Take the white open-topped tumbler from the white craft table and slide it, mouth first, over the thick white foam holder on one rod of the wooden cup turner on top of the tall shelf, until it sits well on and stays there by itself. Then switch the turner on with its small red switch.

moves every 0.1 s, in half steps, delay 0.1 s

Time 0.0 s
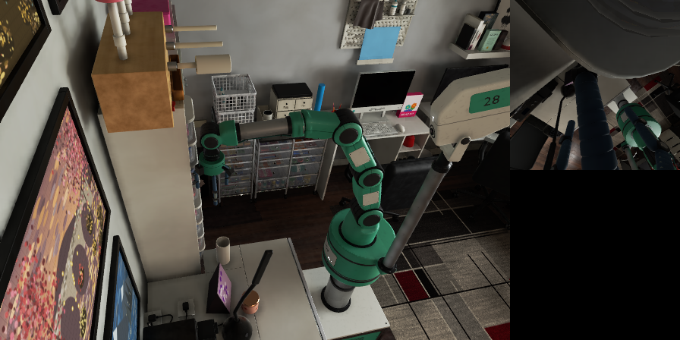C542 R469771507500600500479500598128e596693523

hold
R512510502499504504500
R529524508498510512500
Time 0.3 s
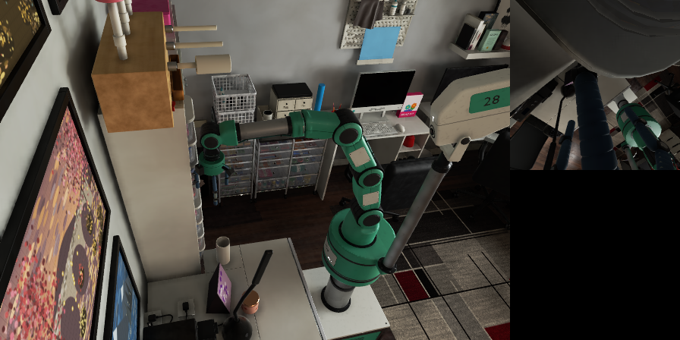C542 R469771507500600500479500598128e596693523

R545540511496516522500
R549554512495518525500
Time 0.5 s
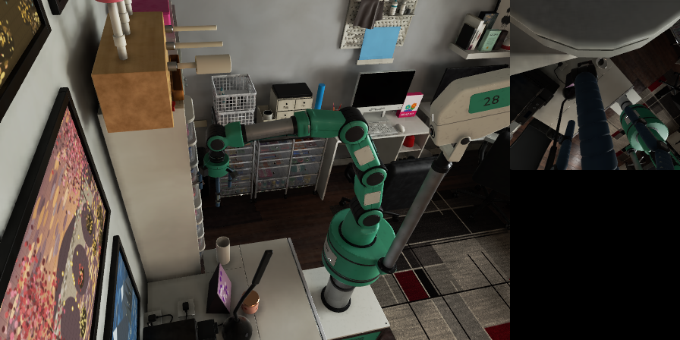C542 R473775508494600499484500599128e602691524

R545570511494520527500
R540574512494522529500
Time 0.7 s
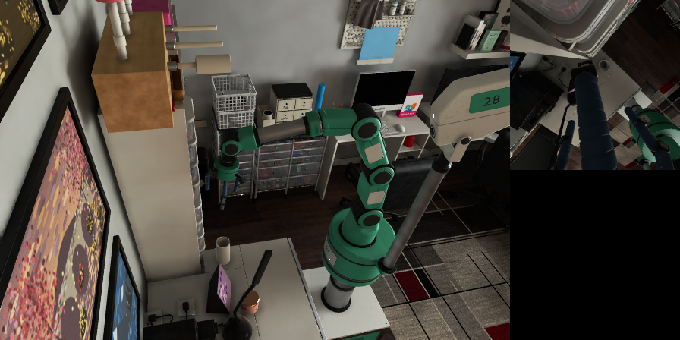C542 R478782509484599498491501600128e613687526

R536576512492522529500
R532576511490520527500
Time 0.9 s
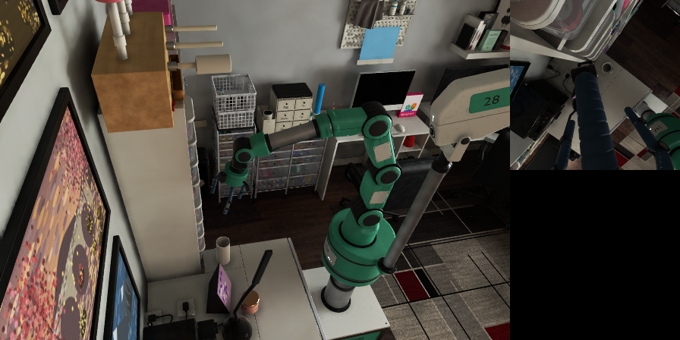C542 R483790511473596497500503600128e623686527

R528580512490520527500
R528580512488520528500
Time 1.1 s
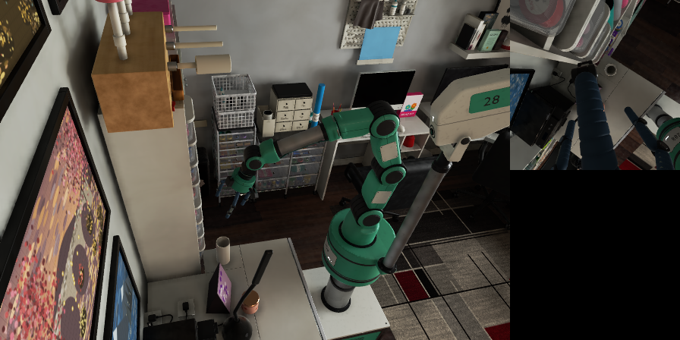C542 R486799512463593496507507600128e631685528

R526580512488518528500
R524580511488518528500
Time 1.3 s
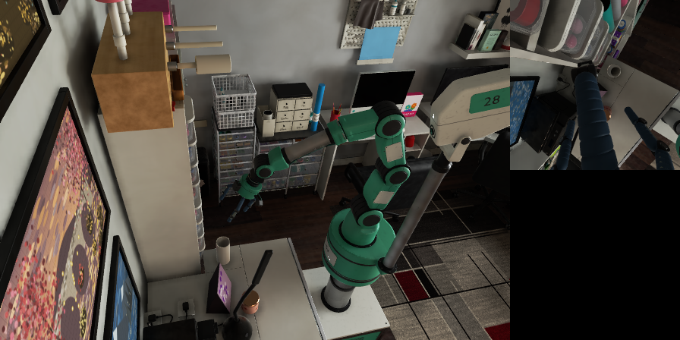C542 R489808513453588495513513598128e636686529

R524582511486518528500
R524582511484518527500
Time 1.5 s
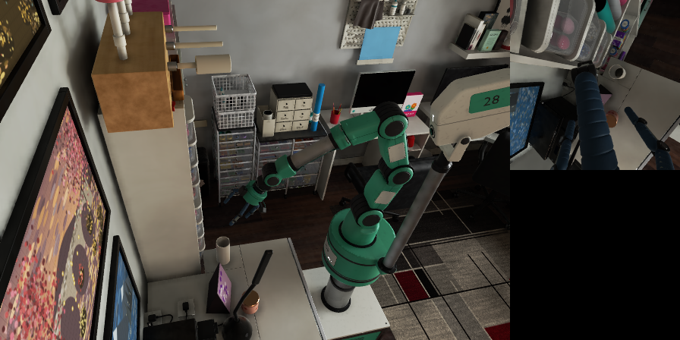C542 R492817514444582494519519596128e639687529

R522582513484518527500
R522582511484518529500
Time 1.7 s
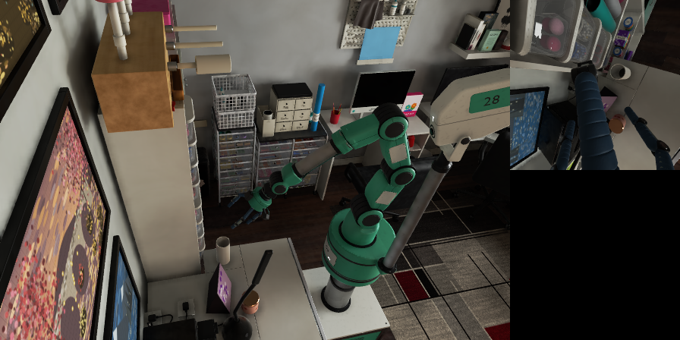C542 R494827515435576494523527593128e640688529

R520582510484516529500
R520584512482514529500
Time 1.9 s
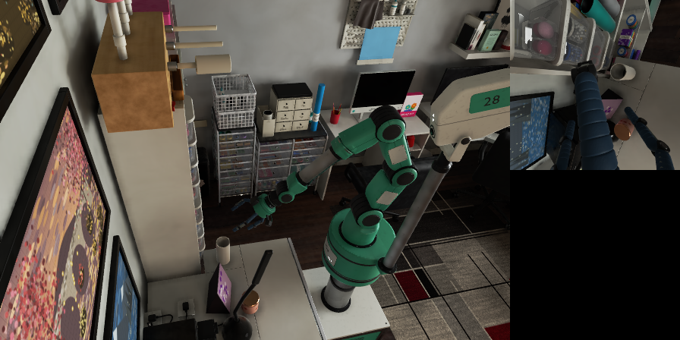C542 R497836517427568494526536590128e638691529

R518584512482514529500e421540496
R518584510482514529500
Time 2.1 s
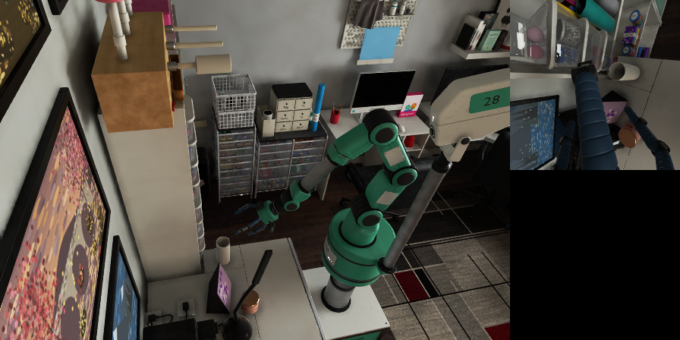C542 R499847518418557493526547584128e628697529

R516586510482512527500
R514584511480512529500
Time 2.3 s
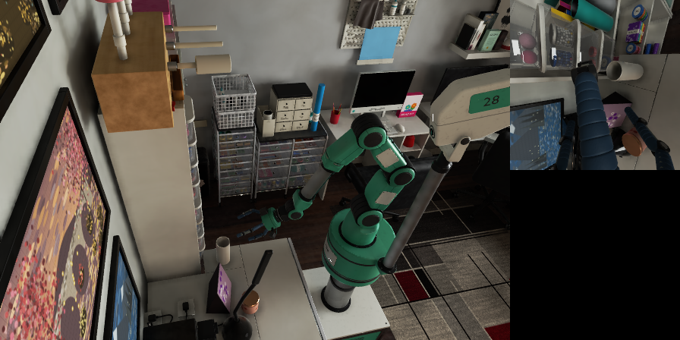C542 R501854519414551494526553581128e623700528

R512586513479510530500
R510588510480510529500
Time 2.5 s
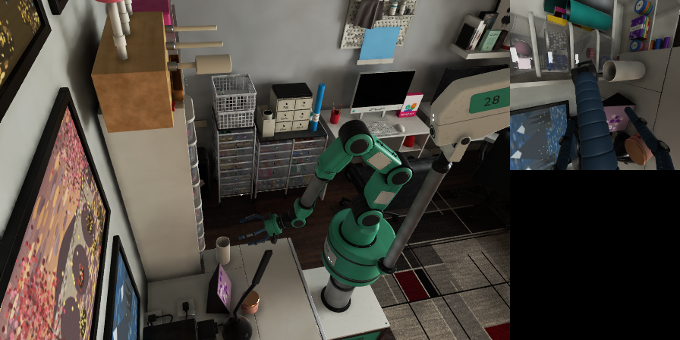C542 R502863520409541494523562575128e611708527

R508586510480508529500
R502588509479508530500
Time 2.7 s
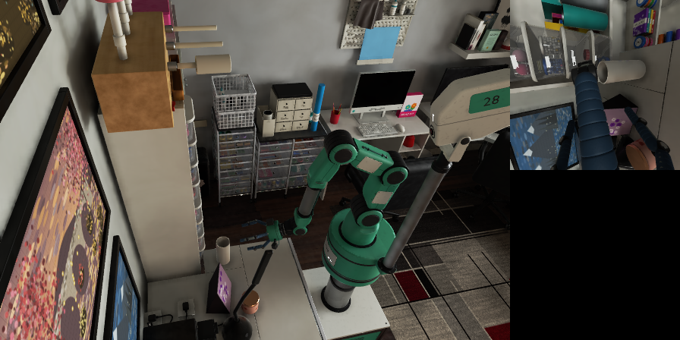C542 R503872521405531494519570569128e599720527

R496590509477506530500
R491586506478504528500
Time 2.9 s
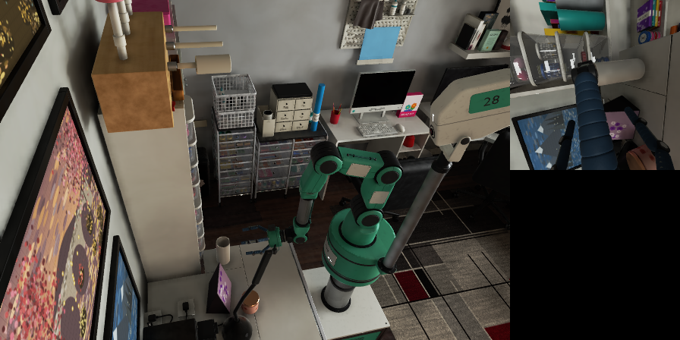C542 R503882522402520495513577562128e587735527

R485578505481504525500
R479566502485504521500
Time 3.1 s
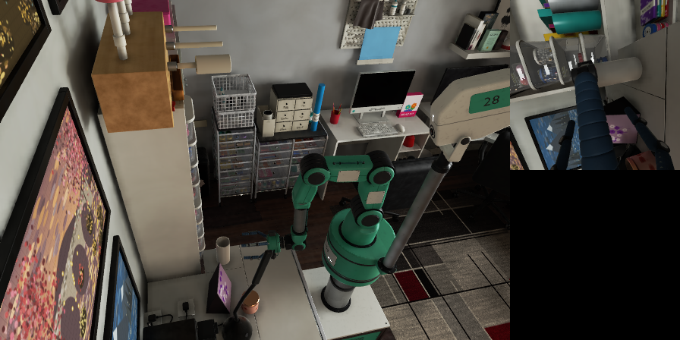C542 R502891523401510495505583556128e577752527

R484544501489502516500
R492520498
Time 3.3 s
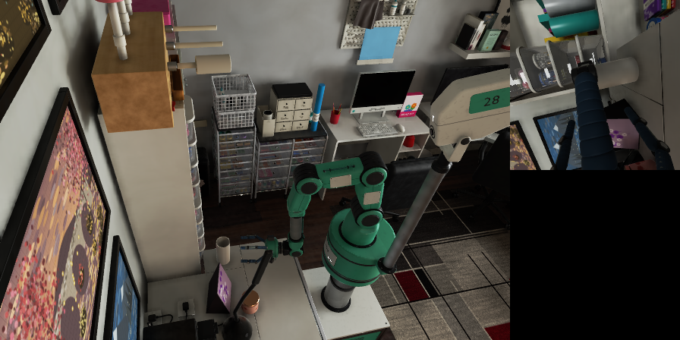C542 R500897523400502496499586551128e571766526

Re514506503
Re516498503
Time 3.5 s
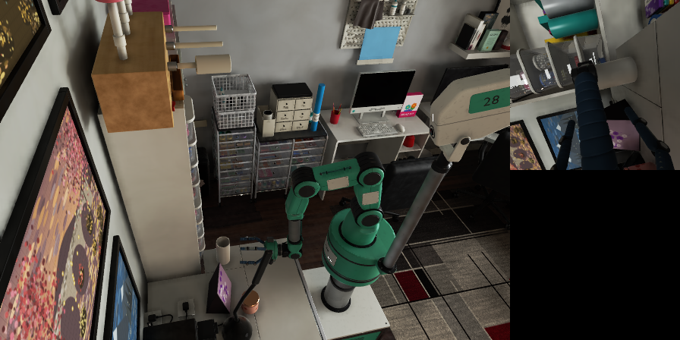C542 R500898523400500496498587550128e570771526

hold
hold
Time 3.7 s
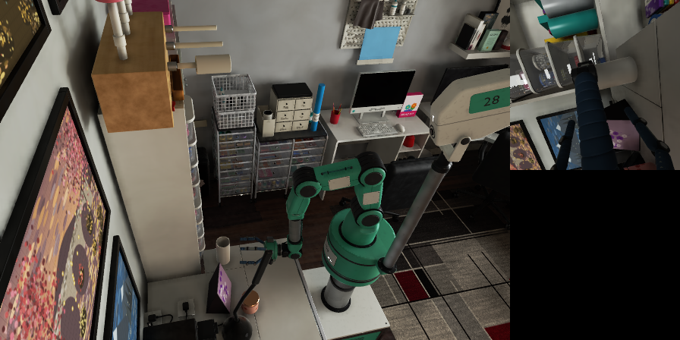C542 R499898523400500496498587550128e571771526

R477518503
R454536505
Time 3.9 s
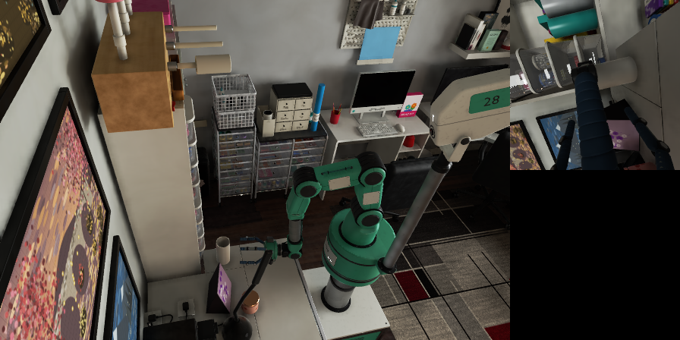C542 R499899523400500496498587550128e571771526

R436538505
R430528504
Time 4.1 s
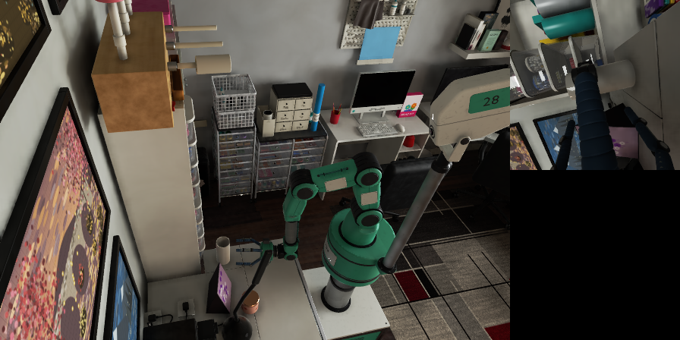C542 R492904524400500496498587550128e568775527

R428516502
R431506500
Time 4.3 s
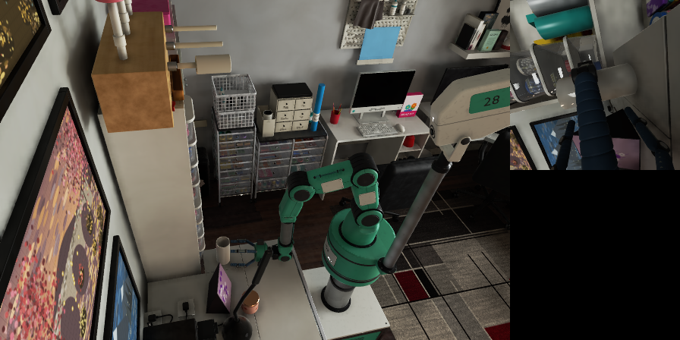C542 R484906524400499496497587550128e565779527

R441500498
R449500498
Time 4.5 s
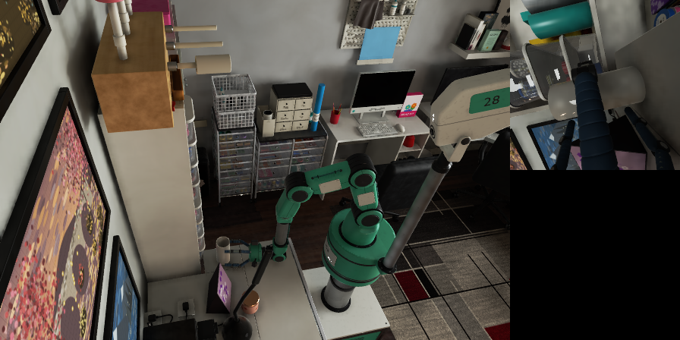C542 R477907524400499496497587550128e563780527

R472498498
hold
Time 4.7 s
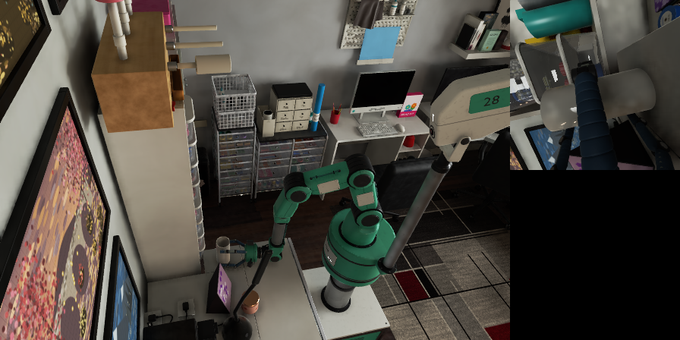C542 R472907524400499496498587550128e562780527

hold
R500500500500500500460
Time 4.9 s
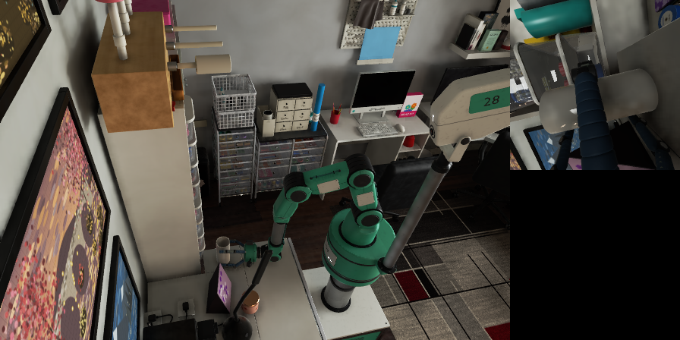C542 R472907524400500496498587550128e562780527

R500500500500500500460
R500498500500500500460
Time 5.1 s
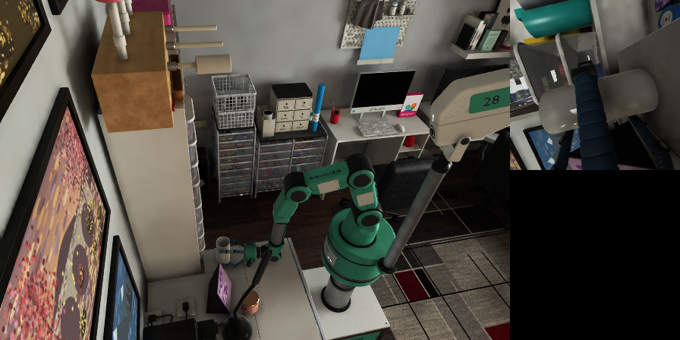C542 R472907524400500496498587550128e562780527

hold
R500500500500500500460
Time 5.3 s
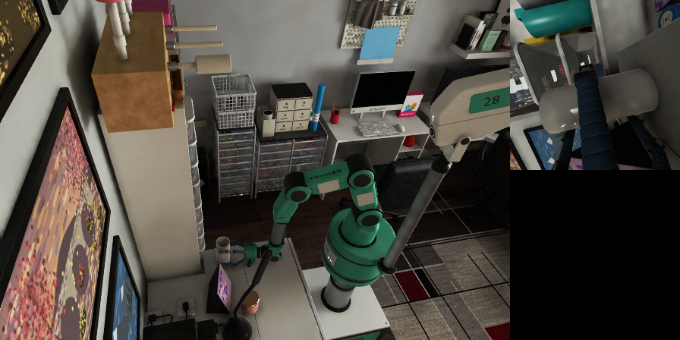C542 R472906524400500496498587550108e562780527

R502500500500500500460
R502500500500500500490
R500500502500500500490
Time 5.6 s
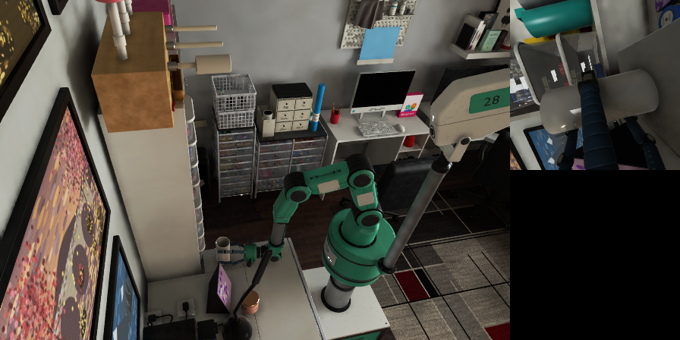C542 R472906524400500496498587550100e562780527

R500500500500500500490
R500500500
hold
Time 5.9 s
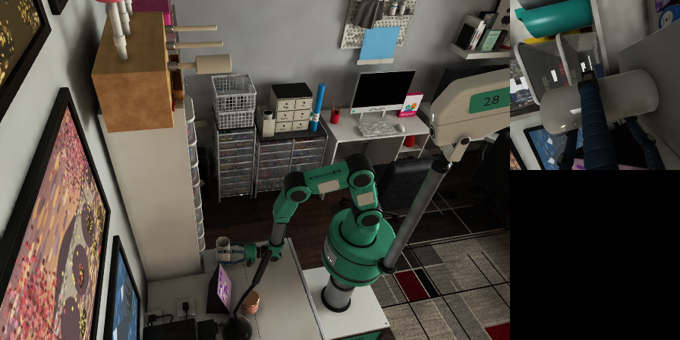C542 R472906524400500496498587550100e562780527

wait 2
R508470502507502504500
R516438503516504510500
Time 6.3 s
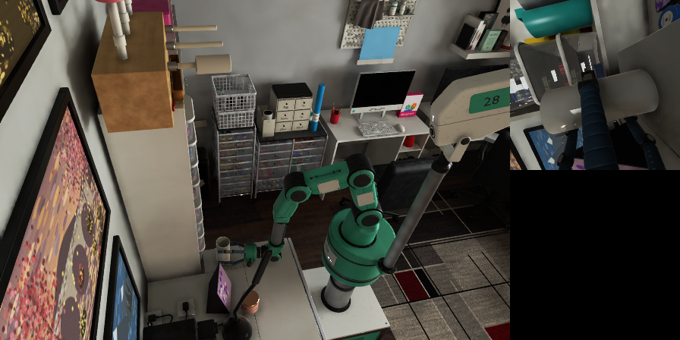C542 R472906524400500496498587550100e562780527

R520410504521506515500
R522398504527506518500
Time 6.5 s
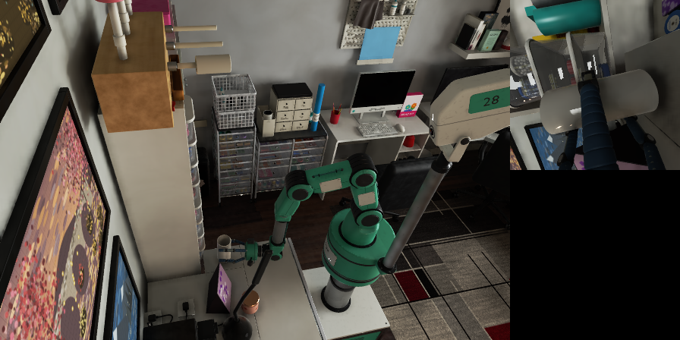C542 R474900524400497497496583555100e564775527

R524388505529508518500
R524388505527510518500
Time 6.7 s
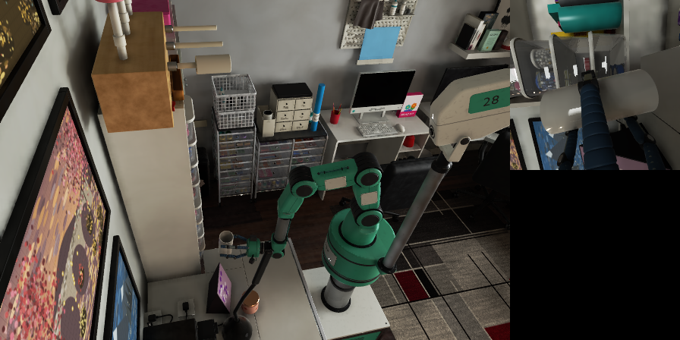C542 R476889525400492499493577564100e568769526

R522390502527510518500
R522390502529510518500
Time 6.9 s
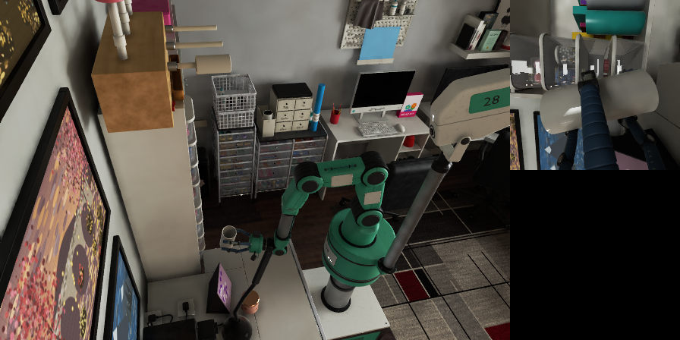C542 R479877525401486501491569572100e573761525

R522388504529512518500
R522388504527514516500
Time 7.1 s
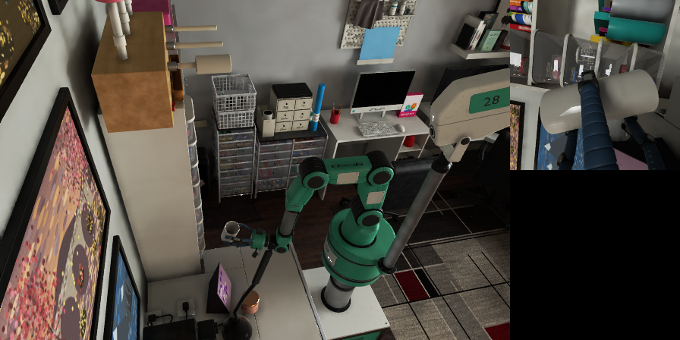C542 R482865526402480503490560579100e578754525

R522388502527514516500
R522390502527514516500
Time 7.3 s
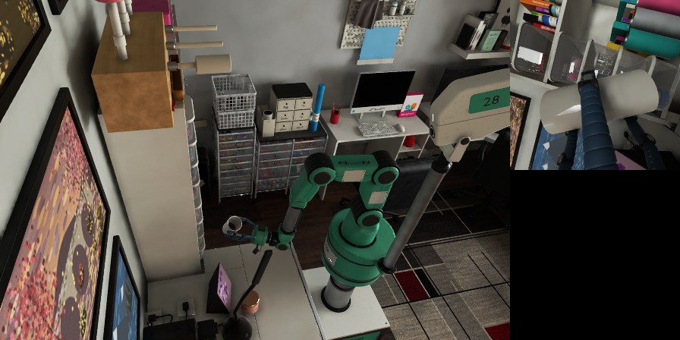C542 R484853526404474506492551586100e583747524

R520390504527516518500
R522388502527516518500
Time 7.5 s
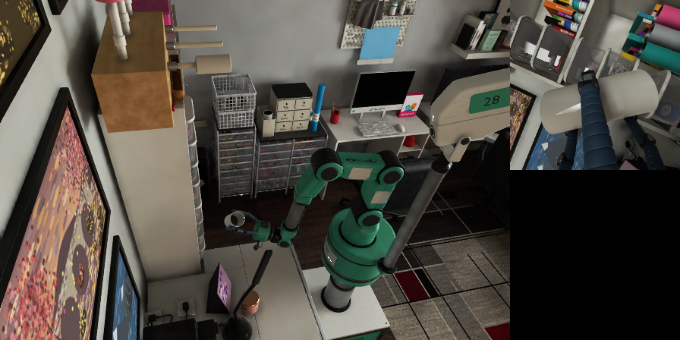C542 R487841526405469508494541591100e589740524

R522390502525516515500
R520388502525518515500
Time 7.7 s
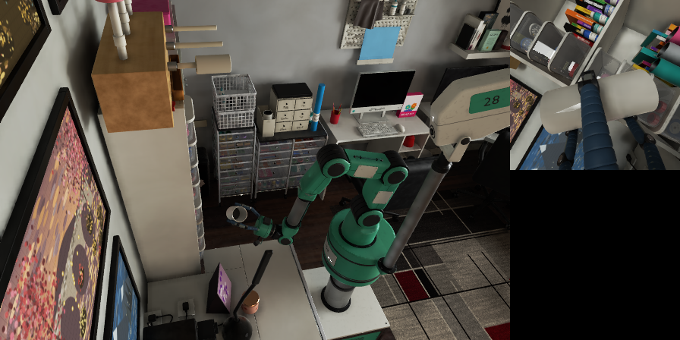C542 R489829527408462510498531595100e595735524

R520390502526520513500
R518390502524520513500
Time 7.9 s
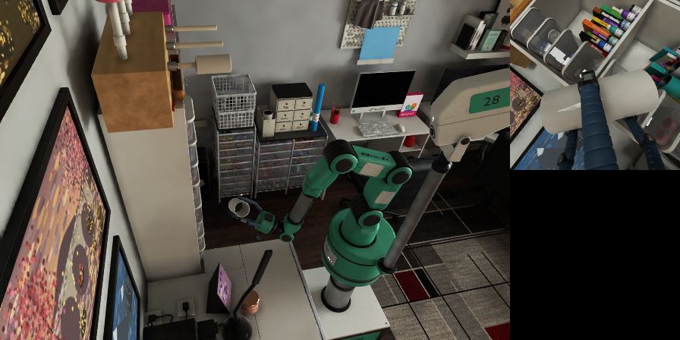C542 R492816527411457512503521598100e601729524

R520388504524520513500
R518390504524520513500
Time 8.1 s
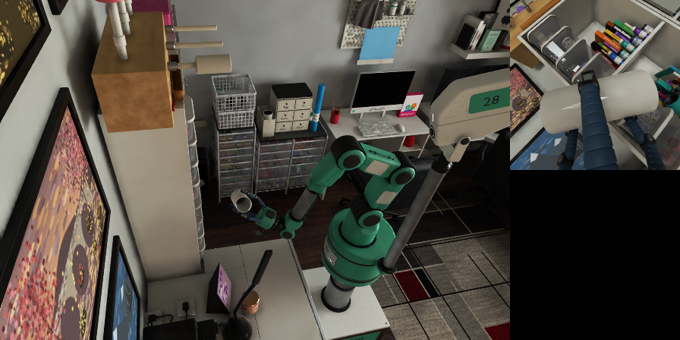C542 R494804527414451514510512599100e608723524

R520390504522520513500
R520390502522522513500
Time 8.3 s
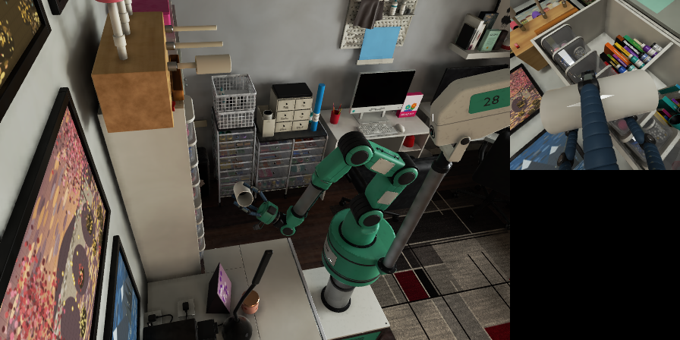C542 R496792528417446516517504598100e615718525

R518388502522522513500
R518390504522524511500
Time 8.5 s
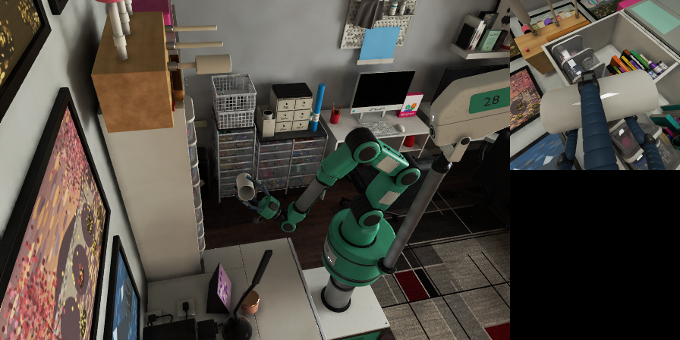C542 R498780528421441518525496597100e621714525

R520390504522524511500
R518390502520524510500
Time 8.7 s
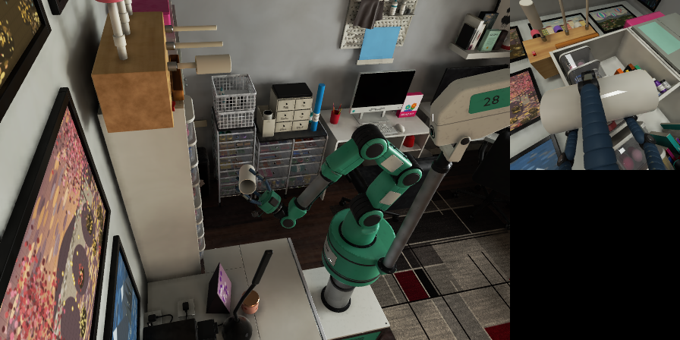C542 R501765529426435520537487592100e631708527

R516390501518526510500
R516390501518526510500
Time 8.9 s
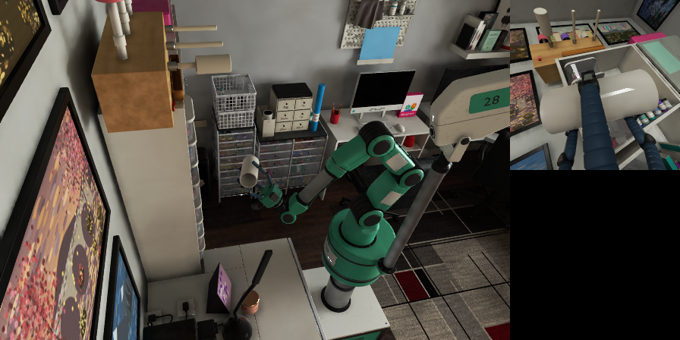C542 R502756529430432521543483589100e634707527

R516390501518526510500
R516390503518526510500
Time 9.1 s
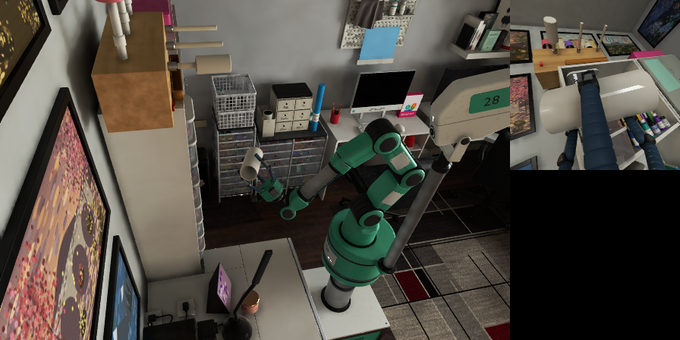C542 R504744529434428524553479582100e639704528

R516390503516526510500
R516390503516528510500
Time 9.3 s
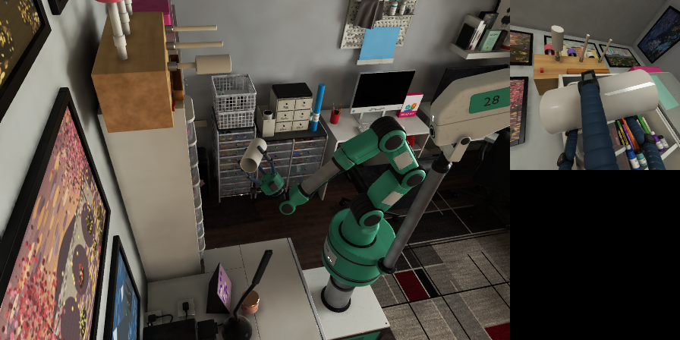C542 R506731529440424525562475575100e643702529

R516390501514528509500
R514390501514528509500
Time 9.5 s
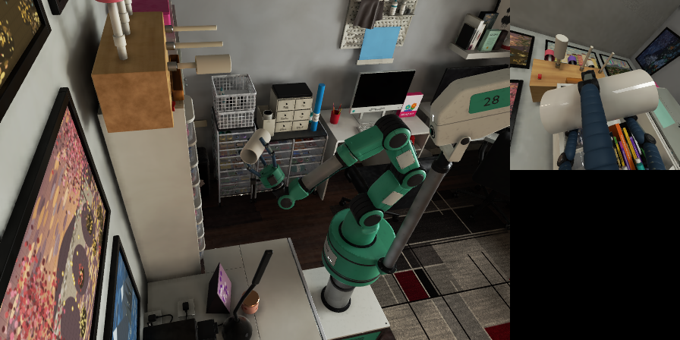C542 R507719530445421526570473566100e647700529

R512390502513530507500
R512392502513530507500
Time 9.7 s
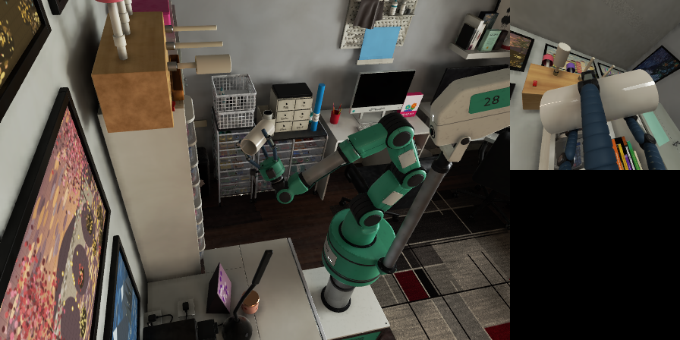C542 R509707530451417528578472556100e650698530

R512392500513530507500
R512390500511530506500
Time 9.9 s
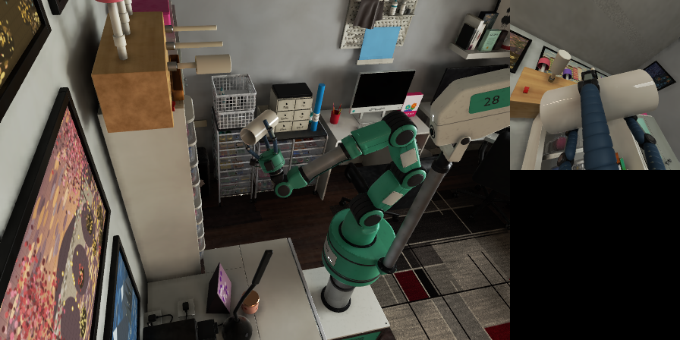C542 R510692530458414529586472542100e653696531

R510390500511530506500
R510390500511530508500
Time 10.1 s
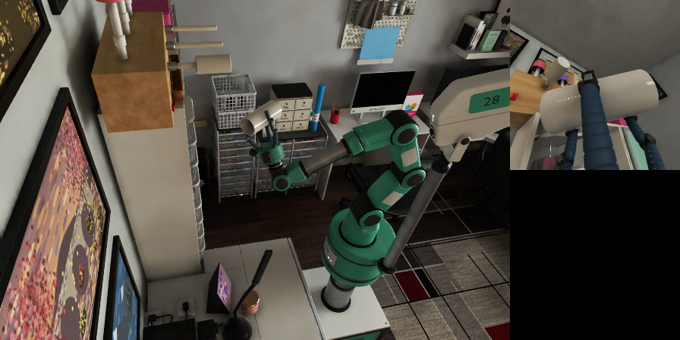C542 R511683530462412530590473533100e654696531

R510390502509530508500
R510392502507530506500
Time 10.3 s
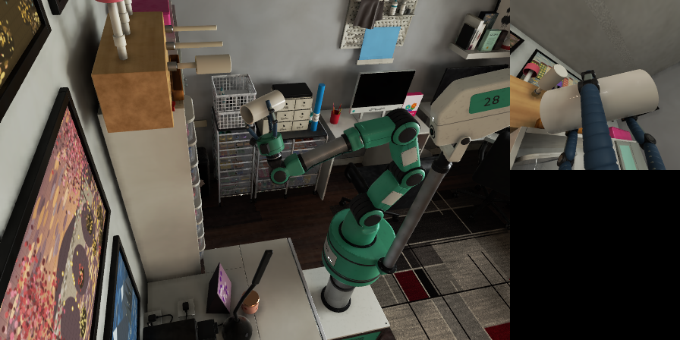C542 R513671530469410531594474521100e653694531

R510390502507532506500
R508390502507532506500
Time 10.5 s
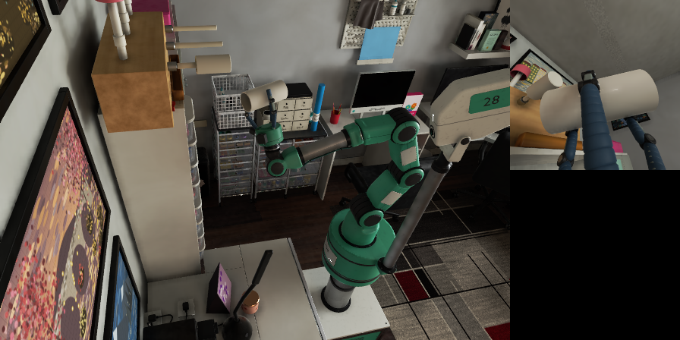C542 R513659530475409532597476508100e653693531

R504392501505532505500
R506394499503530505500
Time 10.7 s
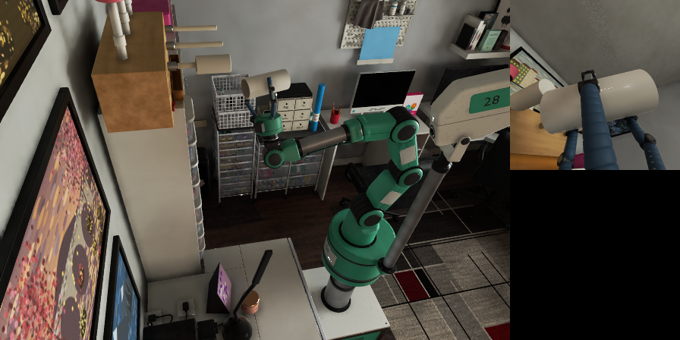C542 R514646530481407533598479495100e651692530

R504408499503526505500
R502428498504520503500
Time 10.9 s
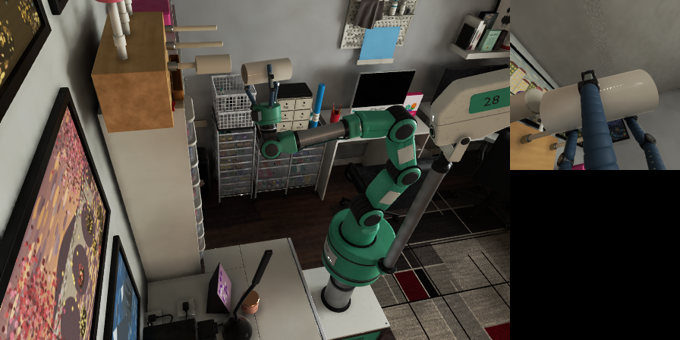C542 R515634530488407534597481483100e649690530

R500460500502512500500
R502486500
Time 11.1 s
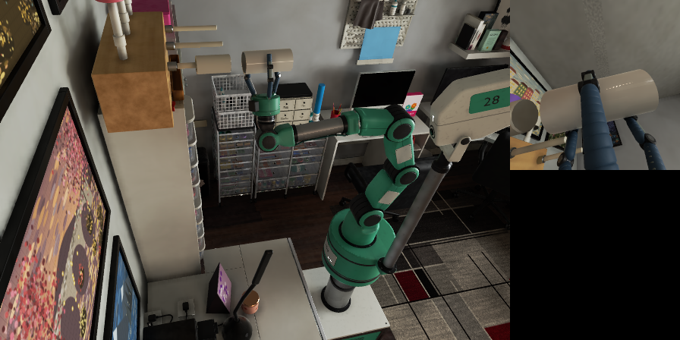C542 R515626530492406534595483475100e646689529

hold
hold
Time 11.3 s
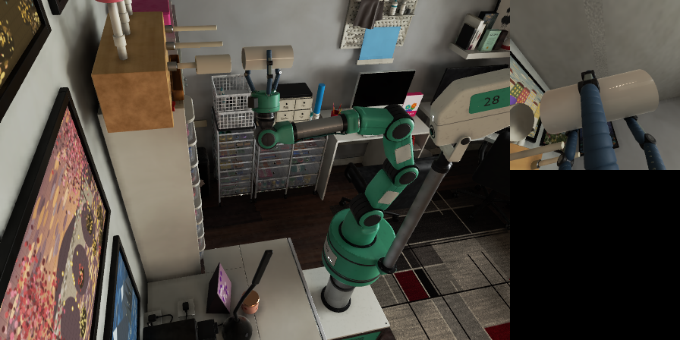C542 R515624530493406534595483473100e646689529

R487506493
R473510484
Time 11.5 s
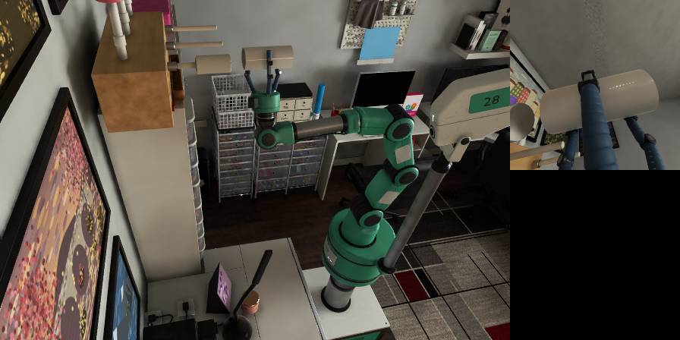C542 R515625530492406533595483473099e646689529

R459512481
R457510483
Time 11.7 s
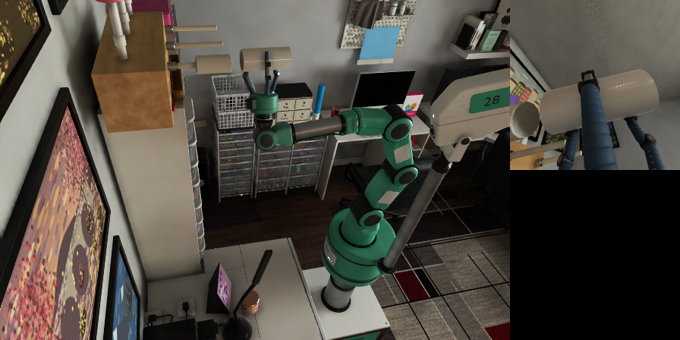C542 R511626528492406534595482473099e640690528

R456504487
R449500488
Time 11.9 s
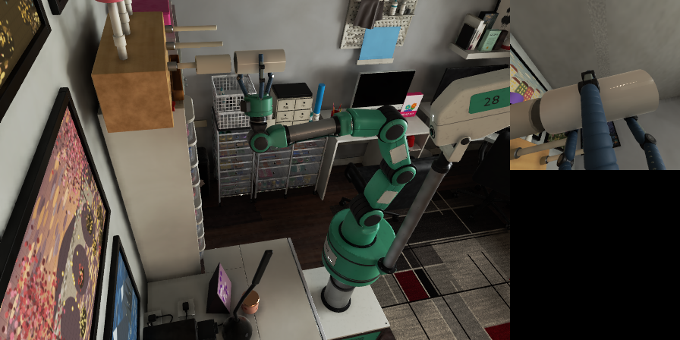C542 R507627527493406534595483473099e638690527

R441500488
R435500487
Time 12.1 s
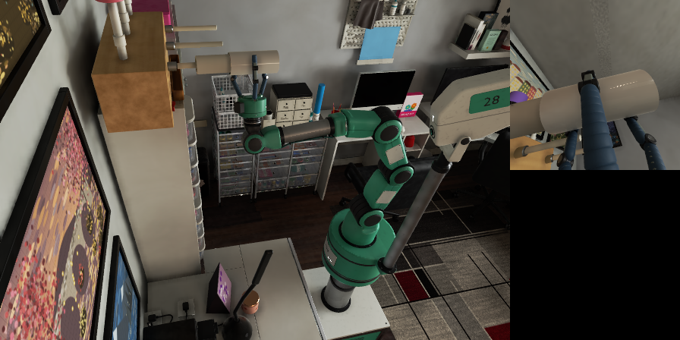C542 R502627525493406534595483473099e632691526

R428500483
R426498483
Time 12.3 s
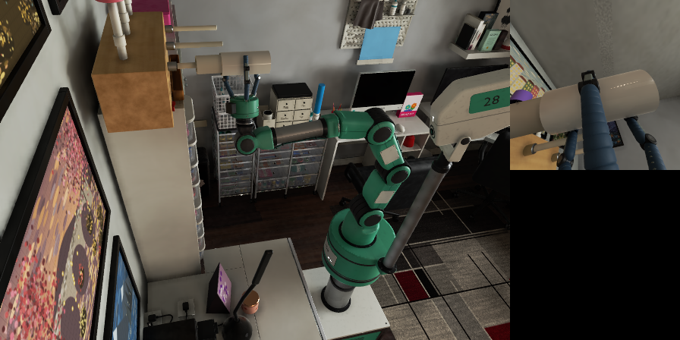C542 R493627523493406534595483473099e621692524

R422500482
R424500482
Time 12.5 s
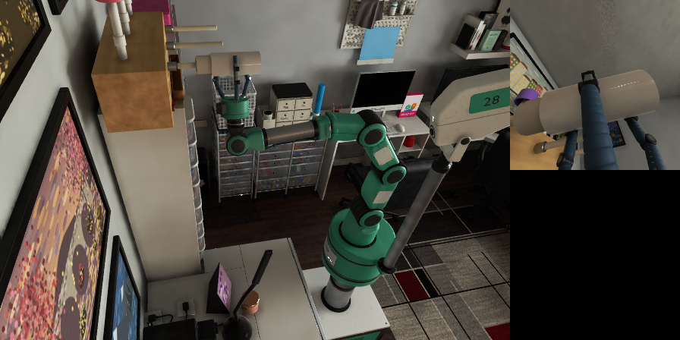C542 R486627522493406534595483473098e616693523

R431498486
R441500488
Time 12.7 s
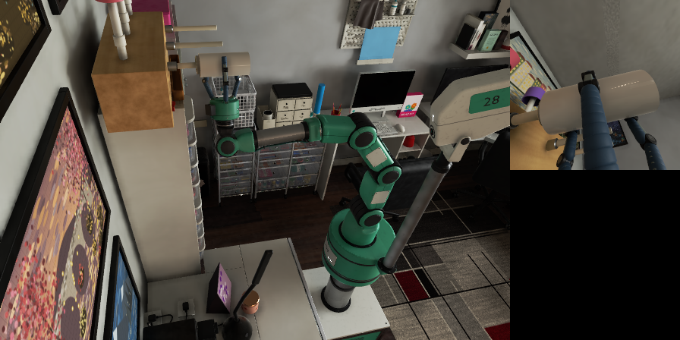C542 R478627520493406534595483473098e608696521

R457502491
R469504494
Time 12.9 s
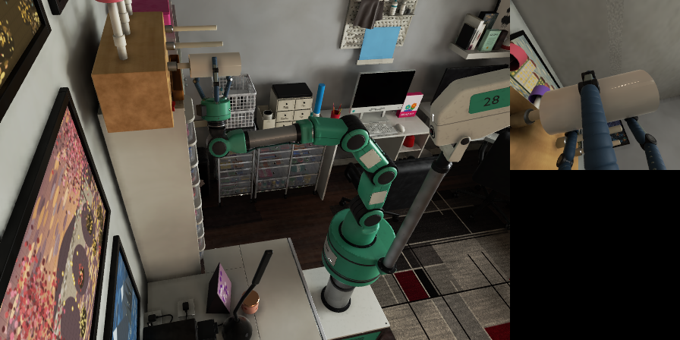C542 R471627519493406534595483473098e601698520

R484504497
hold
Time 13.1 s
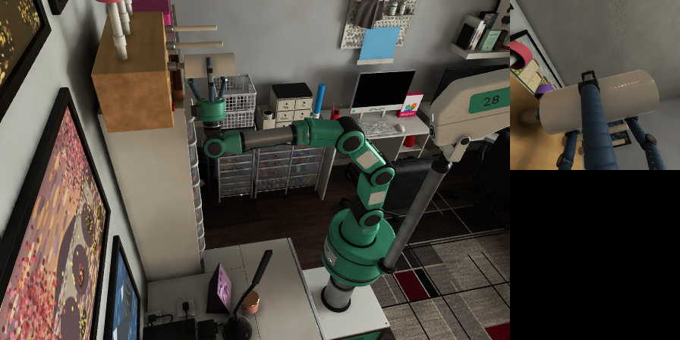C542 R467627518492406534595483473098e598699519

R498502498
hold
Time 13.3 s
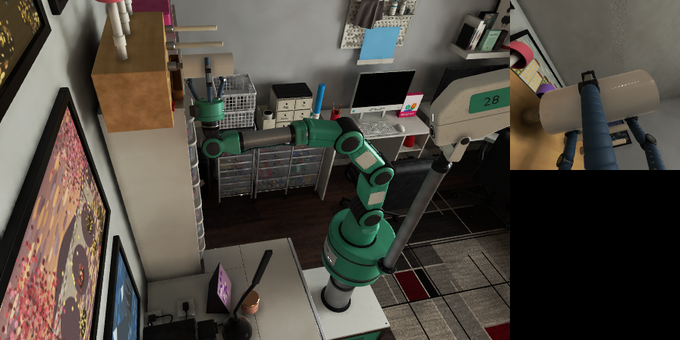C542 R467627518492406534595483473098e597699519

R500504498500500500526
hold
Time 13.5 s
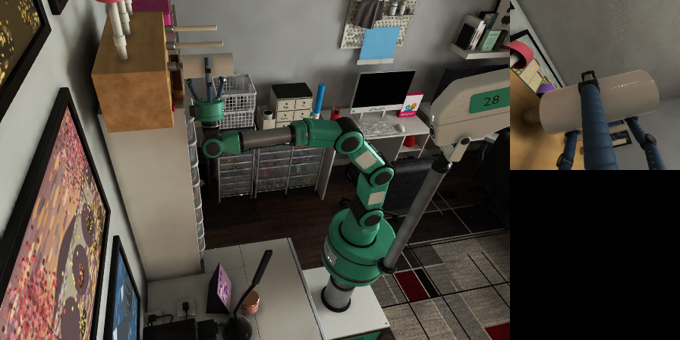C542 R466627518492406534595483473098e597699519

hold
hold
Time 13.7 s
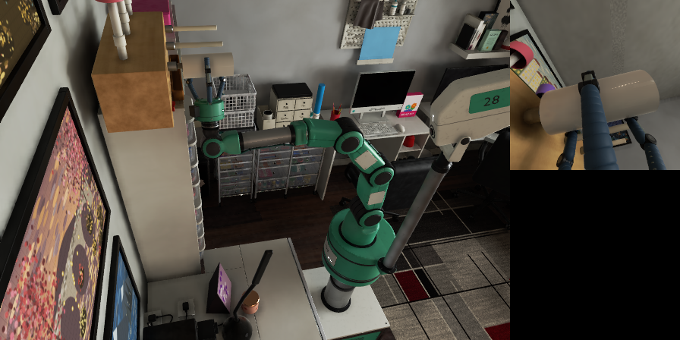C542 R466628518492406534595483473102e597699519

hold
hold
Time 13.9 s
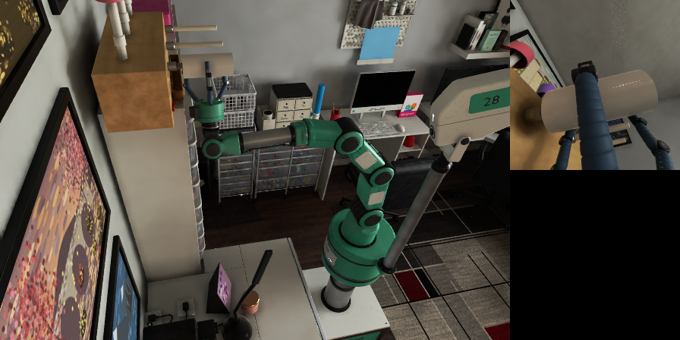C542 R466628517492406534595483473127e597699519

R500502500500500498500
R501520496502498490500
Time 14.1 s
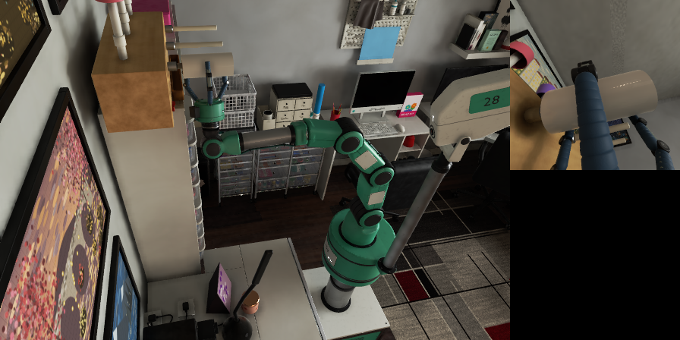C542 R466628517492406534595482473128e597699519

R504542491506494483500
R512558482506488479500
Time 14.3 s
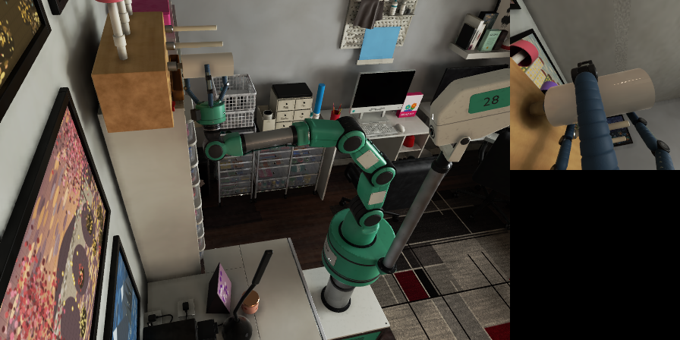C542 R467633516485406531594477475128e603698520

R512566474507484477492
R507556467507480477500
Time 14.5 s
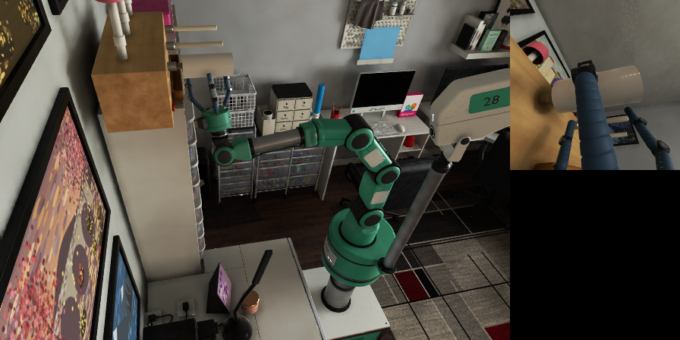C542 R468639514477407529593471478128e607697520

R499538463507478477460
R494526460509476477460
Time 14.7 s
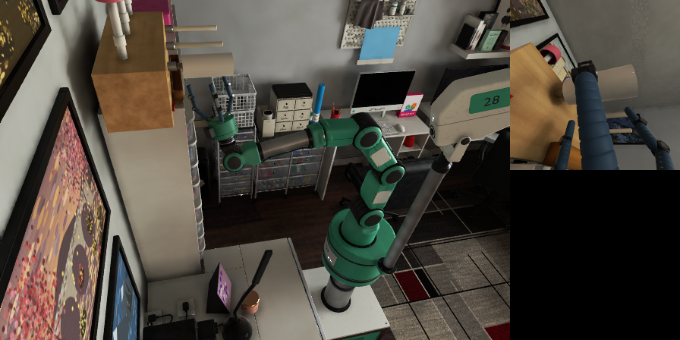C542 R468644510467409524592463485127e614695521

R489522455509474477460
R485518452509474475460
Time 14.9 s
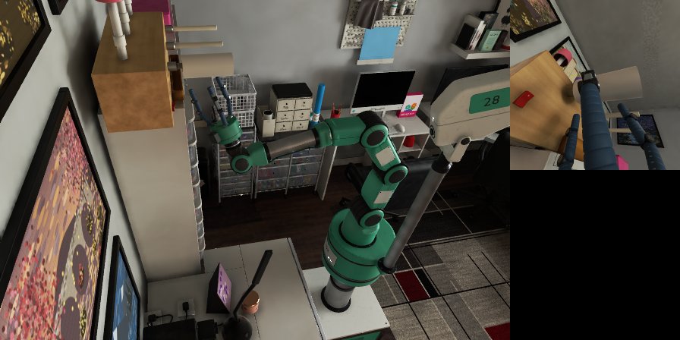C542 R467647506457411517589456492088e620693523

R482512449509476475460
R480508451509476475460
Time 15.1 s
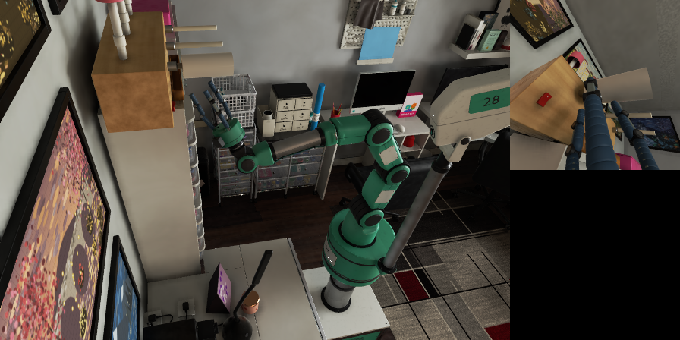C542 R466649500448415510585448499059e625692524

R475508452510474473460
R474502458509474475469
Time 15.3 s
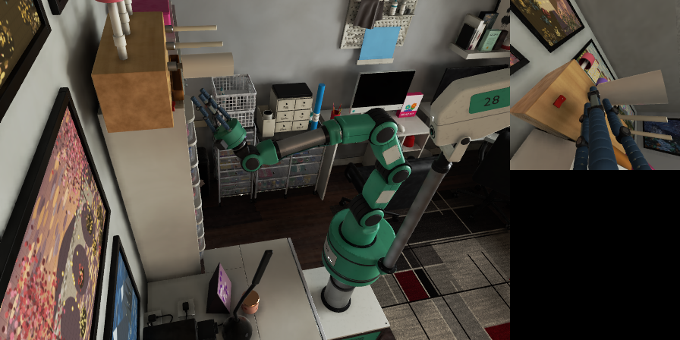C542 R463651495440420503580440505027e629691524

R474498466511476476500
R469504473509480477500
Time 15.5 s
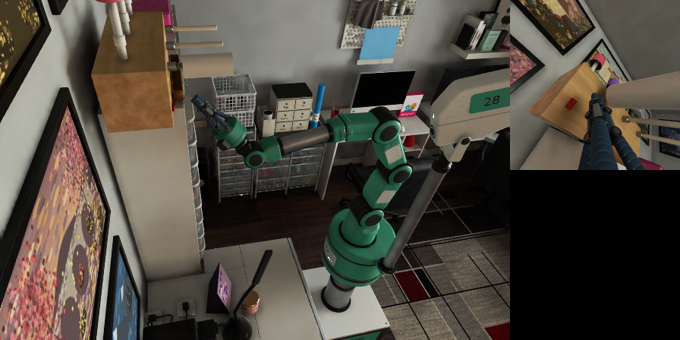C542 R460650490434425494574434510002e632690525

R473502482506484483500
R482498490504490491500
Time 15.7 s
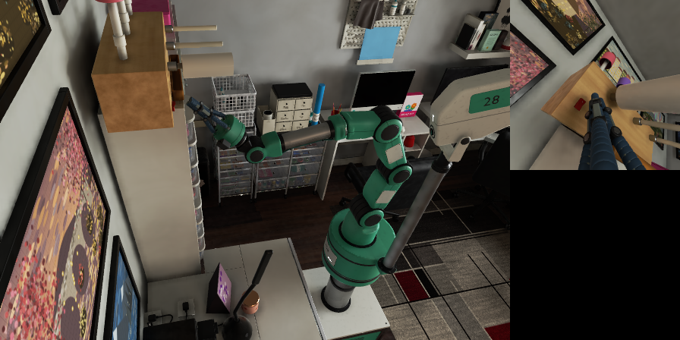C542 R457651488429431488568428513002e633689526

hold
hold
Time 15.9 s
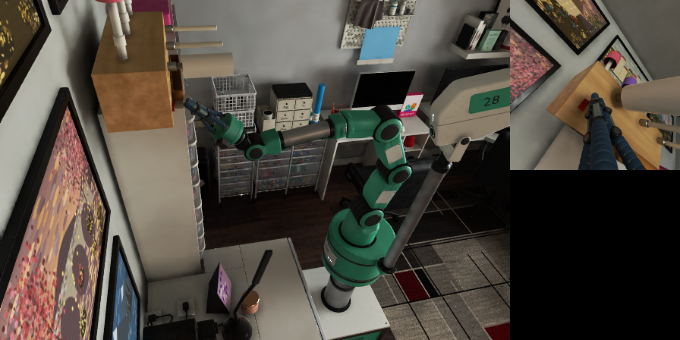C542 R455651487428433485566426514002e633689526

hold
hold
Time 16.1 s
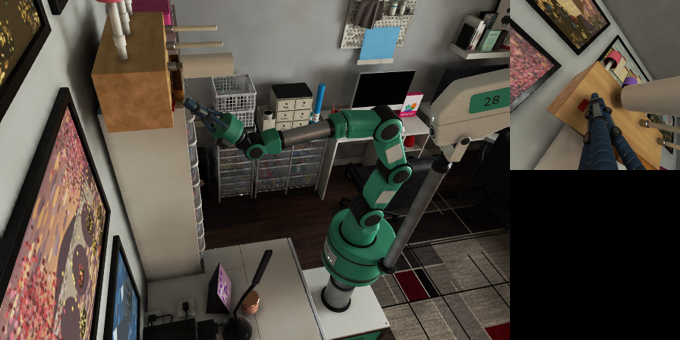C542 R456651487427433485565426514002e633689526

hold
R489498496
R477496493
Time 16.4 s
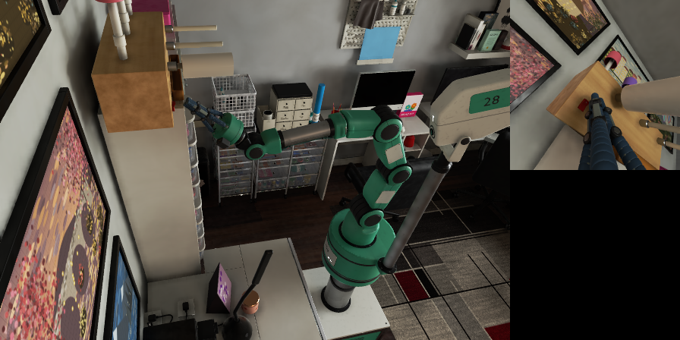C542 R455651487427433485566426514002e633689526

R471498494
R478498496
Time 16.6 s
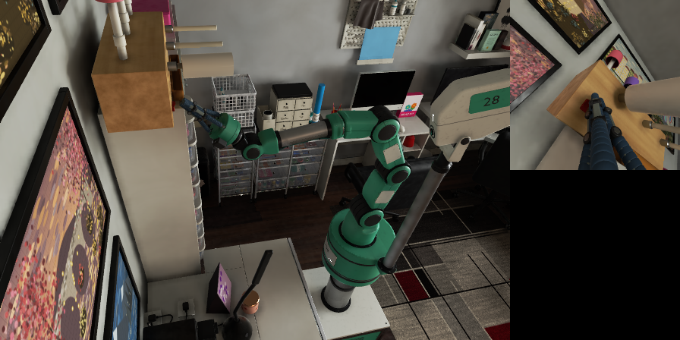C542 R452651486427433485565426514002e631689526

R482498496
R484498497
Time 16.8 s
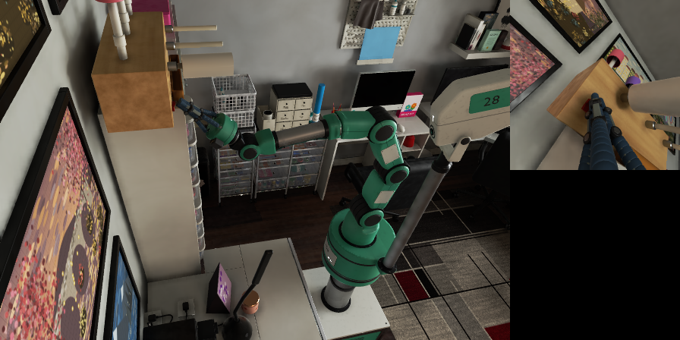C542 R450650486428433485566426514002e628690525

R486502497
R488506498
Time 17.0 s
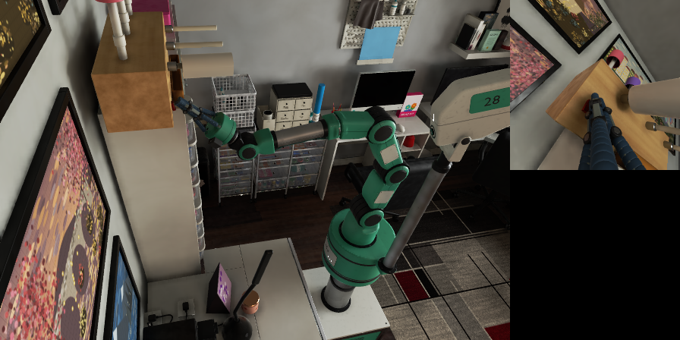C542 R449650485428432485566426515002e627690525

hold
hold
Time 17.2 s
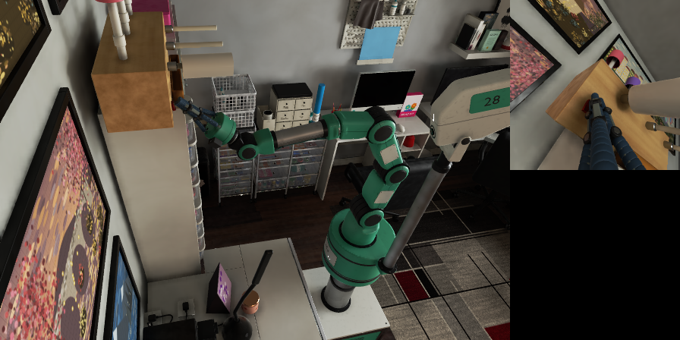C542 R449650485428432485566426515002e626690525

hold
R492506498
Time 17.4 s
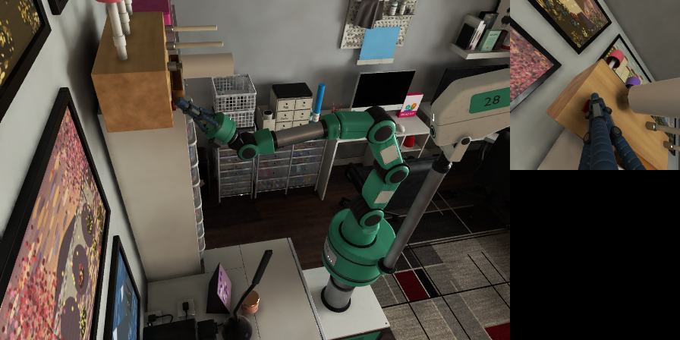C542 R449650485428432485566426515002e627690525

R514510501
R542518505500500498540
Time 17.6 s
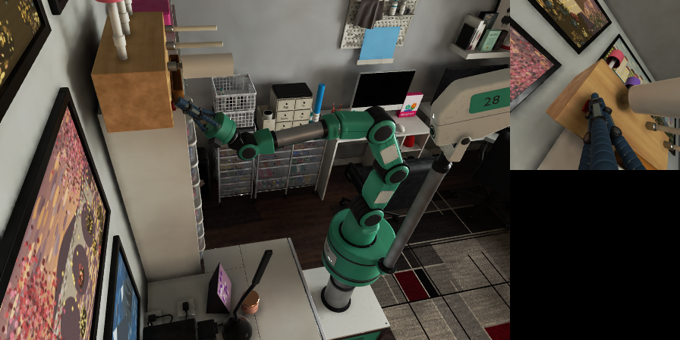C542 R450650485428432485566426514002e627690525

R573520505500500500540
R582532501500500500540
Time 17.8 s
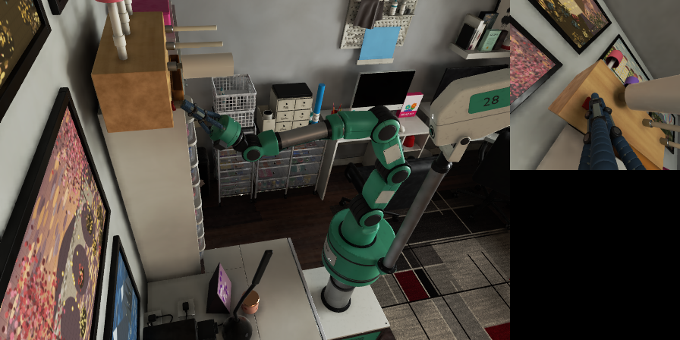C542 R458653486428433485566426514002e635689526

R579548494500500500540
R575552491500500500540
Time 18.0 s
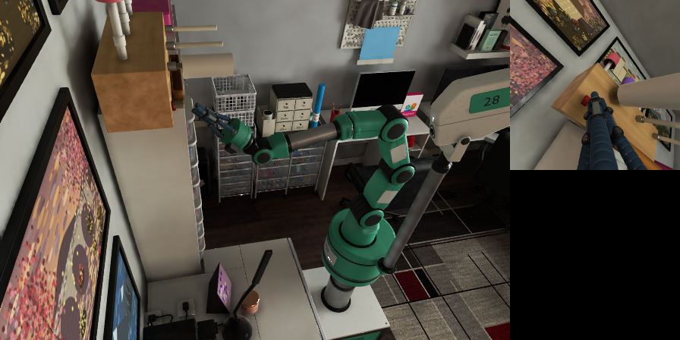C542 R467658486427433485565426514030e643689528

R565546491500500500540
R547538491502500500540
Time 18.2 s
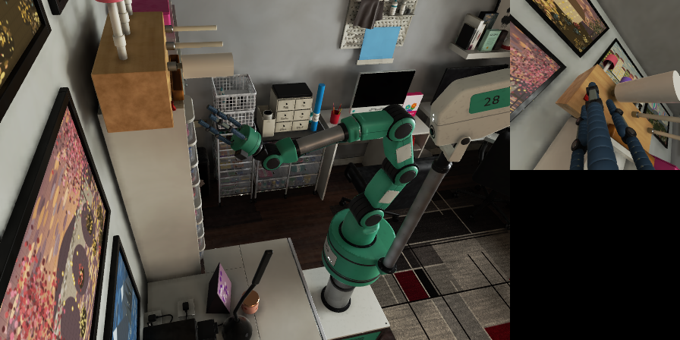C542 R473663485427433485565426514052e646689529

R524522495502498500540
R509508498500498500540
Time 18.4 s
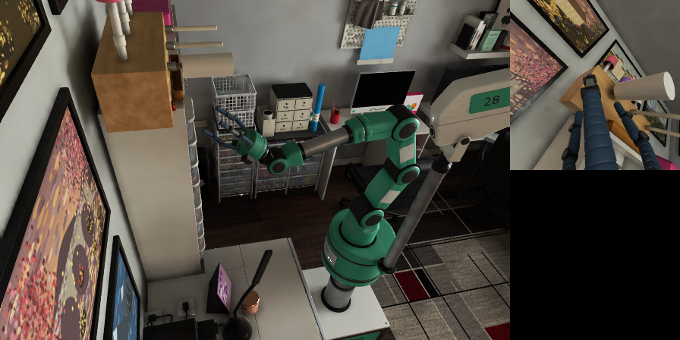C542 R477667484427433484565425514095e651689530

R500500500500500500528
hold
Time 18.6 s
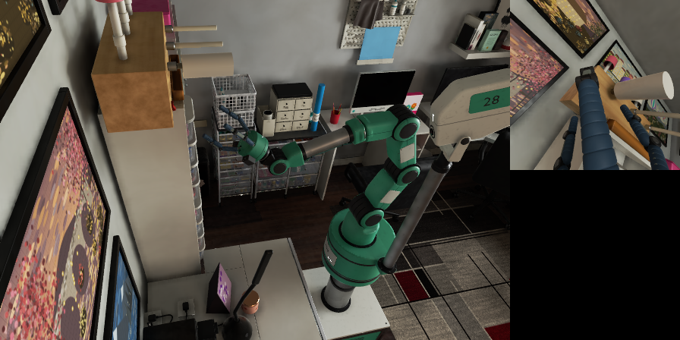C542 R478667484427433484565425514123e652689530

hold
R500500500
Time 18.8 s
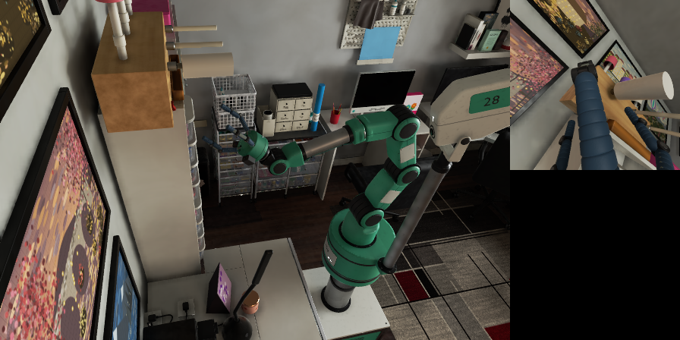C542 R478667484427433484565426514128e652689530

hold
hold
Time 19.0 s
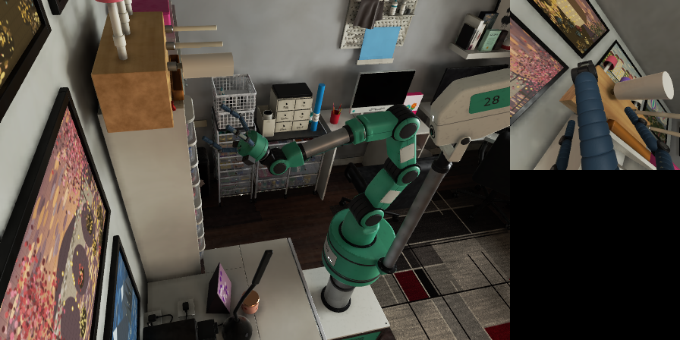C542 R478667484427433484565426514128e652689530

hold
hold
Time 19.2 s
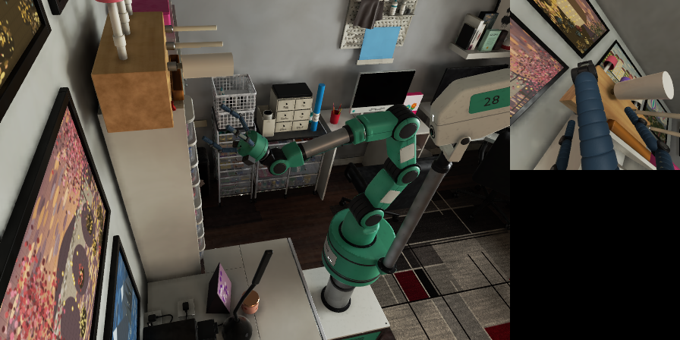C542 R478667484427433484565426514128e652689530

hold
hold
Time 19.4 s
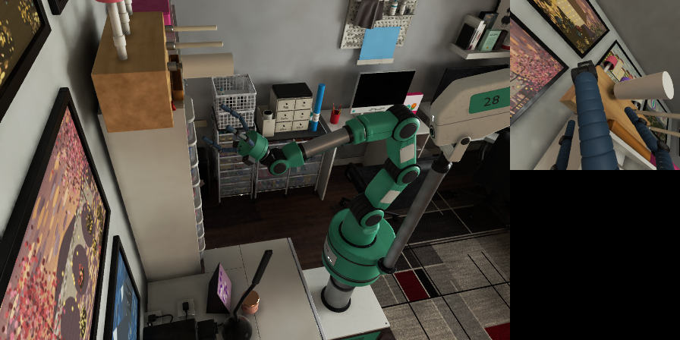C542 R478667484427433484565426514128e652689530

hold
hold
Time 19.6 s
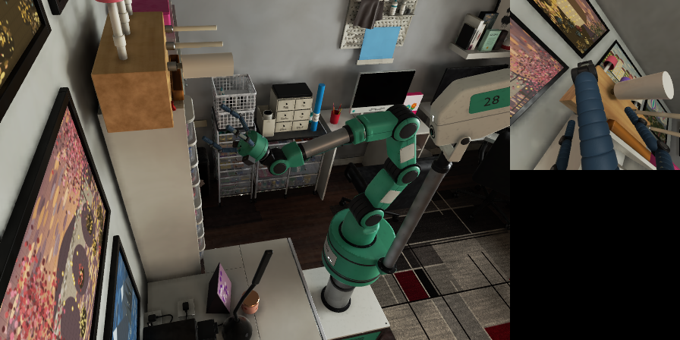C542 R478667484427433484565426514128e652689530

hold
hold
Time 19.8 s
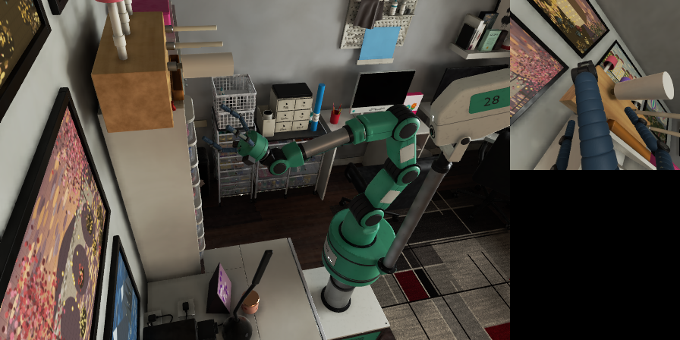C542 R478667484427433484565426514128e652689530

hold
hold
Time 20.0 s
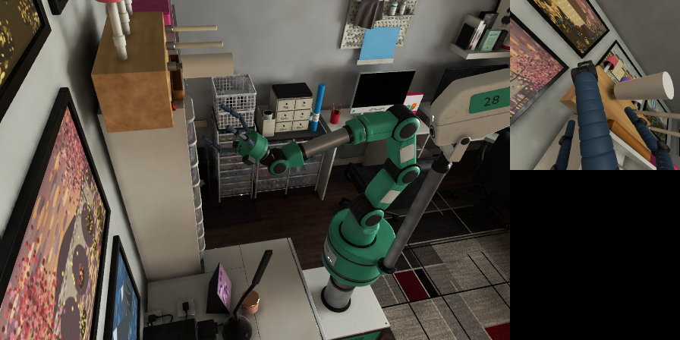C542 R478667484427433484565426514128e652689530

hold
hold
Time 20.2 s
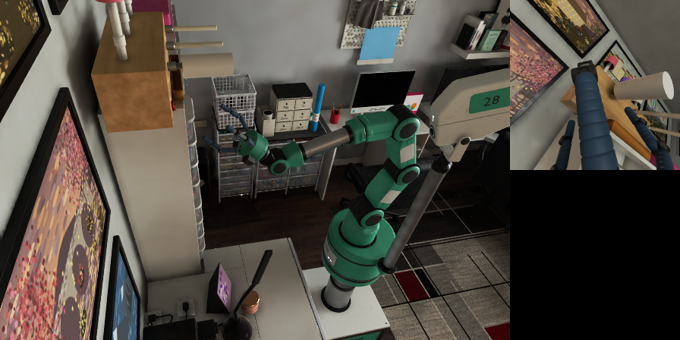C542 R478667484427433484565426514128e652689530

hold
hold
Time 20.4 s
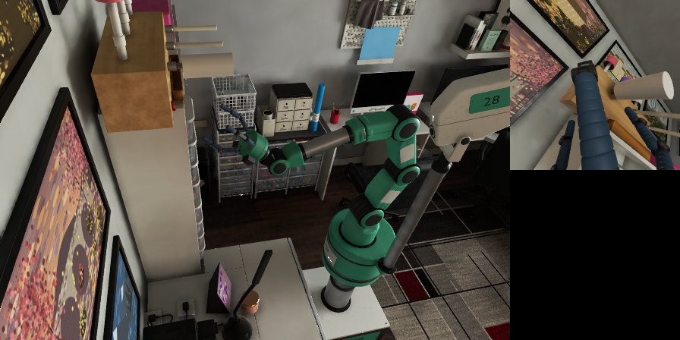C542 R478667484427433484565426514128e652689530

hold
hold
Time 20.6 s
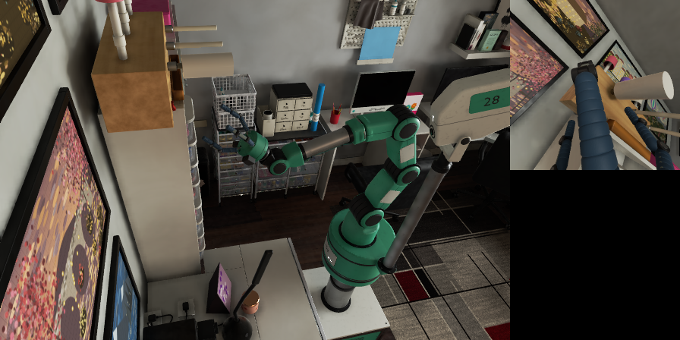C542 R478667484427433484565426514128e652689530

hold
hold
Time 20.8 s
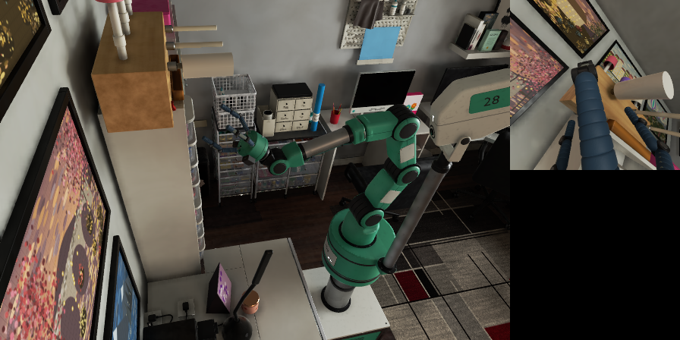C542 R478667484427433484565426514128e652689530

done
